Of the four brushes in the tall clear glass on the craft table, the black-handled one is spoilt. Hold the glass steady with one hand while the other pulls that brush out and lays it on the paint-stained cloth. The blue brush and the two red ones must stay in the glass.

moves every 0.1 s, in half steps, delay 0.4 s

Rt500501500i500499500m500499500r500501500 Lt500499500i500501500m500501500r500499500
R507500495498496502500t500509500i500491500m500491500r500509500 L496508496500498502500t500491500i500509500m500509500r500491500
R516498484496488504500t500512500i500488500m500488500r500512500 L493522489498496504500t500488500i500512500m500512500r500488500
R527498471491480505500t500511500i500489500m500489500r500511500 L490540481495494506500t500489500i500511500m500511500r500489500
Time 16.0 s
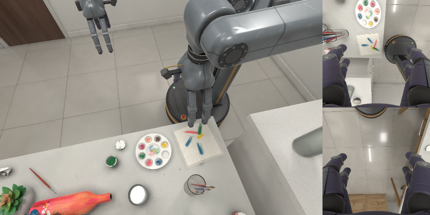C559 R430613413500600500521500402151t522413676i522587676m478587676r478413676e461564515 L517610326500600500479500598151t522588676i522412676m478412676r478588676e622543342

R538498458487474505500t500507499i500490499m500490499r500510499 L489556473493492509500t500493500i500511500m500511500r500489500
R545498452485470507500t500505500i500489500m500489500r500511500 L491566471491488513500t500495500i500511500m500511500r500489500
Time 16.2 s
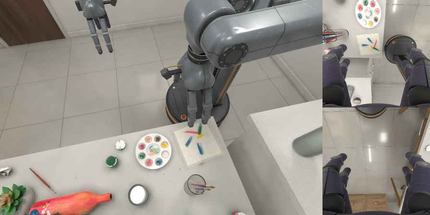C559 R430614412500600499522500402149t522416676i522584676m478584676r478416676e461564516 L517610325500600500479500598150t522584676i522416676m478416676r478584676e622543342

R545496452485468509500t500505500i500489500m500489500r500511500 L497568472489488513500t500495500i500511500m500511500r500489500
R545496454485468509500t500507500i500488500m500488500r500512500e500502500 L503568474488486515500t500494500i500511500m500511500r500489500
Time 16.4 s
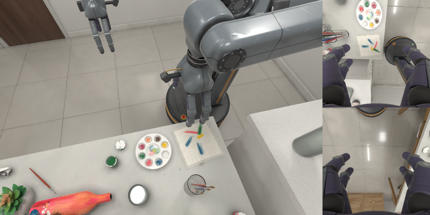C559 R433613409498600496529497404131t522425676i522575676m478575676r478425676e461564515 L516615323498600498476501597132t522576676i522424676m478424676r478576676e622543341

R545498454485468507500t500508500i500489500m500489500r500511500 L506570479488486517500t500493500i500511500m500511500r500489500
R545498452485468507500t500508500i500489500m500489500r500511500 L512570479486484517500t500492500i500511500m500511500r500489500
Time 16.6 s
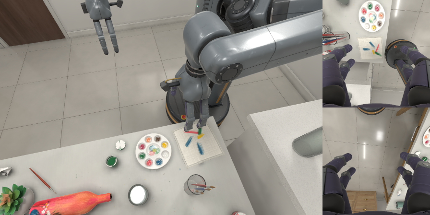C559 R437613404496600491540493409121t522428676i522569676m478569676r478431676e461565515 L514622320494600495472503596122t522572676i522431676m478431676r478569676e622544341

R545498452483468506500t500508500i500488500m500488500r500512500 L518568478486484517500t500491500i500505500m500505500r500495500
R543496452483468508500t500509500i500488500m500488500r500512500 L520564480486484517500t500491500i500505500m500505500r500495500
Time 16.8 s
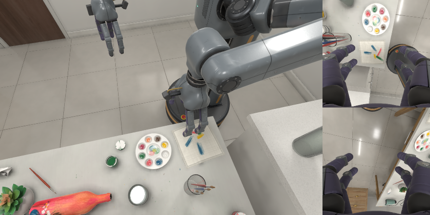C559 R442613398494599485551490415110t522432676i522562676m478562676r478438676e461565514 L514630317489599491467505594111t522568676i522438676m478438676r478562676e624544342

R543496454485468509500t500509500i500488500m500488500r500512500 L522560482486484517500t500491500
R545498454485468507500t500509500i500488500m500488500r500512500e499506490 L524554480486484517500t500500499i500506500m500506500r500494500
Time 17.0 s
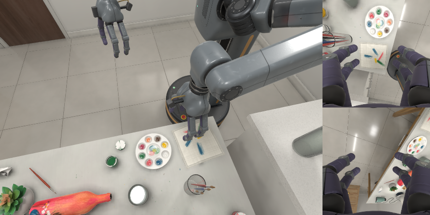C559 R447612393494598479561487422098t522438676i522555676m478555676r478445676e460567513 L515637314484598485461508592100t522563676i522445676m478445676r478555676e626544344

R543498452485468507500t500510500i500488500m500488500r500512500e499508488 L524550478488484517500t500491499i500519498m500519498r500481498
R543498452485468509500t500512500i500488500m500488500r500512500 L524546478488482517500t500498500i500503500m500503500r500497500
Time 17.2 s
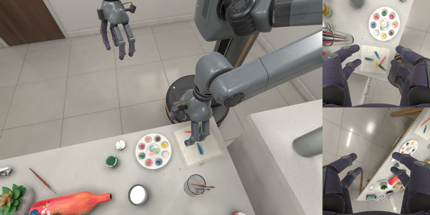C559 R452612387494596472571484431085t522443676i522547676m478547676r478453676e460568512 L517645312479596479455509589091t522557676i522447676m478447676r478553676e628544347

R543498452485468509500t500512500i500487500m500487500r500512500 L522544478486482517500t500498500i500494500m500494500r500506500
R543498452483468506500t500512500i500487500m500487500r500513500 L523540476486484517500
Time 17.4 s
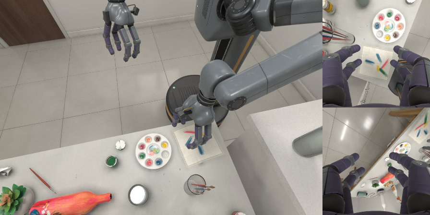C559 R457612382495594467579483441072t522449676i522540676m478540676r478460676e460569511 L519651309474593473449511585085t522554676i522450676m478450676r478550676e629542349

R543498452483468506500t500512500i500494500m500494500r500506500 L521534474486484517500
R543498452485468507500t500512500i500495500m500495500r500506500 L521530472486484517500i500498500m500498500r500502500
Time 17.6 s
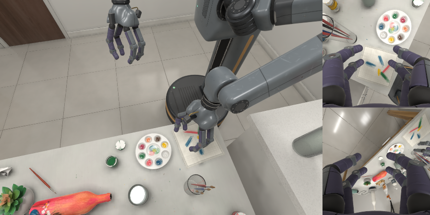C559 R462611376497592461586483452058t522456676i522533676m478533676r478467676e460570509 L522656306470590467443511581071t522549676i522460675m478460675r478540675e629542350

R543498452485468507500t500512500e500514476 L519528472486484517500
R543496452483468508500t500503499i500492498m500492498r500508498e502510476 L515524467488482515500
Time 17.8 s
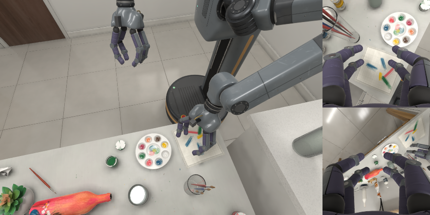C559 R466611371499590456592483464042t522464676i522525676m478525676r478475676e460572506 L524660304467586461437511577081t522551676i522451676m478451676r478549676e629541350

R541498452483468508500t500510496i500481493m500481493r500518493 L514520465488482515500
R541498452485468507500t500504499i500496498m500496498r500504498 L512516463486482515500
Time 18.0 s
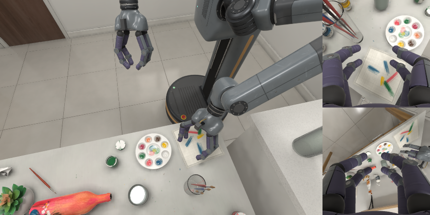C559 R471611365503587451596484477031t522472676i522522676m478522676r478478676e460575504 L526664300464582455432510573082t522551676i522450676m478450676r478550676e631544350

R541496452485470507500t500510498i500491497m500491497r500509497 L508512459486484517500
R543498452483468508500t500498502i500511504m500511504r500490504 L506512456486484517500
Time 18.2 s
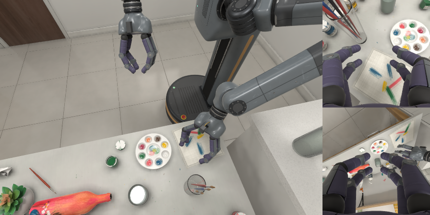C559 R476610360506584447599486490022t522478676i522519676m478519676r478481676e460575501 L528666297462577449427509568082t522551676i522449676m478449676r478551676e634550350

R543498452483468508500 L507508454486482515500
R539498456485472507500 L500504456486484515500
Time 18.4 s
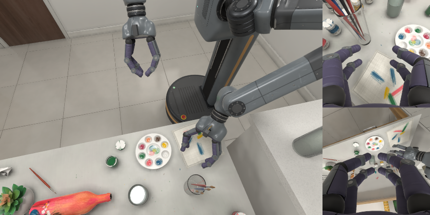C559 R481610354511582443599489503007t522482674i522509672m478509672r478491672e460578497 L529668292461572443422507562083t522551676i522449676m478449676r478551676e638556350

R534498461487476505500 L498502460489486513500
R525498470489480505500m500501500e506506477 L499500470491490509500e512552503
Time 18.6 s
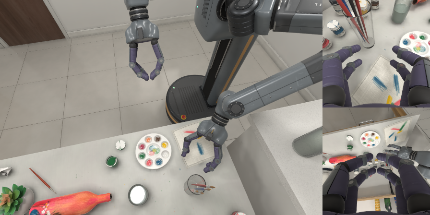C559 R486610349516579440599492515006t522485674i522510673m478510673r478490673e461580494 L530669287460567437418505558083t522551676i522449676m478449676r478551676e640563350

R516498480494486503500 L500500478495492506500e519558514
R511500491496492502500 L501498488498496504500e513546513
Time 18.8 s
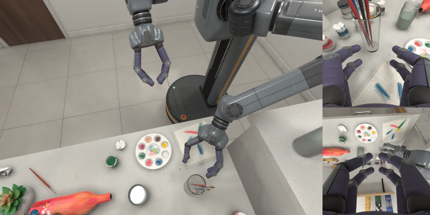C559 R490610344520576438596496527018t522481675i522518676m478519676r478482676e462582490 L530670282460561432415503552083t522551676i522449676m478449676r478551676e642570350

hold
R500500500
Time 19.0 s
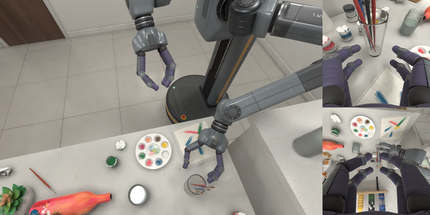C559 R493609340524574437594499534020t522481676i522519676m478520676r478481676e463583487 L530670278461558428413501549083t522551676i522449676m478449676r478551676e643575350

hold
L500500500
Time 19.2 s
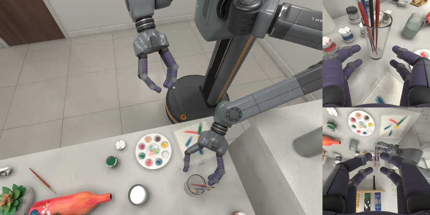C559 R495609339525573437593500538020t522481676i522519676m478519676r478481676e463583486 L530670276461556427412500547083t522551676i522449676m478449676r478551676e645580352

L497504494
L490510483e493524487
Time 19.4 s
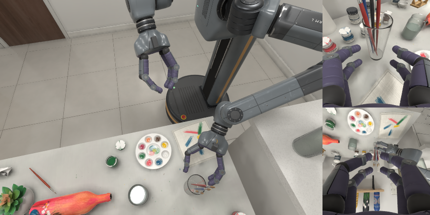C559 R495609339525573437593500538020t522481676i522519676m478519676r478481676e463584486 L530670277461556427412500547083t522551676i522449676m478449676r478551676e645580352

L483516472498498500500e492540483
L479524466e490552483
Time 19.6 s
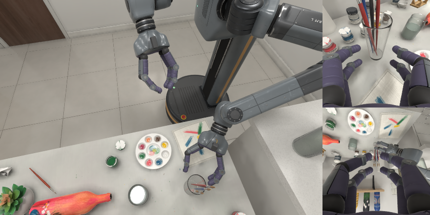C559 R495609338526573437593500538020t522481676i522519676m478519676r478481676e463584486 L530670277461556427412500547083t522551676i522449676m478449676r478551676e645580352

L481526466e489548485
L485520472e491538489
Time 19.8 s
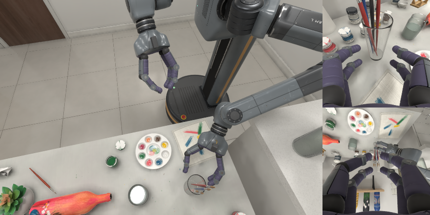C559 R495609339525573437593500538020t522481676i522519676m478519676r478481676e463583486 L529671275461556427412500547083t522551676i522449676m478449676r478551676e644582351

L488514481e491522489
L493508489e496514496
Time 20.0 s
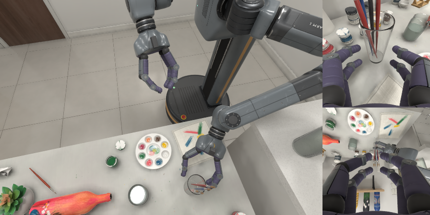C559 R495609338525573437593500538020t522481676i522519676m478519676r478481676e463584486 L527673271462556426411500546083t522551676i522449676m478449676r478551676e643588349

L497504494
hold
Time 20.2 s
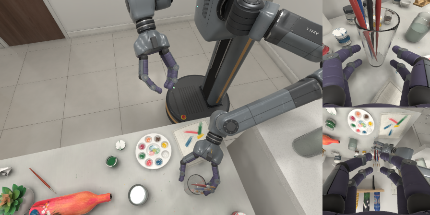C559 R495609338525573437593500538020t522481676i522519676m478519676r478481676e463584486 L525676268462556426411501546083t522551676i522449676m478449676r478551676e641593347

hold
Lt500495500i500505500m500505500r500495500
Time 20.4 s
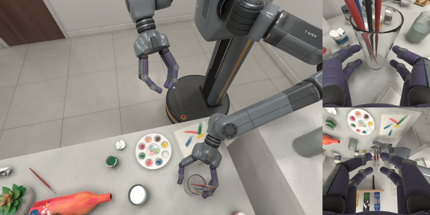C559 R495609338525573437593500538020t522481676i522519676m478519676r478481676e463584486 L524677266462556426411501546083t522551676i522449676m478449676r478551676e641594346

Lt500488500i500512500m500512500r500488500
Lt500488500i500512500m500512500r500488500
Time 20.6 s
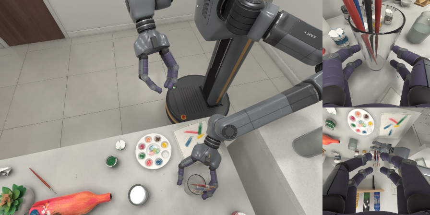C559 R495609338525573437593500538020t522481676i522519676m478519676r478481676e463584486 L524677266462556426411500546083t522551676i522449676m478449676r478551676e640595346

Lt500488500i500512500m500512500r500488500
Lt500498500i500503500m500503500r500497500
Lt500495499i500509498m500509498r500491498
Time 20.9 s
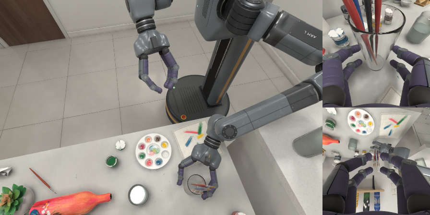C559 R495609338525573437593500538020t522481676i522520676m478519676r478481676e463584486 L524677266462556426411500546077t522548676i522452676m478452676r478548676e640595346

Lt500491498i500514497m500515497r500486497
Lt500488497i500518495m500519495r500482495
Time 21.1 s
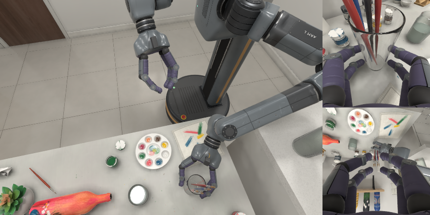C559 R495609338525573437593500538020t522481676i522519676m478519676r478481676e463584486 L524677266462556426411500546060t522539676i522460676m478460676r478540676e640595346

Li500516496
Lm500517496
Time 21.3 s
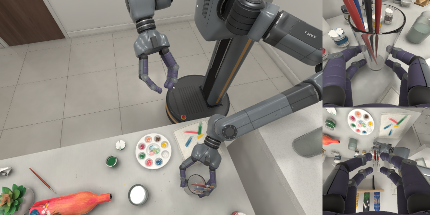C559 R495609338525573437593500538020t522481676i522519676m478519676r478481676e463584486 L524677266462556426411501546055t522537676i522463676m478462676r478537676e640595346

Lr500483496
hold
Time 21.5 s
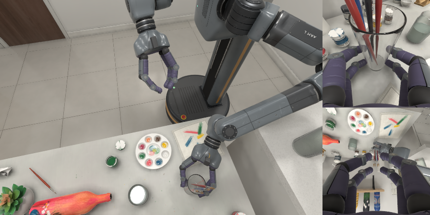C559 R495609338525573437593500538020t522481676i522519676m478519676r478481676e463584486 L524677266462556426411500546051t522535675i522465675m478464675r478536675e640594346

hold
hold
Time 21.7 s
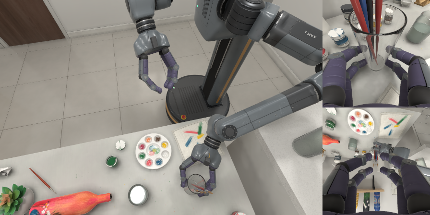C559 R495609338525573437593500538020t522481676i522519676m478519676r478481676e463584486 L524677266462556426411500546050t522535675i522466675m478464675r478535675e640594346

hold
hold
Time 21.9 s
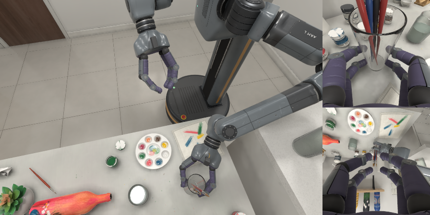C559 R495609338525573437593500538020t522481676i522519676m478519676r478481676e463584486 L524677266462556426411501546050t522535675i522466675m478464675r478535675e640594346

hold
hold
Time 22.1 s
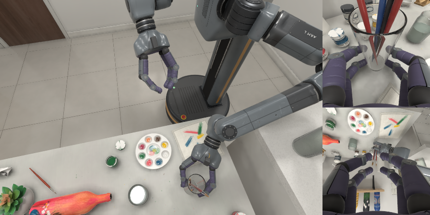C559 R495609338525573437593500538020t522481676i522520676m478519676r478481676e463584486 L524677266462556426411501546050t522535675i522466675m478464675r478535675e640594346

hold
hold
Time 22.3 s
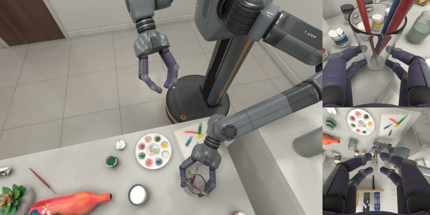C559 R495609338525573437593500538020t522481676i522519676m478519676r478481676e463584486 L524677266462556426411501546050t522535675i522466675m478464675r478535675e640594346

hold
hold
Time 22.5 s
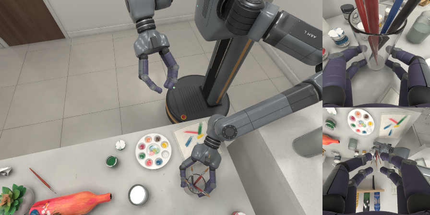C559 R495609338525573437593500538020t522481676i522519676m478519676r478481676e463584486 L524677266462556426411501546050t522535675i522466675m478464675r478535675e640594346

hold
R504502502500498502500t500498500i500502500m500502500r500497500 L500496502
R506506501502496504500 L500492504500502502500
R510510501501494508500r500498500 L499490508500504502500
R514512501501492510500 L499488514500506500500
R516512502501490510500 L498488522500510500500
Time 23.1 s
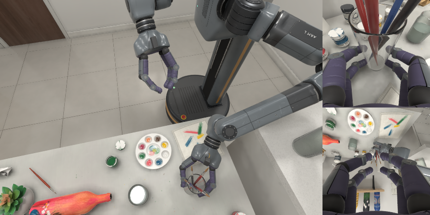C559 R495609338525573437593500538020t522480676i522520676m478520676r478481676e463584486 L524677266462556426411500546050t522535675i522466675m478464675r478535675e640594346

R512510501501490510500 L495492528500514500500
R512510501501490512500 L496492536500520500500
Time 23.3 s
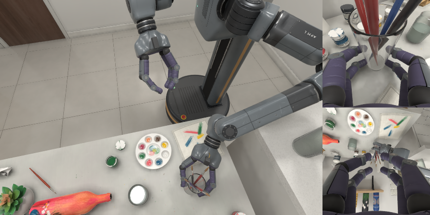C559 R496610338525574438592502539023t522479676i522521676m478521676r478479676e464583485 L524676266461556427412500547050t522535675i522466675m478464675r478535675e641594347

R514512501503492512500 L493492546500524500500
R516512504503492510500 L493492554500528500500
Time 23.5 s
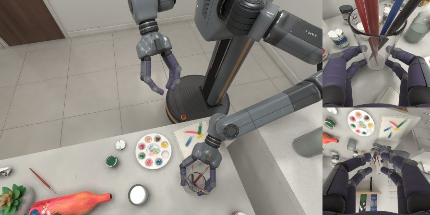C559 R497612339524575439590506543023t522479676i522521676m478521676r478479676e464583484 L523675268459556428413500550050t522535675i522466675m478464675r478535675e642592348

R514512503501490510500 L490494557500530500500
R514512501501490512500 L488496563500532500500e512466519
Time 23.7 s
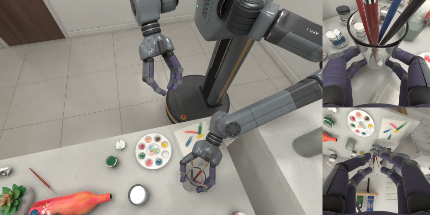C559 R499613339524576440588509546023t522479676i522521676m478521676r478479676e464582483 L523675271455556431416500555046t522533675i522467675m478465675r478535675e643589349

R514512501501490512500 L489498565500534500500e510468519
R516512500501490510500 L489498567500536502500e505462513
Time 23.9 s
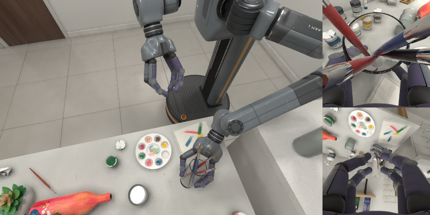C559 R500615339522578442586512549023t522479676i522521676m478521676r478479676e465582482 L522674277448556435422500563044t522532674i522469674m478467675r478534675e645585351

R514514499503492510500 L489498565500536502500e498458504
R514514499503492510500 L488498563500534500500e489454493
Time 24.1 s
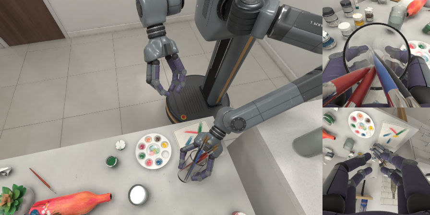C559 R502616339521579443584516552023t522479676i522521676m478521676r478479676e465581481 L520674283441556442430500571044t522532674i522469674m478468675r478534675e646581353

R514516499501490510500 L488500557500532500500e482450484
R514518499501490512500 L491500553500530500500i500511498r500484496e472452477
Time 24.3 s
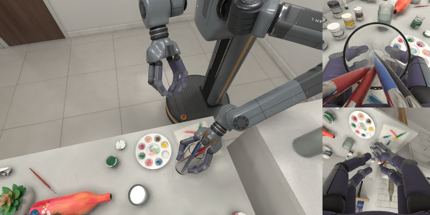C559 R503618339520580444581519556023t522479676i522521676m478521676r478479676e465581480 L519674291434556450440500580044t522532674i522469674m478468675r478534675e646577355

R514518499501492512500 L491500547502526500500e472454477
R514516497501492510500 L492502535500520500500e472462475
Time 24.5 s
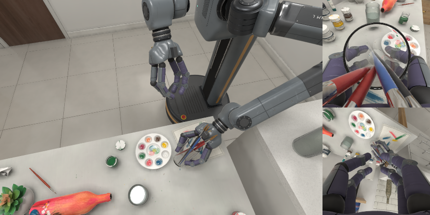C559 R505619339518582445578522558023t522479676i522521676m478521676r478479676e466580479 L517674298428555459451500587044t522532674i522469674m478468675r478534675e646573354

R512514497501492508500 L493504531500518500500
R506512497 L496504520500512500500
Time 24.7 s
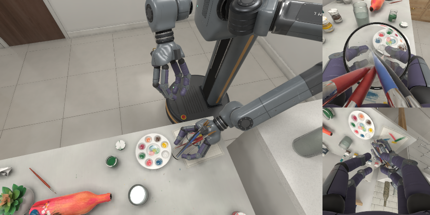C559 R506621339517583446575525561023t522479676i522521676m478521676r478479676e467580478 L516674305423555468462501592044t522532674i522469674m478468675r478534675e643568352

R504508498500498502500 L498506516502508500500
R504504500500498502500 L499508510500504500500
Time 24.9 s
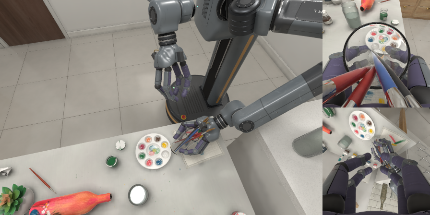C559 R508623338515584447572527564024t522479676i522521676m478521676r478479676e467579477 L515674310421555475470500595044t522532674i522469675m478468675r478534675e640564350

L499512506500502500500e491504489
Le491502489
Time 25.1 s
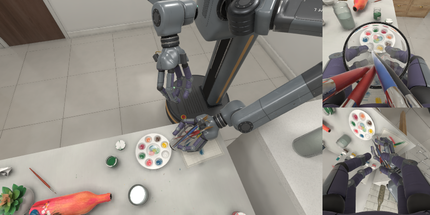C559 R509625338514584448569529566024t522479676i522521676m478521676r478479676e468579476 L514674313419555479476501597044t522532674i522469675m478468675r478533675e638561348

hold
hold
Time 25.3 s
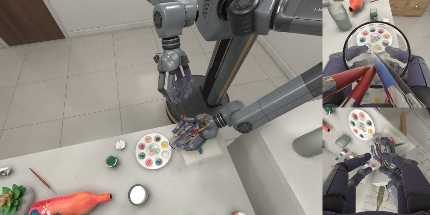C559 R509625338514584448569530566024t522479676i522521676m478521676r478479676e468579475 L514674314419555481478501598044t522532674i522469675m478468675r478533675e638561347

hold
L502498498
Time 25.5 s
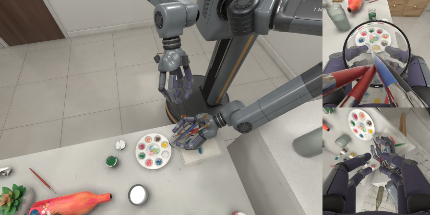C559 R510625338514584448568530567024t522479676i522521676m478521676r478479676e468579475 L513675315418555482479501598044t522532674i522469675m478468675r478533675e637560346

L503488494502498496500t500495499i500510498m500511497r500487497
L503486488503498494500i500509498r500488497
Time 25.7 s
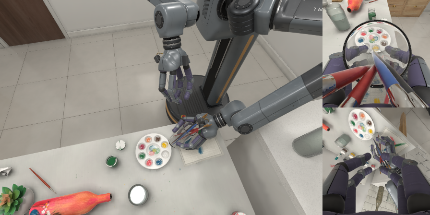C559 R509626338514584448568530567024t522479676i522521676m478521676r478479676e468579475 L513675315418555482479501598044t522532674i522469675m478468675r478533675e637560346

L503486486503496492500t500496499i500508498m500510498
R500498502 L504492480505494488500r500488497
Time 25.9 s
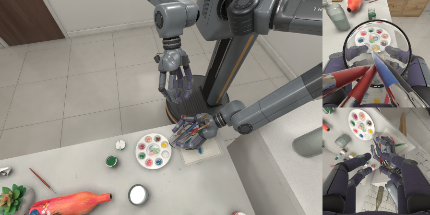C559 R509626338514584448568530566024t522479676i522521676m478521676r478479676e468579475 L513674315418555482479501598044t522532674i522469675m478468675r478533675e637559347

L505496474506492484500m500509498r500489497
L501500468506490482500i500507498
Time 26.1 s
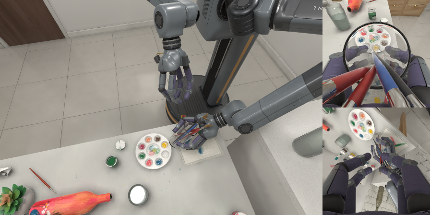C559 R509626338514584448568530567024t522479676i522521676m478521676r478479676e468579475 L514673314419556482478500598044t522532675i522469675m478468675r478533675e634556346

L499500466506490481500
L497498470508490483500
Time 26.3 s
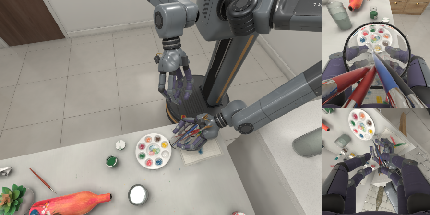C559 R509626338514584448568530567024t522479676i522521676m478521676r478479676e468579475 L514672312422559481477500597044t522532675i522469675m478468675r478533675e631551345

L493498471506490482500e421448484
L491498471504492484500
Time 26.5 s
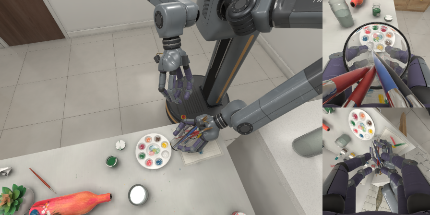C559 R509625338514584448568530566024t522479676i522521676m478521676r478479676e468579475 L515673309426565480473499596044t522532675i522469675m478467675r478533675e625545342

L489500471505492486500
L489500471505492486500t500497500
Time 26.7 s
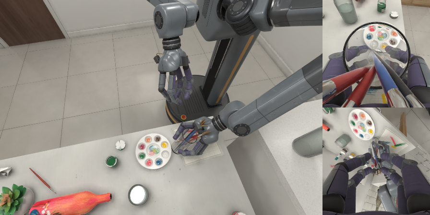C559 R509626338514584448568530567024t522479676i522521676m478521676r478479676e468579475 L515673305432570480470498595045t522532675i522468675m478467675r478533675e615538340

L487500473503494486500e400462498
L487502473503494486500e399468502
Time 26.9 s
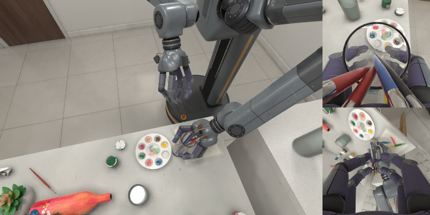C559 R509626338514584448568530566024t522479676i522521676m478521676r478479676e468579475 L514673302437575479466498594045t522532675i522468675m478467675r478533675e607533338

L488502477503494488500e413478503
L490500483503496492500e435486505
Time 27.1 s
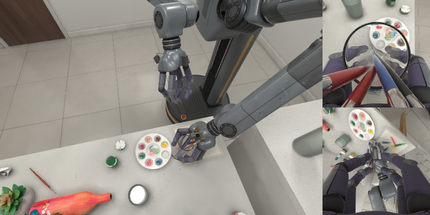C559 R509625338514584448568530566024t522479676i522521676m478521676r478479676e468579475 L513674299442579479463498593045t522532675i522468675m478467675r478533675e595528337

L495500491e468496503
L500504498e492504497
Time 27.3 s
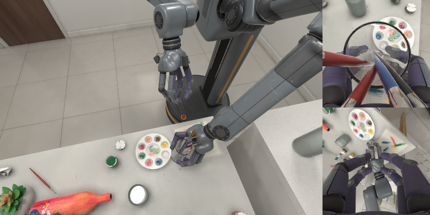C559 R509626338514584448568530566024t522479676i522521676m478521676r478479676e468579475 L512674296447582479461498592045t522532675i522468675m478467675r478533675e584525337

Le502504496
Lt499496499e504502498
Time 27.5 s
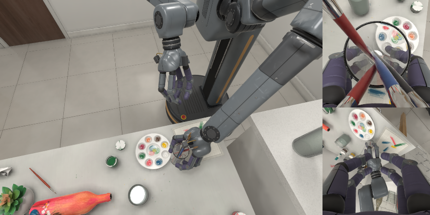C559 R509626338514584448569530566024t522479676i522521676m478521676r478479676e468579475 L510675293450584479459498591045t522532675i522468675m478467675r478533675e577523337

Le504502498
L500500500e502502500
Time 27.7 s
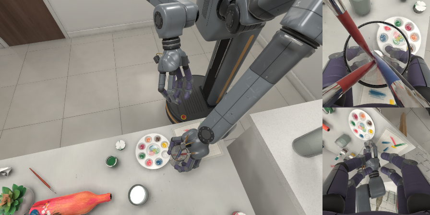C559 R509626338514584448568530567024t522479676i522521676m478521676r478479676e468579475 L510676293451585480459498591045t522532675i522468675m478467675r478533675e575523337

Le500502500
Lr501490498e500500500
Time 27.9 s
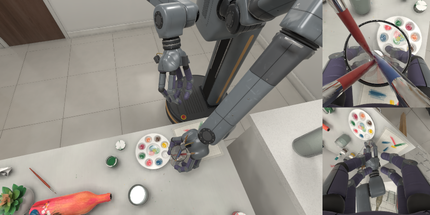C559 R509625338514584448568530567024t522479676i522521676m478521676r478479676e468579475 L510676293451585479459498591045t522532675i522468675m478467675r478533675e575524337

Le502500498
Le504502498
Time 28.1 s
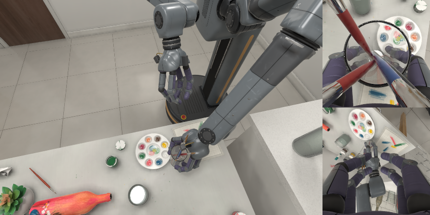C559 R509626338514584448568530567024t522479676i522521676m478521676r478479676e468579475 L510676293451585479459498591045t522532675i522468675m478467675r478533675e575524337

Le504502498
Le502502500
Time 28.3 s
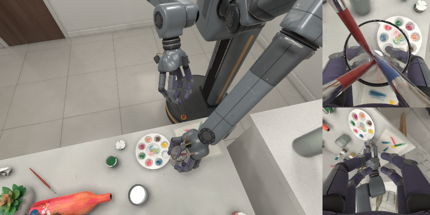C559 R509626338514584448568530566024t522479676i522521676m478521676r478479676e468579475 L510676293451585479459498591045t522532675i522468675m478467675r478533675e575524337

Le502500500
Li500506499m500507498r500491498
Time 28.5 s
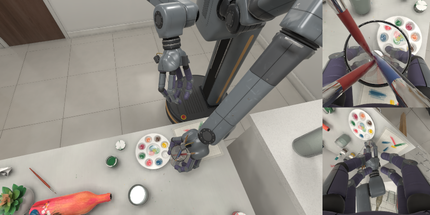C559 R509625338514584448568530566024t522479676i522521676m478521676r478479676e468579475 L510676292451585479459499591045t522532675i522469675m478467675r478533675e575524337

Lt500499499i500502499m500503499r500496499
Lt500501500i500499500m500499500r500501500
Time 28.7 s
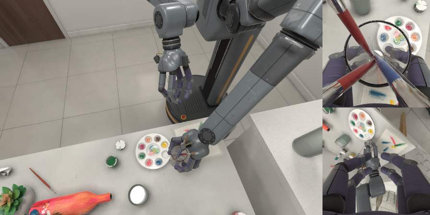C559 R509626338514584448568530567024t522479676i522521676m478521676r478479676e468579475 L510676293451585479459498591045t522532675i522469675m478467675r478533675e575524337

Lt500502500i500498500m500498500r500502500
Lt500503500i500497500m500497500r500503500
Lt500504500i500496500m500496500r500504500
Lt500508500i500492500m500493500r500507500
Lt500506501i500493501m500493501
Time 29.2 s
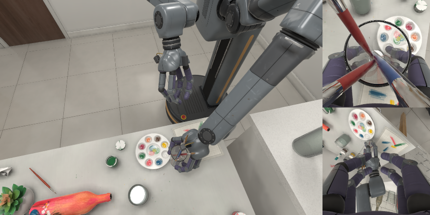C559 R509626338514584448568530567024t522479676i522521676m478521676r478479676e468579475 L510676292451585479459499591048t522534675i522467675m478466675r478535675e575524337

Li500494501r500504501
hold
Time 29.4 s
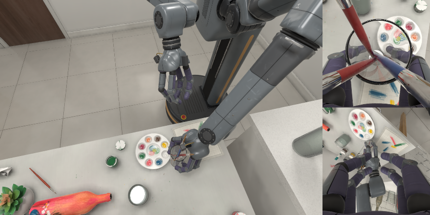C559 R509626338514584448568530567024t522479676i522521676m478521676r478479676e468579475 L510676292451585479459499591052t522536675i522465675m478464675r478537675e575524337

Lt500502500i500497500m500497500r500502500
L504492498t500508500i500492500m500492500r500508500
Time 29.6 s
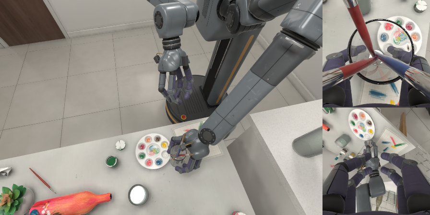C559 R509626338514584448568530567024t522479676i522521676m478521676r478479676e468579475 L510676292451585479459499591062t522541675i522460675m478460675r478541675e576524337

L508480497498500500500
L514466499496506502500
L516458504495514506500r500502500
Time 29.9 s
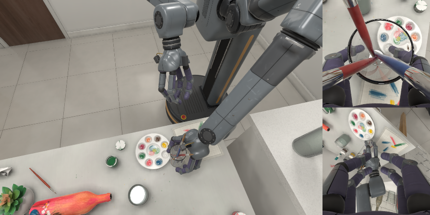C559 R509626338514584448568530567024t522479676i522521676m478521676r478479676e468579475 L510676292451585479459499591066t522542676i522457676m478457676r478543676e576524337

L518460504495520512500
L520472502494522519500i500499500
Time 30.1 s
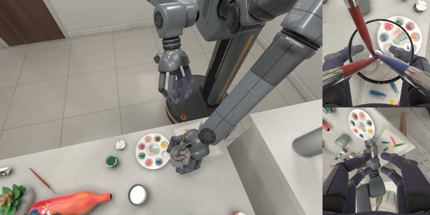C559 R509626338514584448568530567024t522479676i522521676m478521676r478479676e468579475 L511675292451585479459499591075t522547676i522453676m478453676r478547676e576522339

R503500490496502498500 L524494502496524524500e598538486
R506498481491506493500 L526514503495526526500e587556475
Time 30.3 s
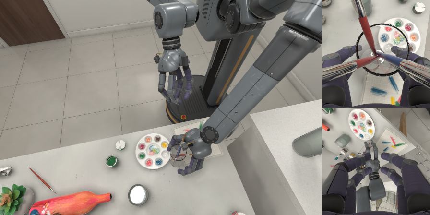C559 R509626338514584448568530567024t522479676i522521676m478521676r478479676e468579475 L512671292450584479462500592081t522550676i522450676m478450676r478550676e578519342

R507496469483508488500 L520524498495526528500e574568467
R508496461476510483500 L515528495495524528500e558574466
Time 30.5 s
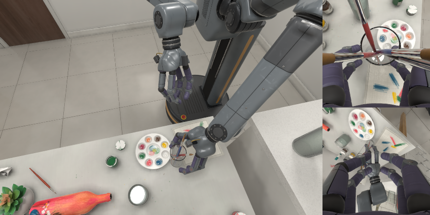C559 R509625338514584448568530567024t522479676i522521676m478521676r478479676e468579475 L514666293444580482469500595081t522550676i522450676m478450676r478550676e588520342

R510496457474512481500 L507530495497524528500
R513496455474512481500 L497530494499524528500
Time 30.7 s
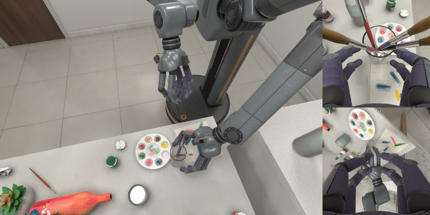C559 R510625336515583446570530565024t522479676i522521676m478521676r478479676e468580475 L516666293435574486478500598081t522550676i522450676m478450676r478550676e597526340

R513494453472512481500 L485526490499524526500
R513496453472514481500 L477522492502522524500
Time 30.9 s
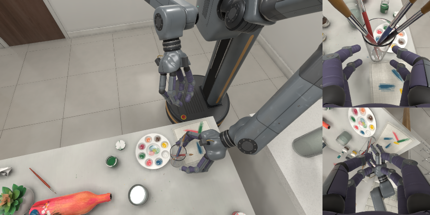C559 R511625332517578440573531560024t522479676i522521676m478521676r478479676e467584476 L518669293426567491488500599082t522550676i522450676m478450676r478550676e604534336

R510496461476512483500 L476516498502518520500
R511496467479508486500 L478510500500514516500
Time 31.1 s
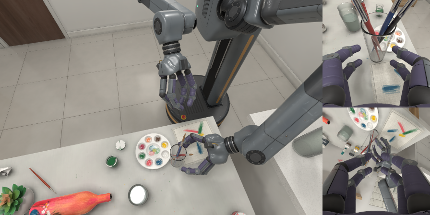C559 R512624327519571432578531554024t522479676i522521676m478521676r478479676e468588475 L518672293419559498498500600082t522550676i522450676m478450676r478550676e607542332

R508496477483506490500 L484502500501510510500
R504498484487506493500 L488496503501506506500
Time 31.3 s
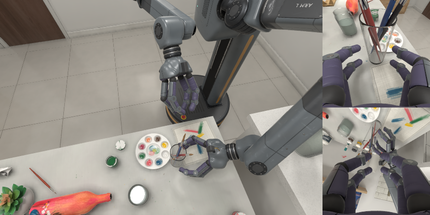C559 R513623321520562424583530547024t522479676i522521676m478521676r478479676e468594475 L516674292414550506507500600082t522550676i522450676m478450676r478550676e606550327

R501500492
hold
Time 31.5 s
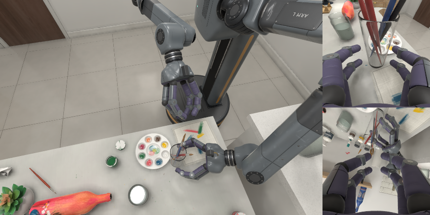C559 R515623317521554419586529541024t522479676i522521676m478521676r478479676e470599474 L513676292411544512513500599082t522550676i522450676m478450676r478550676e605555324

L500498500
hold
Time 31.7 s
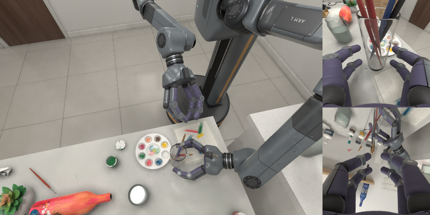C559 R516622314520549415588528538024t522479676i522521676m478521676r478479676e471603473 L512676292410541515517500599082t522550676i522450676m478450676r478550676e604557324

hold
R500498500e496480500
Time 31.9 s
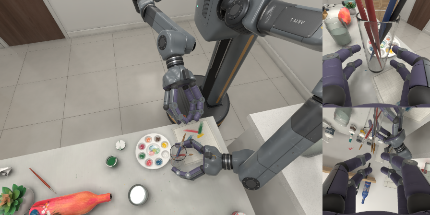C559 R516622314520547414589528536024t522479676i522521676m478521676r478479676e471604473 L511675292410540516517500598082t522550676i522450676m478450676r478550676e604557323

Re492460499
Re490448503
Re492448501
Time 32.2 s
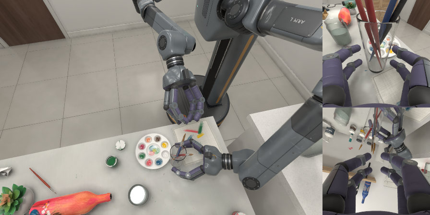C559 R516622314520547414589528536024t522479676i522521676m478521676r478479676e471604473 L511675292410540516517500599082t522550676i522450676m478450676r478550676e604557324

Re494446501
Re496446498
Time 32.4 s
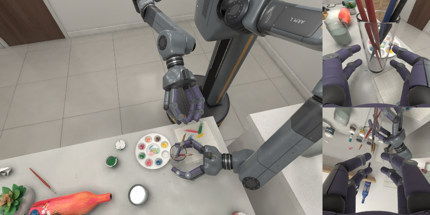C559 R516622313520547414589528536024t522479676i522521676m478521676r478479676e470600473 L511675292410540516517500599082t522550676i522450676m478450676r478550676e604557323

Re496452498
Re500452500
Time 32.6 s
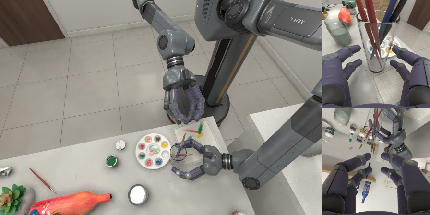C559 R516622313520547414589528536024t522479676i522521676m478521676r478479676e469594473 L511675292410540516517500599082t522550676i522450676m478450676r478550676e604557323

Re502456498
R500508500498506498500e500504498 L498500502e500502500
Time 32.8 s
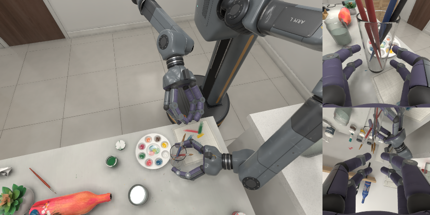C559 R516622313520547414589528536024t522479676i522521676m478521676r478479676e469588473 L511675292410540516517500599082t522550676i522450676m478450676r478550676e605557324

R502514498496516496500e500558500 L496498502e502502500
R504522498495524493500e506600497 L494498503
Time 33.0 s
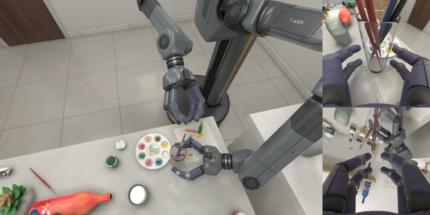C559 R516622314520547414589528536024t522479676i522521676m478521676r478479676e469583473 L511675292410540516517500599082t522550676i522450676m478450676r478550676e604556324

R504524496493528491500 L494498503
R505528494491532491500
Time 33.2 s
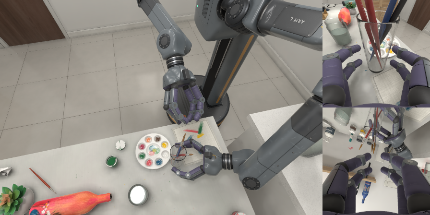C559 R516622313520547414589528536024t522479676i522521676m478521676r478479676e469582473 L511675292410540516517500599082t522550676i522450676m478450676r478550676e604557324

R505530494491534491500
R505530494491534491500
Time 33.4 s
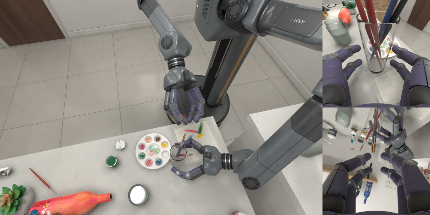C559 R516624313514545412592526529024t522479676i522521676m478521676r478479676e469592473 L511675292410540516517500599082t522550676i522450676m478450676r478550676e605557323

R505530494491532491500
R505532492491532491500
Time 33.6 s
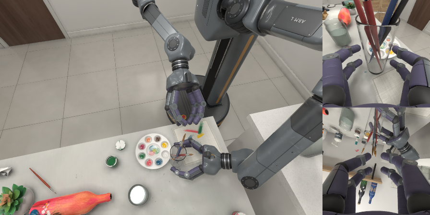C559 R516627313506543410596524518024t522479676i522521676m478521676r478479676e472604472 L510675292410540516517500599082t522550676i522450676m478450676r478550676e605557323

R503532490493532491500
R497536486495522493500
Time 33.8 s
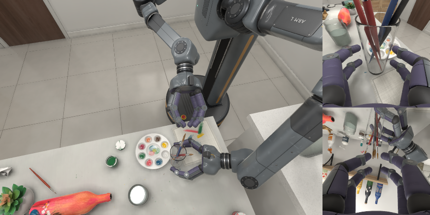C559 R516630312496540408598521505024t522479676i522521676m478521676r478479676e476614470 L510675292410540516517500599082t522550676i522450676m478450676r478550676e605557323

R494538479
R488536477
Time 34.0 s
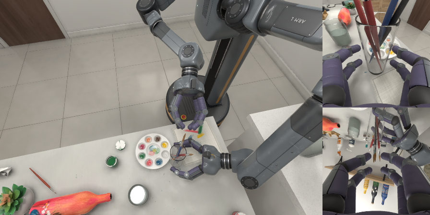C559 R516633311486538408598517492024t522479676i522521676m478521676r478479676e481622468 L510675292410540516517500599082t522550676i522450676m478450676r478550676e605557323

R490530479e503492486
R493524485e493480489
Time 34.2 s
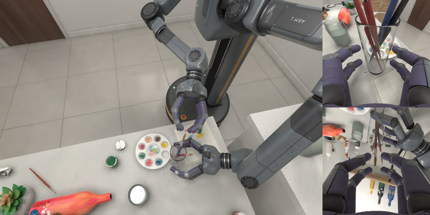C559 R516637310477536409597513481024t522479676i522521676m478521676r478479676e486626466 L510675292410540516517500599082t522550676i522450676m478450676r478550676e605557323

R497514492e493480491
Re496488496 L500498502
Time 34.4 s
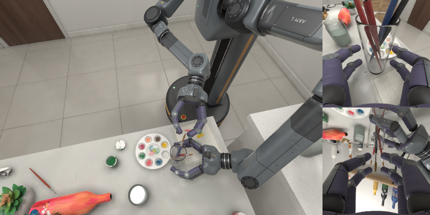C559 R515641307476535410597513479024t522479676i522521676m478521676r478479676e488628464 L510675292410540516517500599082t522550676i522450676m478450676r478550676e605557323

R500502500
hold
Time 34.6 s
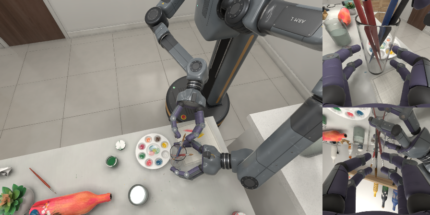C559 R514644305476535410597513479024t522479676i522521676m478521676r478479676e487626463 L510675292410540516517500599082t522550676i522450676m478450676r478550676e605557324

hold
R498498502
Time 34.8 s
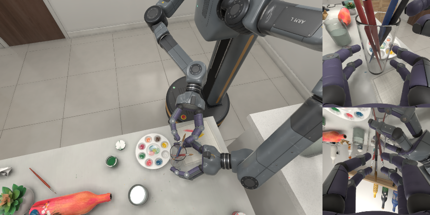C559 R514646304476535410597513479024t522479676i522521676m478521676r478479676e487624463 L510675292410540516517500599082t522550676i522450676m478450676r478550676e605557324

Rt500504500i500496500m500496500r500505500 Lt500496500i500504500m500504500r500496500
R498500502i500495500m500495500 Lt500488500i500512500m500512500r500488500
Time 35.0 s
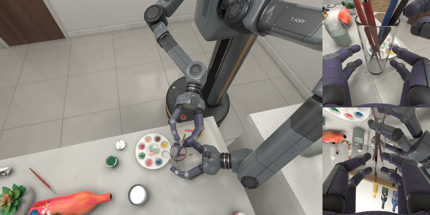C559 R514646304476535410597513479024t522479676i522521676m478521676r478479676e487624462 L510675293410540516517500599082t522550676i522450676m478450676r478550676e605557324

R500500502t500504500i500495500m500495500r500505500 Lt500488500i500512500m500512500r500488500
Rt500504500i500495500m500495500r500505500 Lt500488500i500512500m500512500r500488500
Rt500504500i500495500m500495500r500505500 Lt500498500i500503500m500503500r500497500
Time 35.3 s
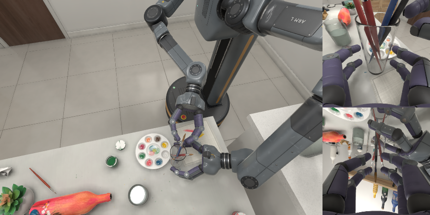C559 R513646304476535410597513479023t522479676i522521676m478521676r478479676e487624463 L510675292410540516517500599081t522550676i522450676m478450676r478550676e605557323

Rt500504500i500495500m500495500r500506500 Lt500496499i500506499m500506499r500493499
Rt500504500i500495500m500495500r500506500 Lt500493498i500511497m500512497r500488497
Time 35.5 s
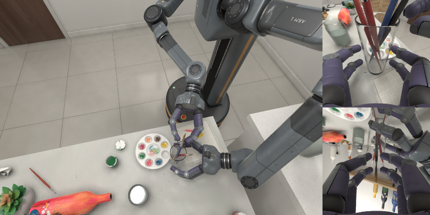C559 R513646304476535410597513479016t522482676i522518676m478518676r478482676e487624463 L510675293410540516517500599067t522542676i522457676m478457676r478543676e605557323

Rt500504500i500495500m500495500r500506500 Lt500491498i500513497m500514497r500486497
Rt500504501i500494500m500499500r500501500 Li500511498
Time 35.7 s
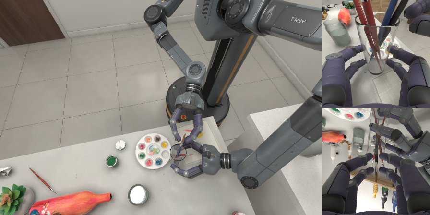C559 R513646304476535410597513479011t522485676i522515676m478515676r478485676e487624463 L510675293410540516517500599055t522537676i522463676m478462676r478538676e605557323

Rt500504500m500500499r500500499
Rt500500499i500498499m500496498r500505498
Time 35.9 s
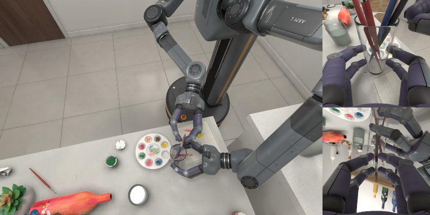C559 R513646305476535410597513479006t522487676i522512676m478512676r478488676e487624463 L510675293410540516517500599054t522536676i522463676m478462676r478538676e605557323

Rt500503498i500494497m500491497r500510497
Rt500502498i500495497m500492497r500508497
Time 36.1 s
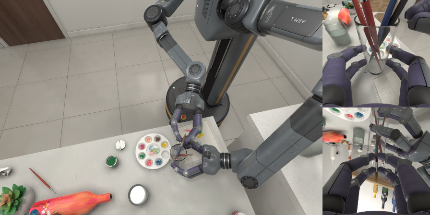C559 R513646304476535410597513479000t522490676i522509676m478512677r478489677e487624463 L510675293410540516517500599052t522536676i522464675m478463675r478537676e605557323

Ri500496498m500493498
Rt500502499
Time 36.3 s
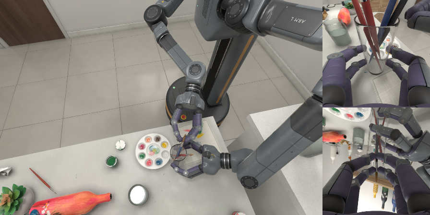C559 R513646305476535410597513479000t522491676i522508677m478512676r478489677e487624463 L510675293410540516517500599052t522536676i522464675m478463675r478537676e605557323

hold
R500496502
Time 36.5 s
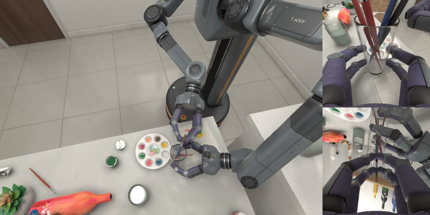C559 R513646305476535410597513479000t522491675i522507676m478511676r478490677e487624463 L510675293410540516517500599052t522536676i522464675m478463675r478537676e605557323

R502492502
R504480504
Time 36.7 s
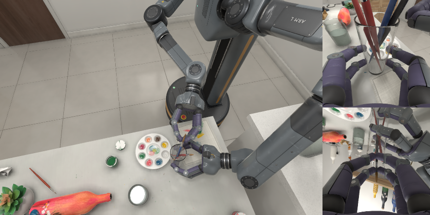C559 R513646304476535410597513479000t522490675i522506675m478512677r478490676e487624463 L510675293410540516517500599052t522536676i522464675m478463675r478537676e605557323

R505468509
R509454513
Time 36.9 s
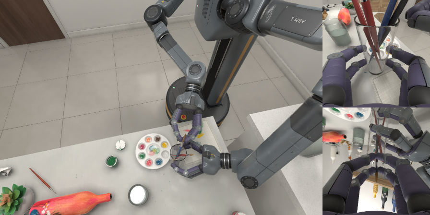C559 R513646305476535410597513479000t522490675i522506675m478512677r478490676e487624463 L510675293410540516517500599052t522536676i522464675m478463675r478537676e605557323

R510442517
R512430519
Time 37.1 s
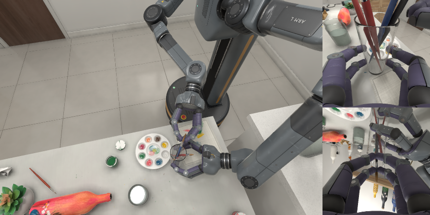C559 R514644305476535410597513479000t522490675i522506675m478512677r478490676e486624463 L510675293410540516517500599052t522536676i522464675m478463675r478537676e605557323

R512424521
R514422522
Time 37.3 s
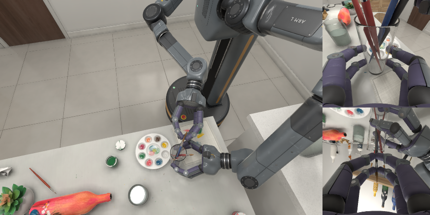C559 R514639306476535410597513480000t522490675i522506675m478512677r478490676e485622463 L510675292410540516517500599052t522536676i522464675m478463675r478537676e605557323

R514422524
R516422524e486466497
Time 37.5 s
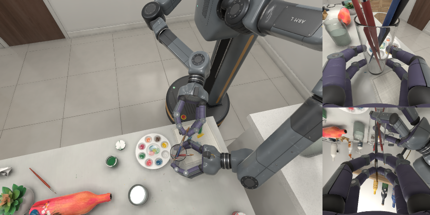C559 R516632308476535410597513480000t522490675i522506675m478512677r478490676e483619463 L510675292410540516517500599052t522536676i522464675m478463675r478537676e605557323

R515424526
R515438526
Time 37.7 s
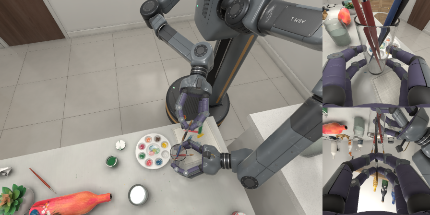C559 R517623311476535409597513480000t522490675i522506675m478512677r478490676e482617464 L510675292410540516517500599052t522536676i522464675m478463675r478537676e605557323

R515456526
R514472520
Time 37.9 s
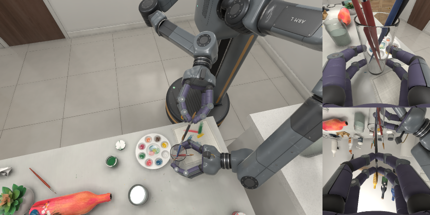C559 R519615313476535410597513480000t522490675i522506675m478512677r478490676e480613463 L510675292410540516517500599052t522536676i522464675m478463675r478537676e605557324

R509480515
R503490508
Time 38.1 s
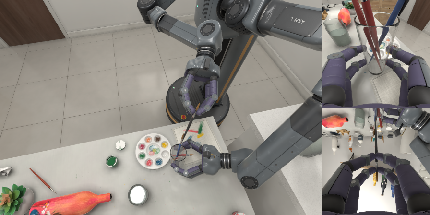C559 R521607316476535410597513480000t522490675i522506675m478512677r478490676e479610463 L510675292410540516517500599052t522536676i522464675m478463675r478537676e605557324

Ri500497498
hold
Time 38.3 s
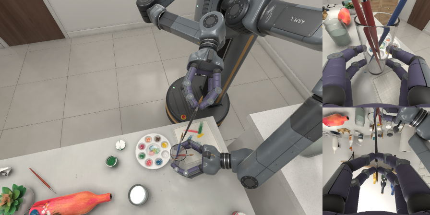C559 R522604318476535410597513480000t522490675i522506675m478512677r478490676e479609463 L510675293410540516517500599052t522536676i522464675m478463675r478537676e605557324

hold
Ri500497499
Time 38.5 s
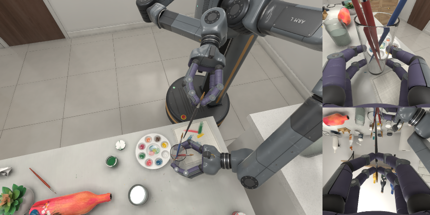C559 R523603319476536410597513480000t522490675i522506675m478512677r478490676e479609464 L510675293410540516517500599052t522536676i522464675m478463675r478537676e605557324

Re496486500
Re488464501
Re484448502
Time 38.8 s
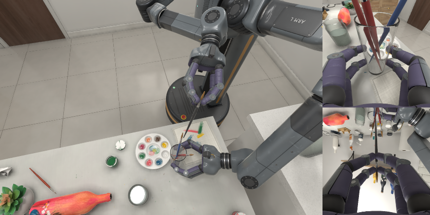C559 R523603319476535410597513479000t522491675i522507675m478512677r478490676e479609464 L510675293410540516517500599052t522536676i522464675m478463675r478537676e605557324

Re483444504
R500498500e488440501
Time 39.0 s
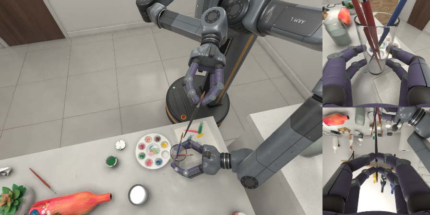C559 R523603319476535410597513479000t522491675i522507675m478512677r478490676e478608464 L510675293410540516517500599052t522536676i522464675m478463675r478537676e605557324

Re490444503
Re492440503
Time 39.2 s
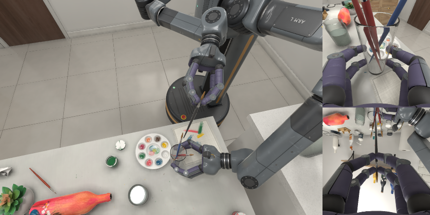C559 R523603319476535410597513479000t522491675i522507675m478512677r478490676e476603464 L510675293410540516517500599052t522536676i522464675m478463675r478537676e605557324

Re494442503
Re498442504
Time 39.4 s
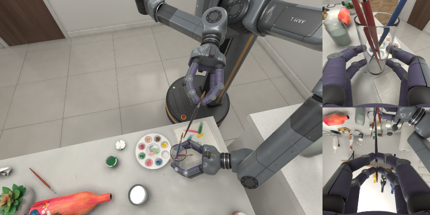C559 R523603319476535410597513479000t522491675i522507675m478512677r478490676e475596464 L510675293410540516517500599052t522536676i522464675m478463675r478537676e605557324

Re500438504
Re502438504
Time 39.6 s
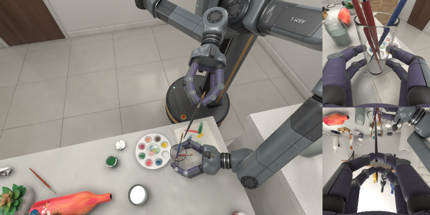C559 R523603319476535410597513479000t522491675i522507675m478512677r478490676e474590465 L510675292410540516517500599052t522536676i522464675m478463675r478537676e605557324

Re506442501
Re508444501
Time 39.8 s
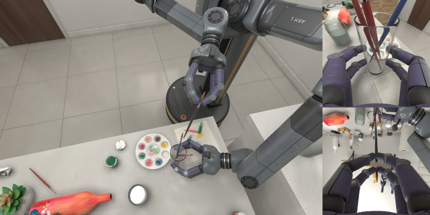C559 R523603319476535410597513479000t522491675i522507675m478512677r478490676e474584465 L510675292410540516517500599052t522536676i522464675m478463675r478537676e605557324

Re510442503
Re514442501
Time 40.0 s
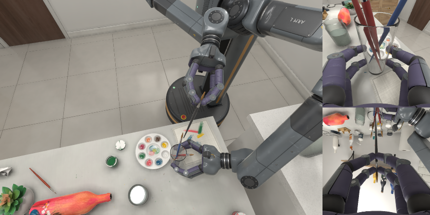C559 R523603319476535410597513479000t522491675i522507675m478512677r478490676e474577465 L510675293410540516517500599052t522536676i522464675m478463675r478537676e605557324

R500500502e514450501
R502504504503504494500e510472499
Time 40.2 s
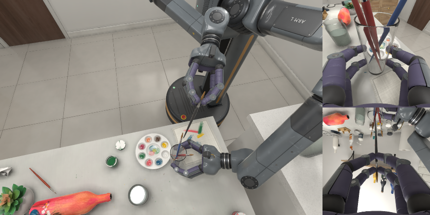C559 R523603319476535410597513479000t522491675i522507675m478512677r478490676e475571465 L510675292410540516517500599052t522536676i522464675m478463675r478537676e605557324

R503510508503508486500
R505516511506512479500
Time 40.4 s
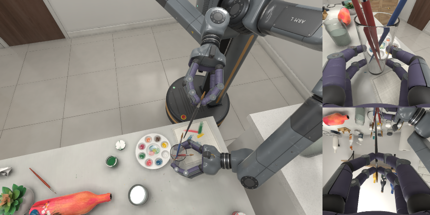C559 R523603319476535410597513479000t522491675i522507675m478512677r478490676e476565466 L510675292410540516517500599052t522536676i522464675m478463675r478537676e605557324

R503520512509516473500
R503522512509518471500
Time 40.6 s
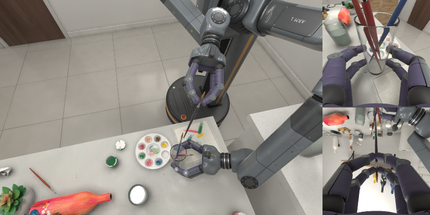C559 R523603320475536410597511478000t522491675i522507675m478512677r478490676e477561466 L510675292410540516517500599052t522536676i522464675m478463675r478537676e605557324

R503524512507520471500
R503524510507520471500
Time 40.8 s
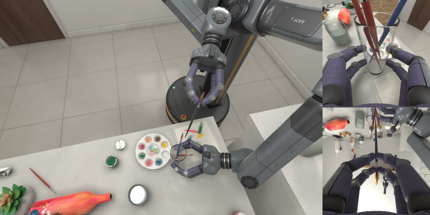C559 R523605321475540412597504474000t522491675i522507675m478512677r478490676e477563465 L510675293410540516517500599052t522536676i522464675m478463675r478537676e605557324

R503526510509518469500e501518492
R503526510509518469500
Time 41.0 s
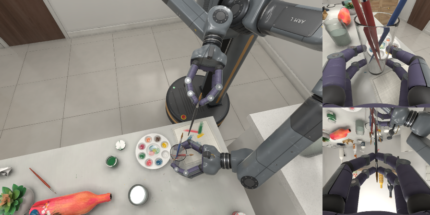C559 R524608322474546415595495468000t522491675i522507675m478512677r478490676e477565464 L510675292410540516517500599052t522536676i522464675m478463675r478537676e605557324

R501526510509518471500
R501528508509518471500
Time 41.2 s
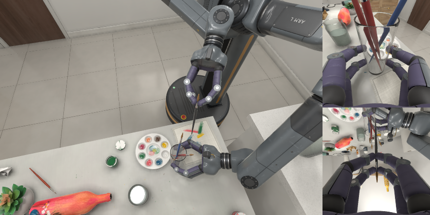C559 R524611323473551418591485461000t522491675i522507675m478512677r478490676e477568463 L510675293410540516517500599052t522536676i522464675m478463675r478537676e605557324

R501528506507518471500
R499528506507518471500
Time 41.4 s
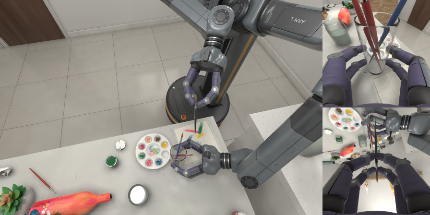C559 R524614324474557422585476454000t522491675i522507675m478512677r478490676e477570463 L510675292410540516517500599052t522536676i522464675m478463675r478537676e605557324

R499528508509518471500
R499530506509518471500
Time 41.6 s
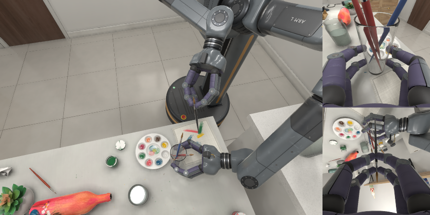C559 R524618325476562426579468447000t522491675i522507675m478512677r478490676e477573462 L510675292410540516517500599052t522536676i522464675m478463675r478537676e605557324

R499530506509518471500
R500532504507518469500
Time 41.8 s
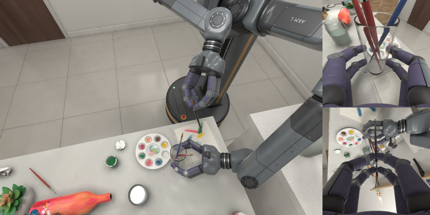C559 R524621326478567429571461441000t522491675i522507675m478512677r478490676e477576462 L510675292410540516517500599052t522536676i522464675m478463675r478537676e605557324

R500532504507518469500
R498534504509518471500e500526502
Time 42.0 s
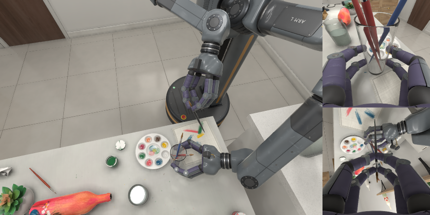C559 R524624327481572433562456435000t522491675i522507675m478512677r478490676e476580461 L510675293410540516517500599052t522536676i522464675m478463675r478537676e605557324

R498534504509516471500
R500534502507516471500
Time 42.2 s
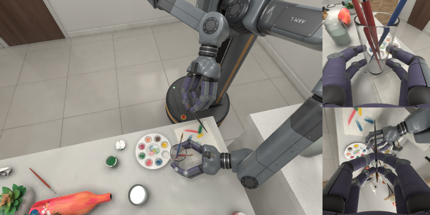C559 R525628327485576436552451430000t522491675i522507675m478512677r478490676e476583461 L510675292410540516517500599052t522536676i522464675m478463675r478537676e605557324

R498534502507518471500
R498536502509518471500
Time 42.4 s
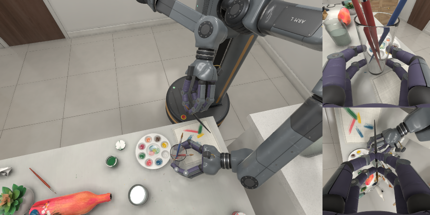C559 R524632328490579440541448425000t522491675i522507675m478512677r478490676e476586461 L510675293410540516517500599052t522536676i522464675m478463675r478537676e605557324

R498538502509518469500
R496538500507518469500
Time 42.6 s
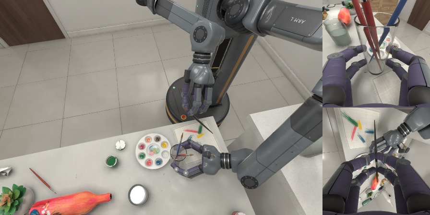C559 R525636328495582442530446421000t522491675i522507675m478512677r478490676e476590461 L510675292410540516517500599052t522536676i522464675m478463675r478537676e605557324

R496540500507518471500
R496542502509518471500
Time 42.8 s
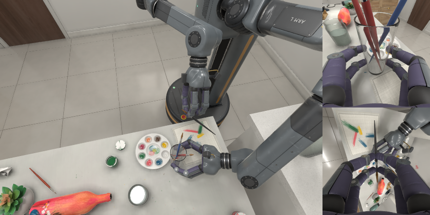C559 R525640328500584445518446418000t522491675i522507675m478512677r478490676e477594462 L510675293410540516517500599052t522536676i522464675m478463675r478537676e605557324

R496542500509518471500
R496542500507518471500
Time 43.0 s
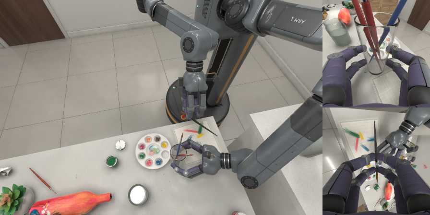C559 R525644328507585448506447415000t522491675i522507675m478512677r478490676e477599462 L510675292410540516517500599052t522536676i522464675m478463675r478537676e605557324

R496542500507518471500e505534509
R496544498507518471500e507534507
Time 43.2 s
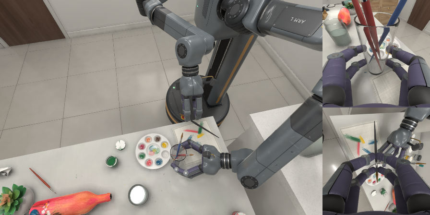C559 R524649328513586450494450414000t522491675i522507675m478512677r478490676e477603463 L510675293410540516517500599052t522536676i522464675m478463675r478537676e605557324

R498544498509518471500e510536505
R498546498509518469500e511538507
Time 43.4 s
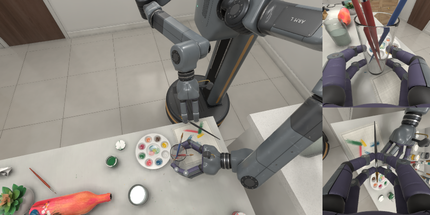C559 R524654328519585451483454413000t522491675i522507675m478512677r478490676e478607463 L510675292410540516517500599052t522536676i522464675m478463675r478537676e605557324

R496544498507518471500
R496542498507516475500
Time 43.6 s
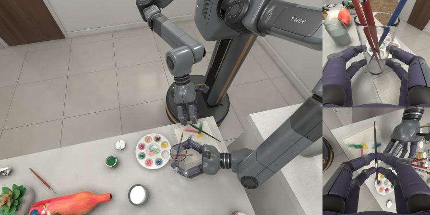C559 R524659328525584452472459413000t522491675i522507675m478512677r478490676e479611464 L510675293410540516517500599052t522536676i522464675m478463675r478537676e605557324

R498536498506512479500
R498526498504508484500
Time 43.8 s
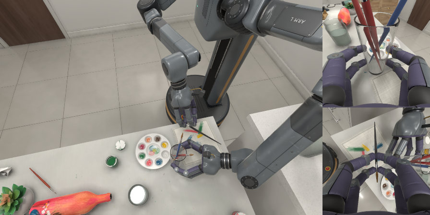C559 R524664328532582453462466414000t522491675i522507675m478512677r478490676e480615465 L510675293410540516517500599052t522536676i522464675m478463675r478537676e605557324

R498516500501506490500
R498508502501504494500
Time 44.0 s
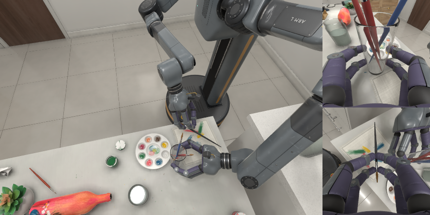C559 R524668327537580453453473416000t522491675i522507675m478512677r478490676e482619465 L510675293410540516517500599052t522536676i522464675m478463675r478537676e605557323

hold
hold
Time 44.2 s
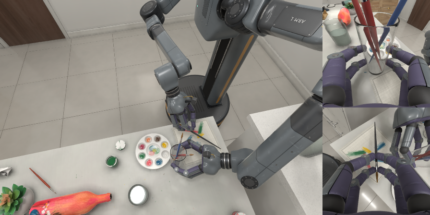C559 R524671327541578453449478417000t522491675i522507675m478512677r478490676e483621466 L510675292410540516517500599052t522536676i522464675m478463675r478537676e605557324

hold
hold
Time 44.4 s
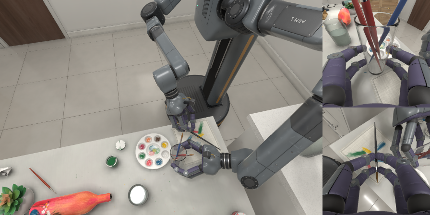C559 R524672327542577453447479418000t522491675i522507675m478512677r478490676e483623466 L510675293410540516517500599052t522536676i522464675m478463675r478537676e605557324

R500508500502500502500
R502518500502500504500
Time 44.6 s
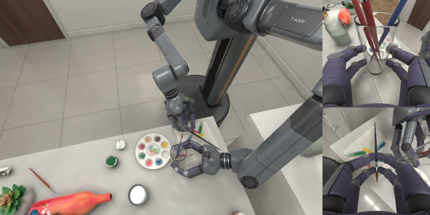C559 R524673327542577453447479418000t522491675i522507675m478512677r478490676e483623466 L510675292410540516517500599052t522536676i522464675m478463675r478537676e605557324

R502524500502500504500
R502526500504500504500
R502524500504500504500
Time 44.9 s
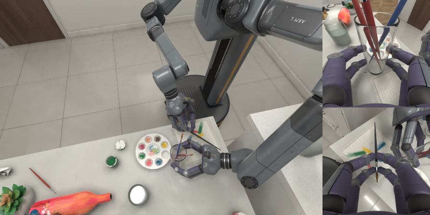C559 R524673327542578453447479418000t522491675i522507675m478512677r478490676e483622466 L510675293410540516517500599052t522536676i522464675m478463675r478537676e605557323

R502518500502500504500
R500512500
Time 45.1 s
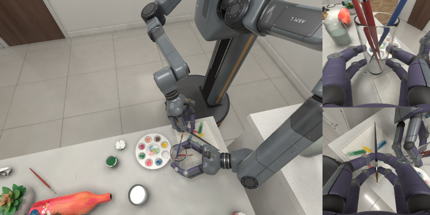C559 R524676327540579454447479418000t522491675i522507675m478512677r478490676e484623465 L510675293410540516517500599052t522536676i522464675m478463675r478537676e605557324

R500508500502500502500
hold
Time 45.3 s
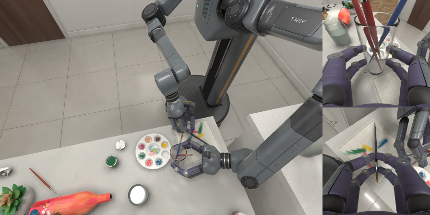C559 R524679327539580455448479417000t522491675i522507675m478512677r478490676e485623464 L510675293410540516517500599052t522536676i522464675m478463675r478537676e605557324

hold
hold
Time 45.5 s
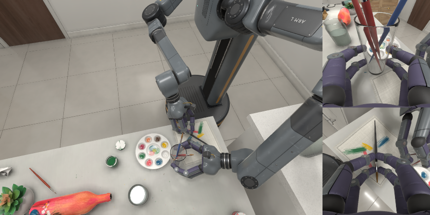C559 R524680327538581455448479417000t522491675i522507675m478512677r478490676e485623464 L510675293410540516517500599052t522536676i522464675m478463675r478537676e605557324

R498502500
R500504500
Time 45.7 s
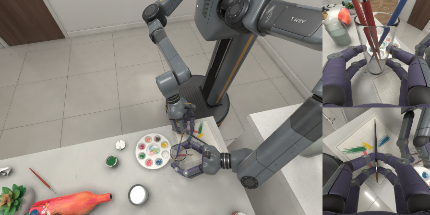C559 R524681327538581456448479417000t522491675i522507675m478512677r478490676e485623464 L510675293410540516517500599052t522536676i522464675m478463675r478537676e605557324

R500504502t500498500i500501499m500497498r500502498
Rt500492500i500509500m500505499r500494499
Rt500488501i500515501m500510500r500488500
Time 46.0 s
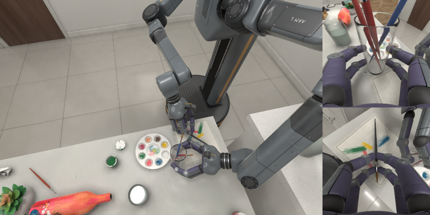C559 R524681327538581456448479417000t522491675i522507675m478512677r478490676e485623464 L510675293410540516517500599052t522536676i522464675m478463675r478537676e605557324

Rt500490501m500511500r500488500
hold
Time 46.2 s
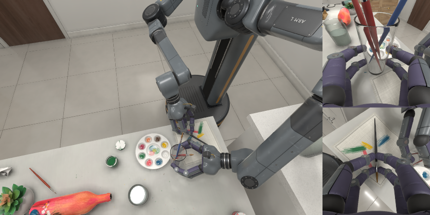C559 R524682327538581456448479417000t522491675i522507675m478512677r478490676e485623464 L510675293410540516517500599052t522536676i522464675m478463675r478537676e605557324

Rt500498500m500503500
Rr500495501
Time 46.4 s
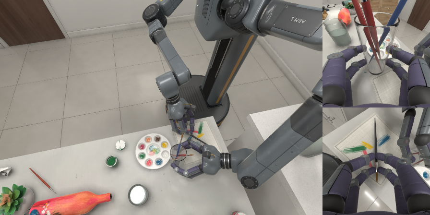C559 R524682327538581456448479417007t522485675i522511675m478514676r478487675e485623464 L510675293410540516517500599052t522536676i522464675m478463675r478537676e605557324

hold
hold
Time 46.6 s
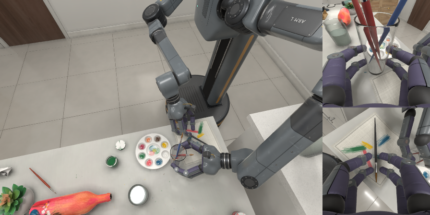C559 R524682327538581456448479417023t522479676i522520676m478521676r478481675e485623464 L510675293410540516517500599052t522536676i522464675m478463675r478537676e605557323

hold
Rr500496502
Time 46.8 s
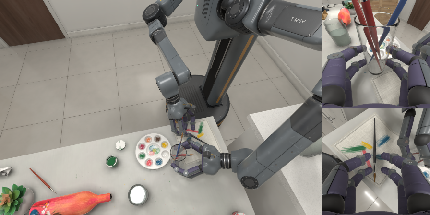C559 R524682327538581456448479417025t522478676i522522676m478523676r478479675e485623464 L510675293410540516517500599052t522536676i522464675m478463675r478537676e605557323

R502498500r500495502
R500490500
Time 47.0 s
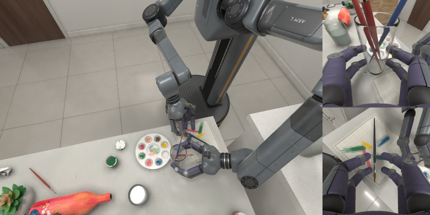C559 R524681327538581456448479417025t522478676i522522676m478523676r478479675e485623464 L510675293410540516517500599052t522536676i522464675m478463675r478537676e605557323

R500480502t500494500i500507500m500506500r500489501
R496466504t500491500i500510500m500509500r500491500 L500496500
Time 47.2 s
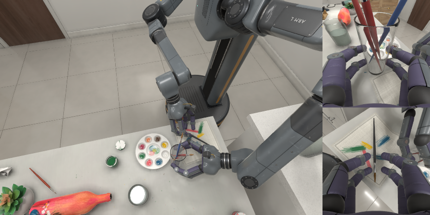C559 R524681327538581456448479417025t522478676i522522676m478523676r478479675e485623464 L510675293410540516517500599052t522536676i522464675m478463675r478537676e605557323

R491452507r500495499e481478508 L498494496500496500500
R487440513r500499499 L499492488500492500500
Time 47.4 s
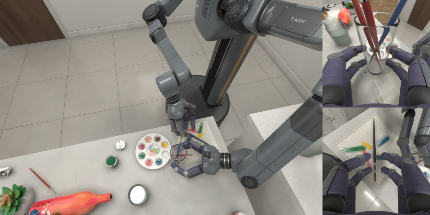C559 R524681327538581456448479417025t522478676i522522676m478523676r478475677e485623464 L510675293410540516517500599052t522536676i522464675m478463675r478537676e605557323

R480434518 L500492482500488500500
R474432521 L503494472500482500500
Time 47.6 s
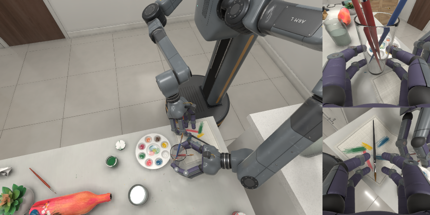C559 R524677327538581456448479417036t522472676i522527676m478527676r478469677e484622464 L510675292410540516517500599052t522536676i522464675m478463675r478537676e605556324

R469436525 L506494464500476502500
R469438527 L510492457498470502500
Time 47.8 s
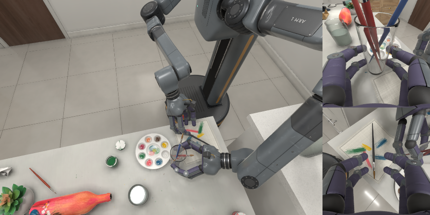C559 R522671329538581456448479417043t522469676i522531676m478531676r478468676e482619465 L510674291410540513514500599052t522536676i522464675m478463675r478537676e605556324

R469444527 L517496451498466500500
R471454523 L521496450500464500500
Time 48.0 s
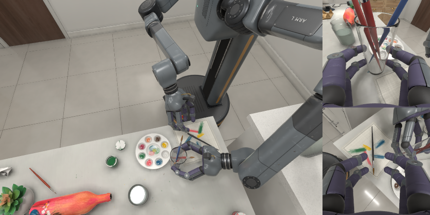C559 R519664331538581456448479417044t522469676i522532676m478532676r478468676e479617467 L510674288409541507508499600052t522536676i522464675m478463675r478537676e606556324

R480466518 L525498450500464500500
R485474513e489486511 L529498451500466500500e531508513
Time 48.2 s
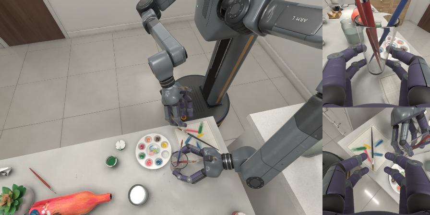C559 R516657334538581456448479417044t522469676i522532676m478532676r478468676e477615470 L511674283408540497497500600052t522536676i522464675m478463675r478537676e608556325

R489482509e491488507 L531500457500468500500
Re496494504 L528500463500472500500
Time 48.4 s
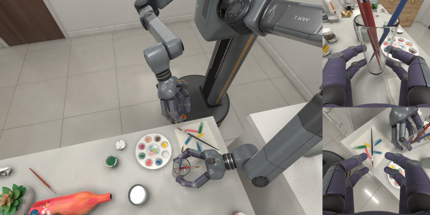C559 R513652336538581456448479417044t522469676i522532676m478532676r478468676e475614472 L513673277410540485483500599052t522536676i522464675m478463675r478537676e610556327

R500498502 L523500470500476500500
L516500478500482500500
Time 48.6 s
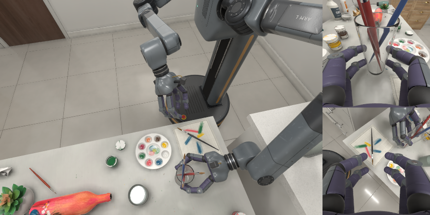C559 R511649338538581456448479417044t522469676i522532676m478532676r478468676e473612474 L516674271412540473471500596052t522536676i522464675m478463675r478537676e613556328

L512502485498488500500
L505502492
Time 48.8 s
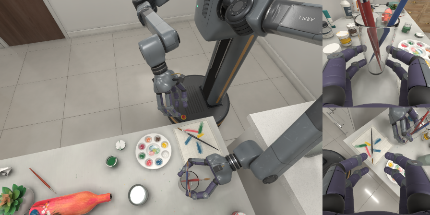C559 R510648338538581456448479417044t522469676i522532676m478532676r478468676e473612474 L519674266416540464460500592052t522536676i522464675m478463675r478537676e616557329

L502502498500498500500
hold
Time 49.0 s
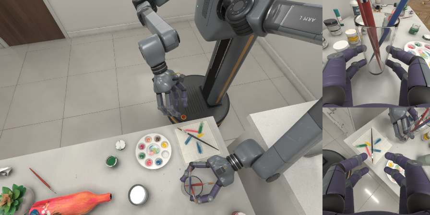C559 R510648338538581456448479417044t522469676i522532676m478532676r478468676e473612474 L521674263419541458454499589052t522536676i522464675m478463675r478537676e618558330

hold
hold
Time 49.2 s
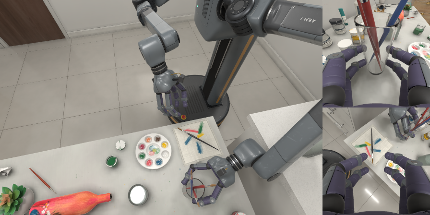C559 R510648338538581456448479417044t522469676i522532676m478532676r478468676e473612474 L522675262420540456452500588052t522536676i522464675m478463675r478537676e618559330

hold
hold
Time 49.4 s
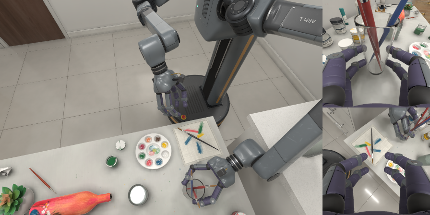C559 R510648338538581456448479417044t522469676i522532676m478532676r478468676e473612474 L522675262420540456451500587052t522536676i522464675m478463675r478537676e618559330

L500496502
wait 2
Lt500494499i500509499m500511498r500488498
Lt500497499i500504499m500505499r500495499
Lt500501500i500499500m500499500r500501500
Lt500502500i500498500m500498500r500502500
Lt500503500i500497500m500497500r500503500
Lt500504500i500496500m500496500r500504500
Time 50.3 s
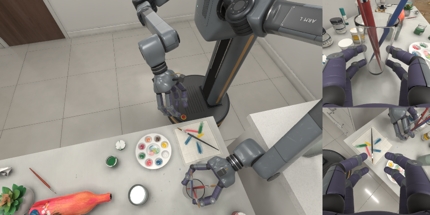C559 R510648338538581456448479417044t522469676i522532676m478532676r478468676e473612474 L522675262420540456452500587053t522536676i522464676m478463676r478537676e618559330

Lt500508500i500492500m500492500r500507500
Lm500494500
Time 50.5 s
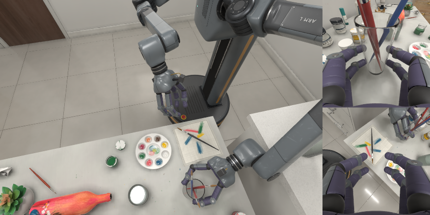C559 R510648338538581456448479417044t522469676i522532676m478532676r478468676e473612474 L522675262420540456452500587056t522537676i522463676m478462676r478539676e618559330

Li500495500
Lt500502500
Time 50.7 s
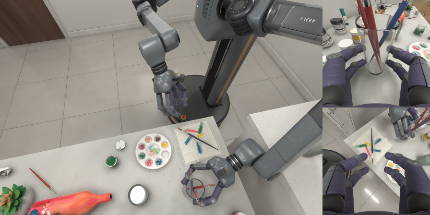C559 R510648338538581456448479417044t522469676i522532676m478532676r478468676e473612474 L522674262420540456452500587060t522539676i522461676m478460676r478541676e618559330

Lt500502500i500497500m500498500r500502500
L504496502500502498500t500510500i500490500m500490500r500510500
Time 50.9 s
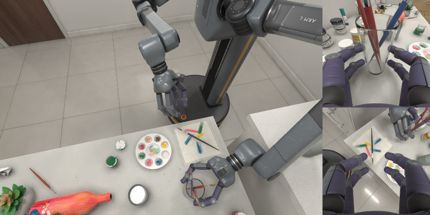C559 R510648338538581456448479417044t522469676i522532676m478532676r478468676e473612474 L522674262420540456452500587070t522545676i522456676m478455676r478545676e618559330

L510490505503504492500
L521480508505508486500
L531472511506510482500
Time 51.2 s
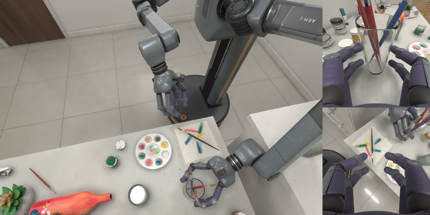C559 R510648338538581456448479417044t522469676i522532676m478532676r478468676e473612474 L522674262420540456452500587073t522546676i522454676m478454676r478546676e618559330

L541468512508512479500e473424523
L551466513510514477500e459416524
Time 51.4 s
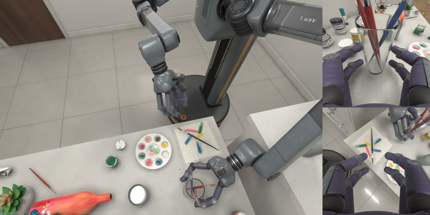C559 R510648338538581456448479417044t522469676i522532676m478532676r478468676e473612474 L523674262420542457452500588084t522552676i522449676m478449676r478551676e618557331

L557464510511516475500
L561462510511518473500
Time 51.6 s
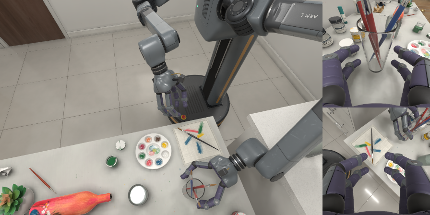C559 R510648338538581456448479417044t522469676i522532676m478532676r478468676e473612474 L526672263421547460455501589091t522556676i522445676m478445676r478555676e616550333

L557462510511516475500
L549464509508514477500
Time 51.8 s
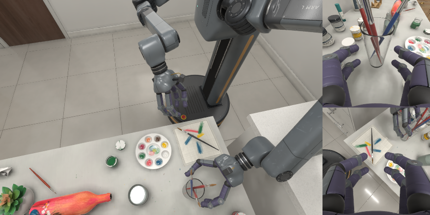C559 R510648338538581456448479417044t522469676i522532676m478532676r478468676e473611474 L531669265424554465459501591092t522556676i522445676m478445676r478555676e612541336

L538470506508512483500
L526476503505508486500
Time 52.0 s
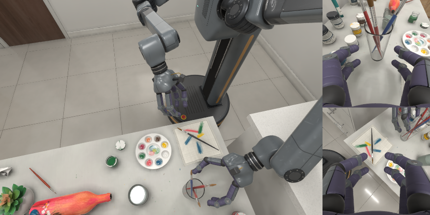C559 R510648338538581456448479417044t522469676i522532676m478532676r478468676e473611474 L537665266427563472465502594092t522556676i522445676m478445676r478556676e604531338

L516486500503504492500
L504494500502502496500
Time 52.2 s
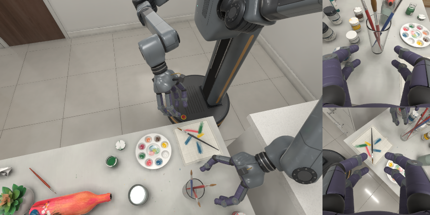C559 R510648338538581456448479417044t522469676i522532676m478532676r478468676e473611474 L544661267432570478471501596092t522556676i522445676m478445676r478556676e597525341

hold
L500500500
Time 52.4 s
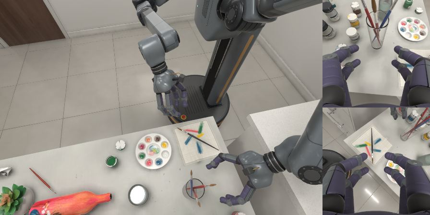C559 R510648338538581456448479417044t522469676i522532676m478532676r478468676e473611474 L548658268436575483475500597092t522556676i522445676m478445676r478556676e592522342

hold
hold
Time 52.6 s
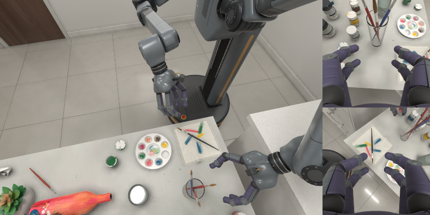C559 R510648338538581456448479417044t522469676i522532676m478532676r478468676e473611474 L549657268437576484476500597092t522556676i522445676m478445676r478556676e591521342

hold
L502500498
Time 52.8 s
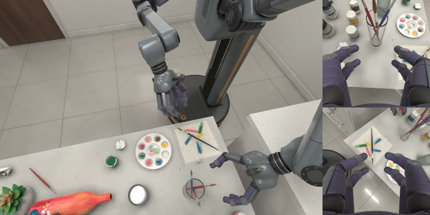C559 R510648338538581456448479417044t522469676i522532676m478532676r478468676e473611474 L549657268438577485476500597092t522556676i522445676m478445676r478556676e590521342

hold
hold
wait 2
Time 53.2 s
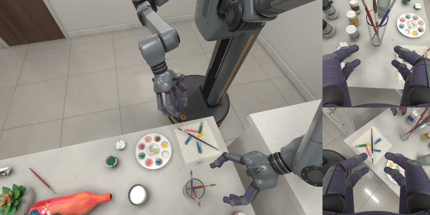C559 R510648338538581456448479417044t522469676i522532676m478532676r478468676e473611474 L549657268438577485476500597092t522556676i522445676m478445676r478556676e590521342

hold
hold
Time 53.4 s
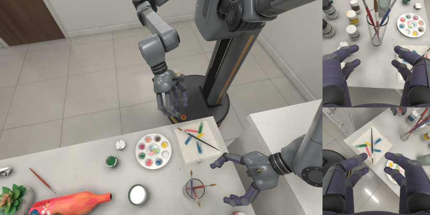C559 R510648338538581456448479417044t522469676i522532676m478532676r478468676e473611474 L549657268438577485476500597092t522556676i522445676m478445676r478556676e590521342

hold
hold
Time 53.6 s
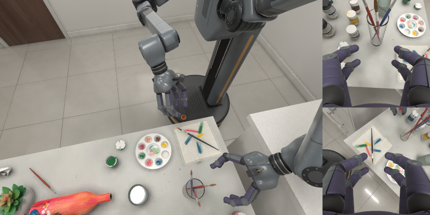C559 R510648338538581456448479417044t522469676i522532676m478532676r478468676e473611474 L549657268438577485476500597092t522556676i522445676m478445676r478556676e590521342

hold
hold
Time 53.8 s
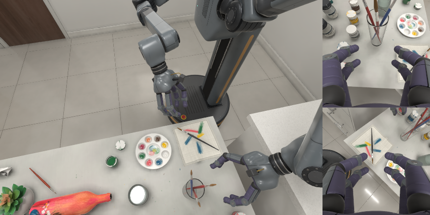C559 R510648338538581456448479417044t522469676i522532676m478532676r478468676e473611474 L549657268438577485476500597092t522556676i522445676m478445676r478556676e590521342

hold
hold
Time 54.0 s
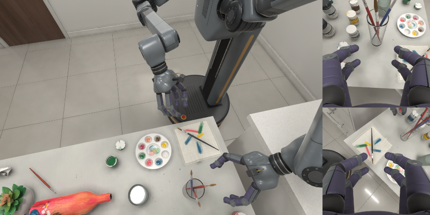C559 R510648338538581456448479417044t522469676i522532676m478532676r478468676e473611474 L549657268438577485476500597092t522556676i522445676m478445676r478556676e590521342

hold
hold
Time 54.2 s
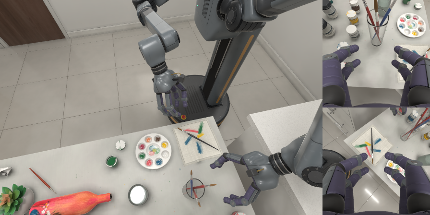C559 R510648338538581456448479417044t522469676i522532676m478532676r478468676e473611474 L549657268438577485476500597092t522556676i522445676m478445676r478556676e590521342

done
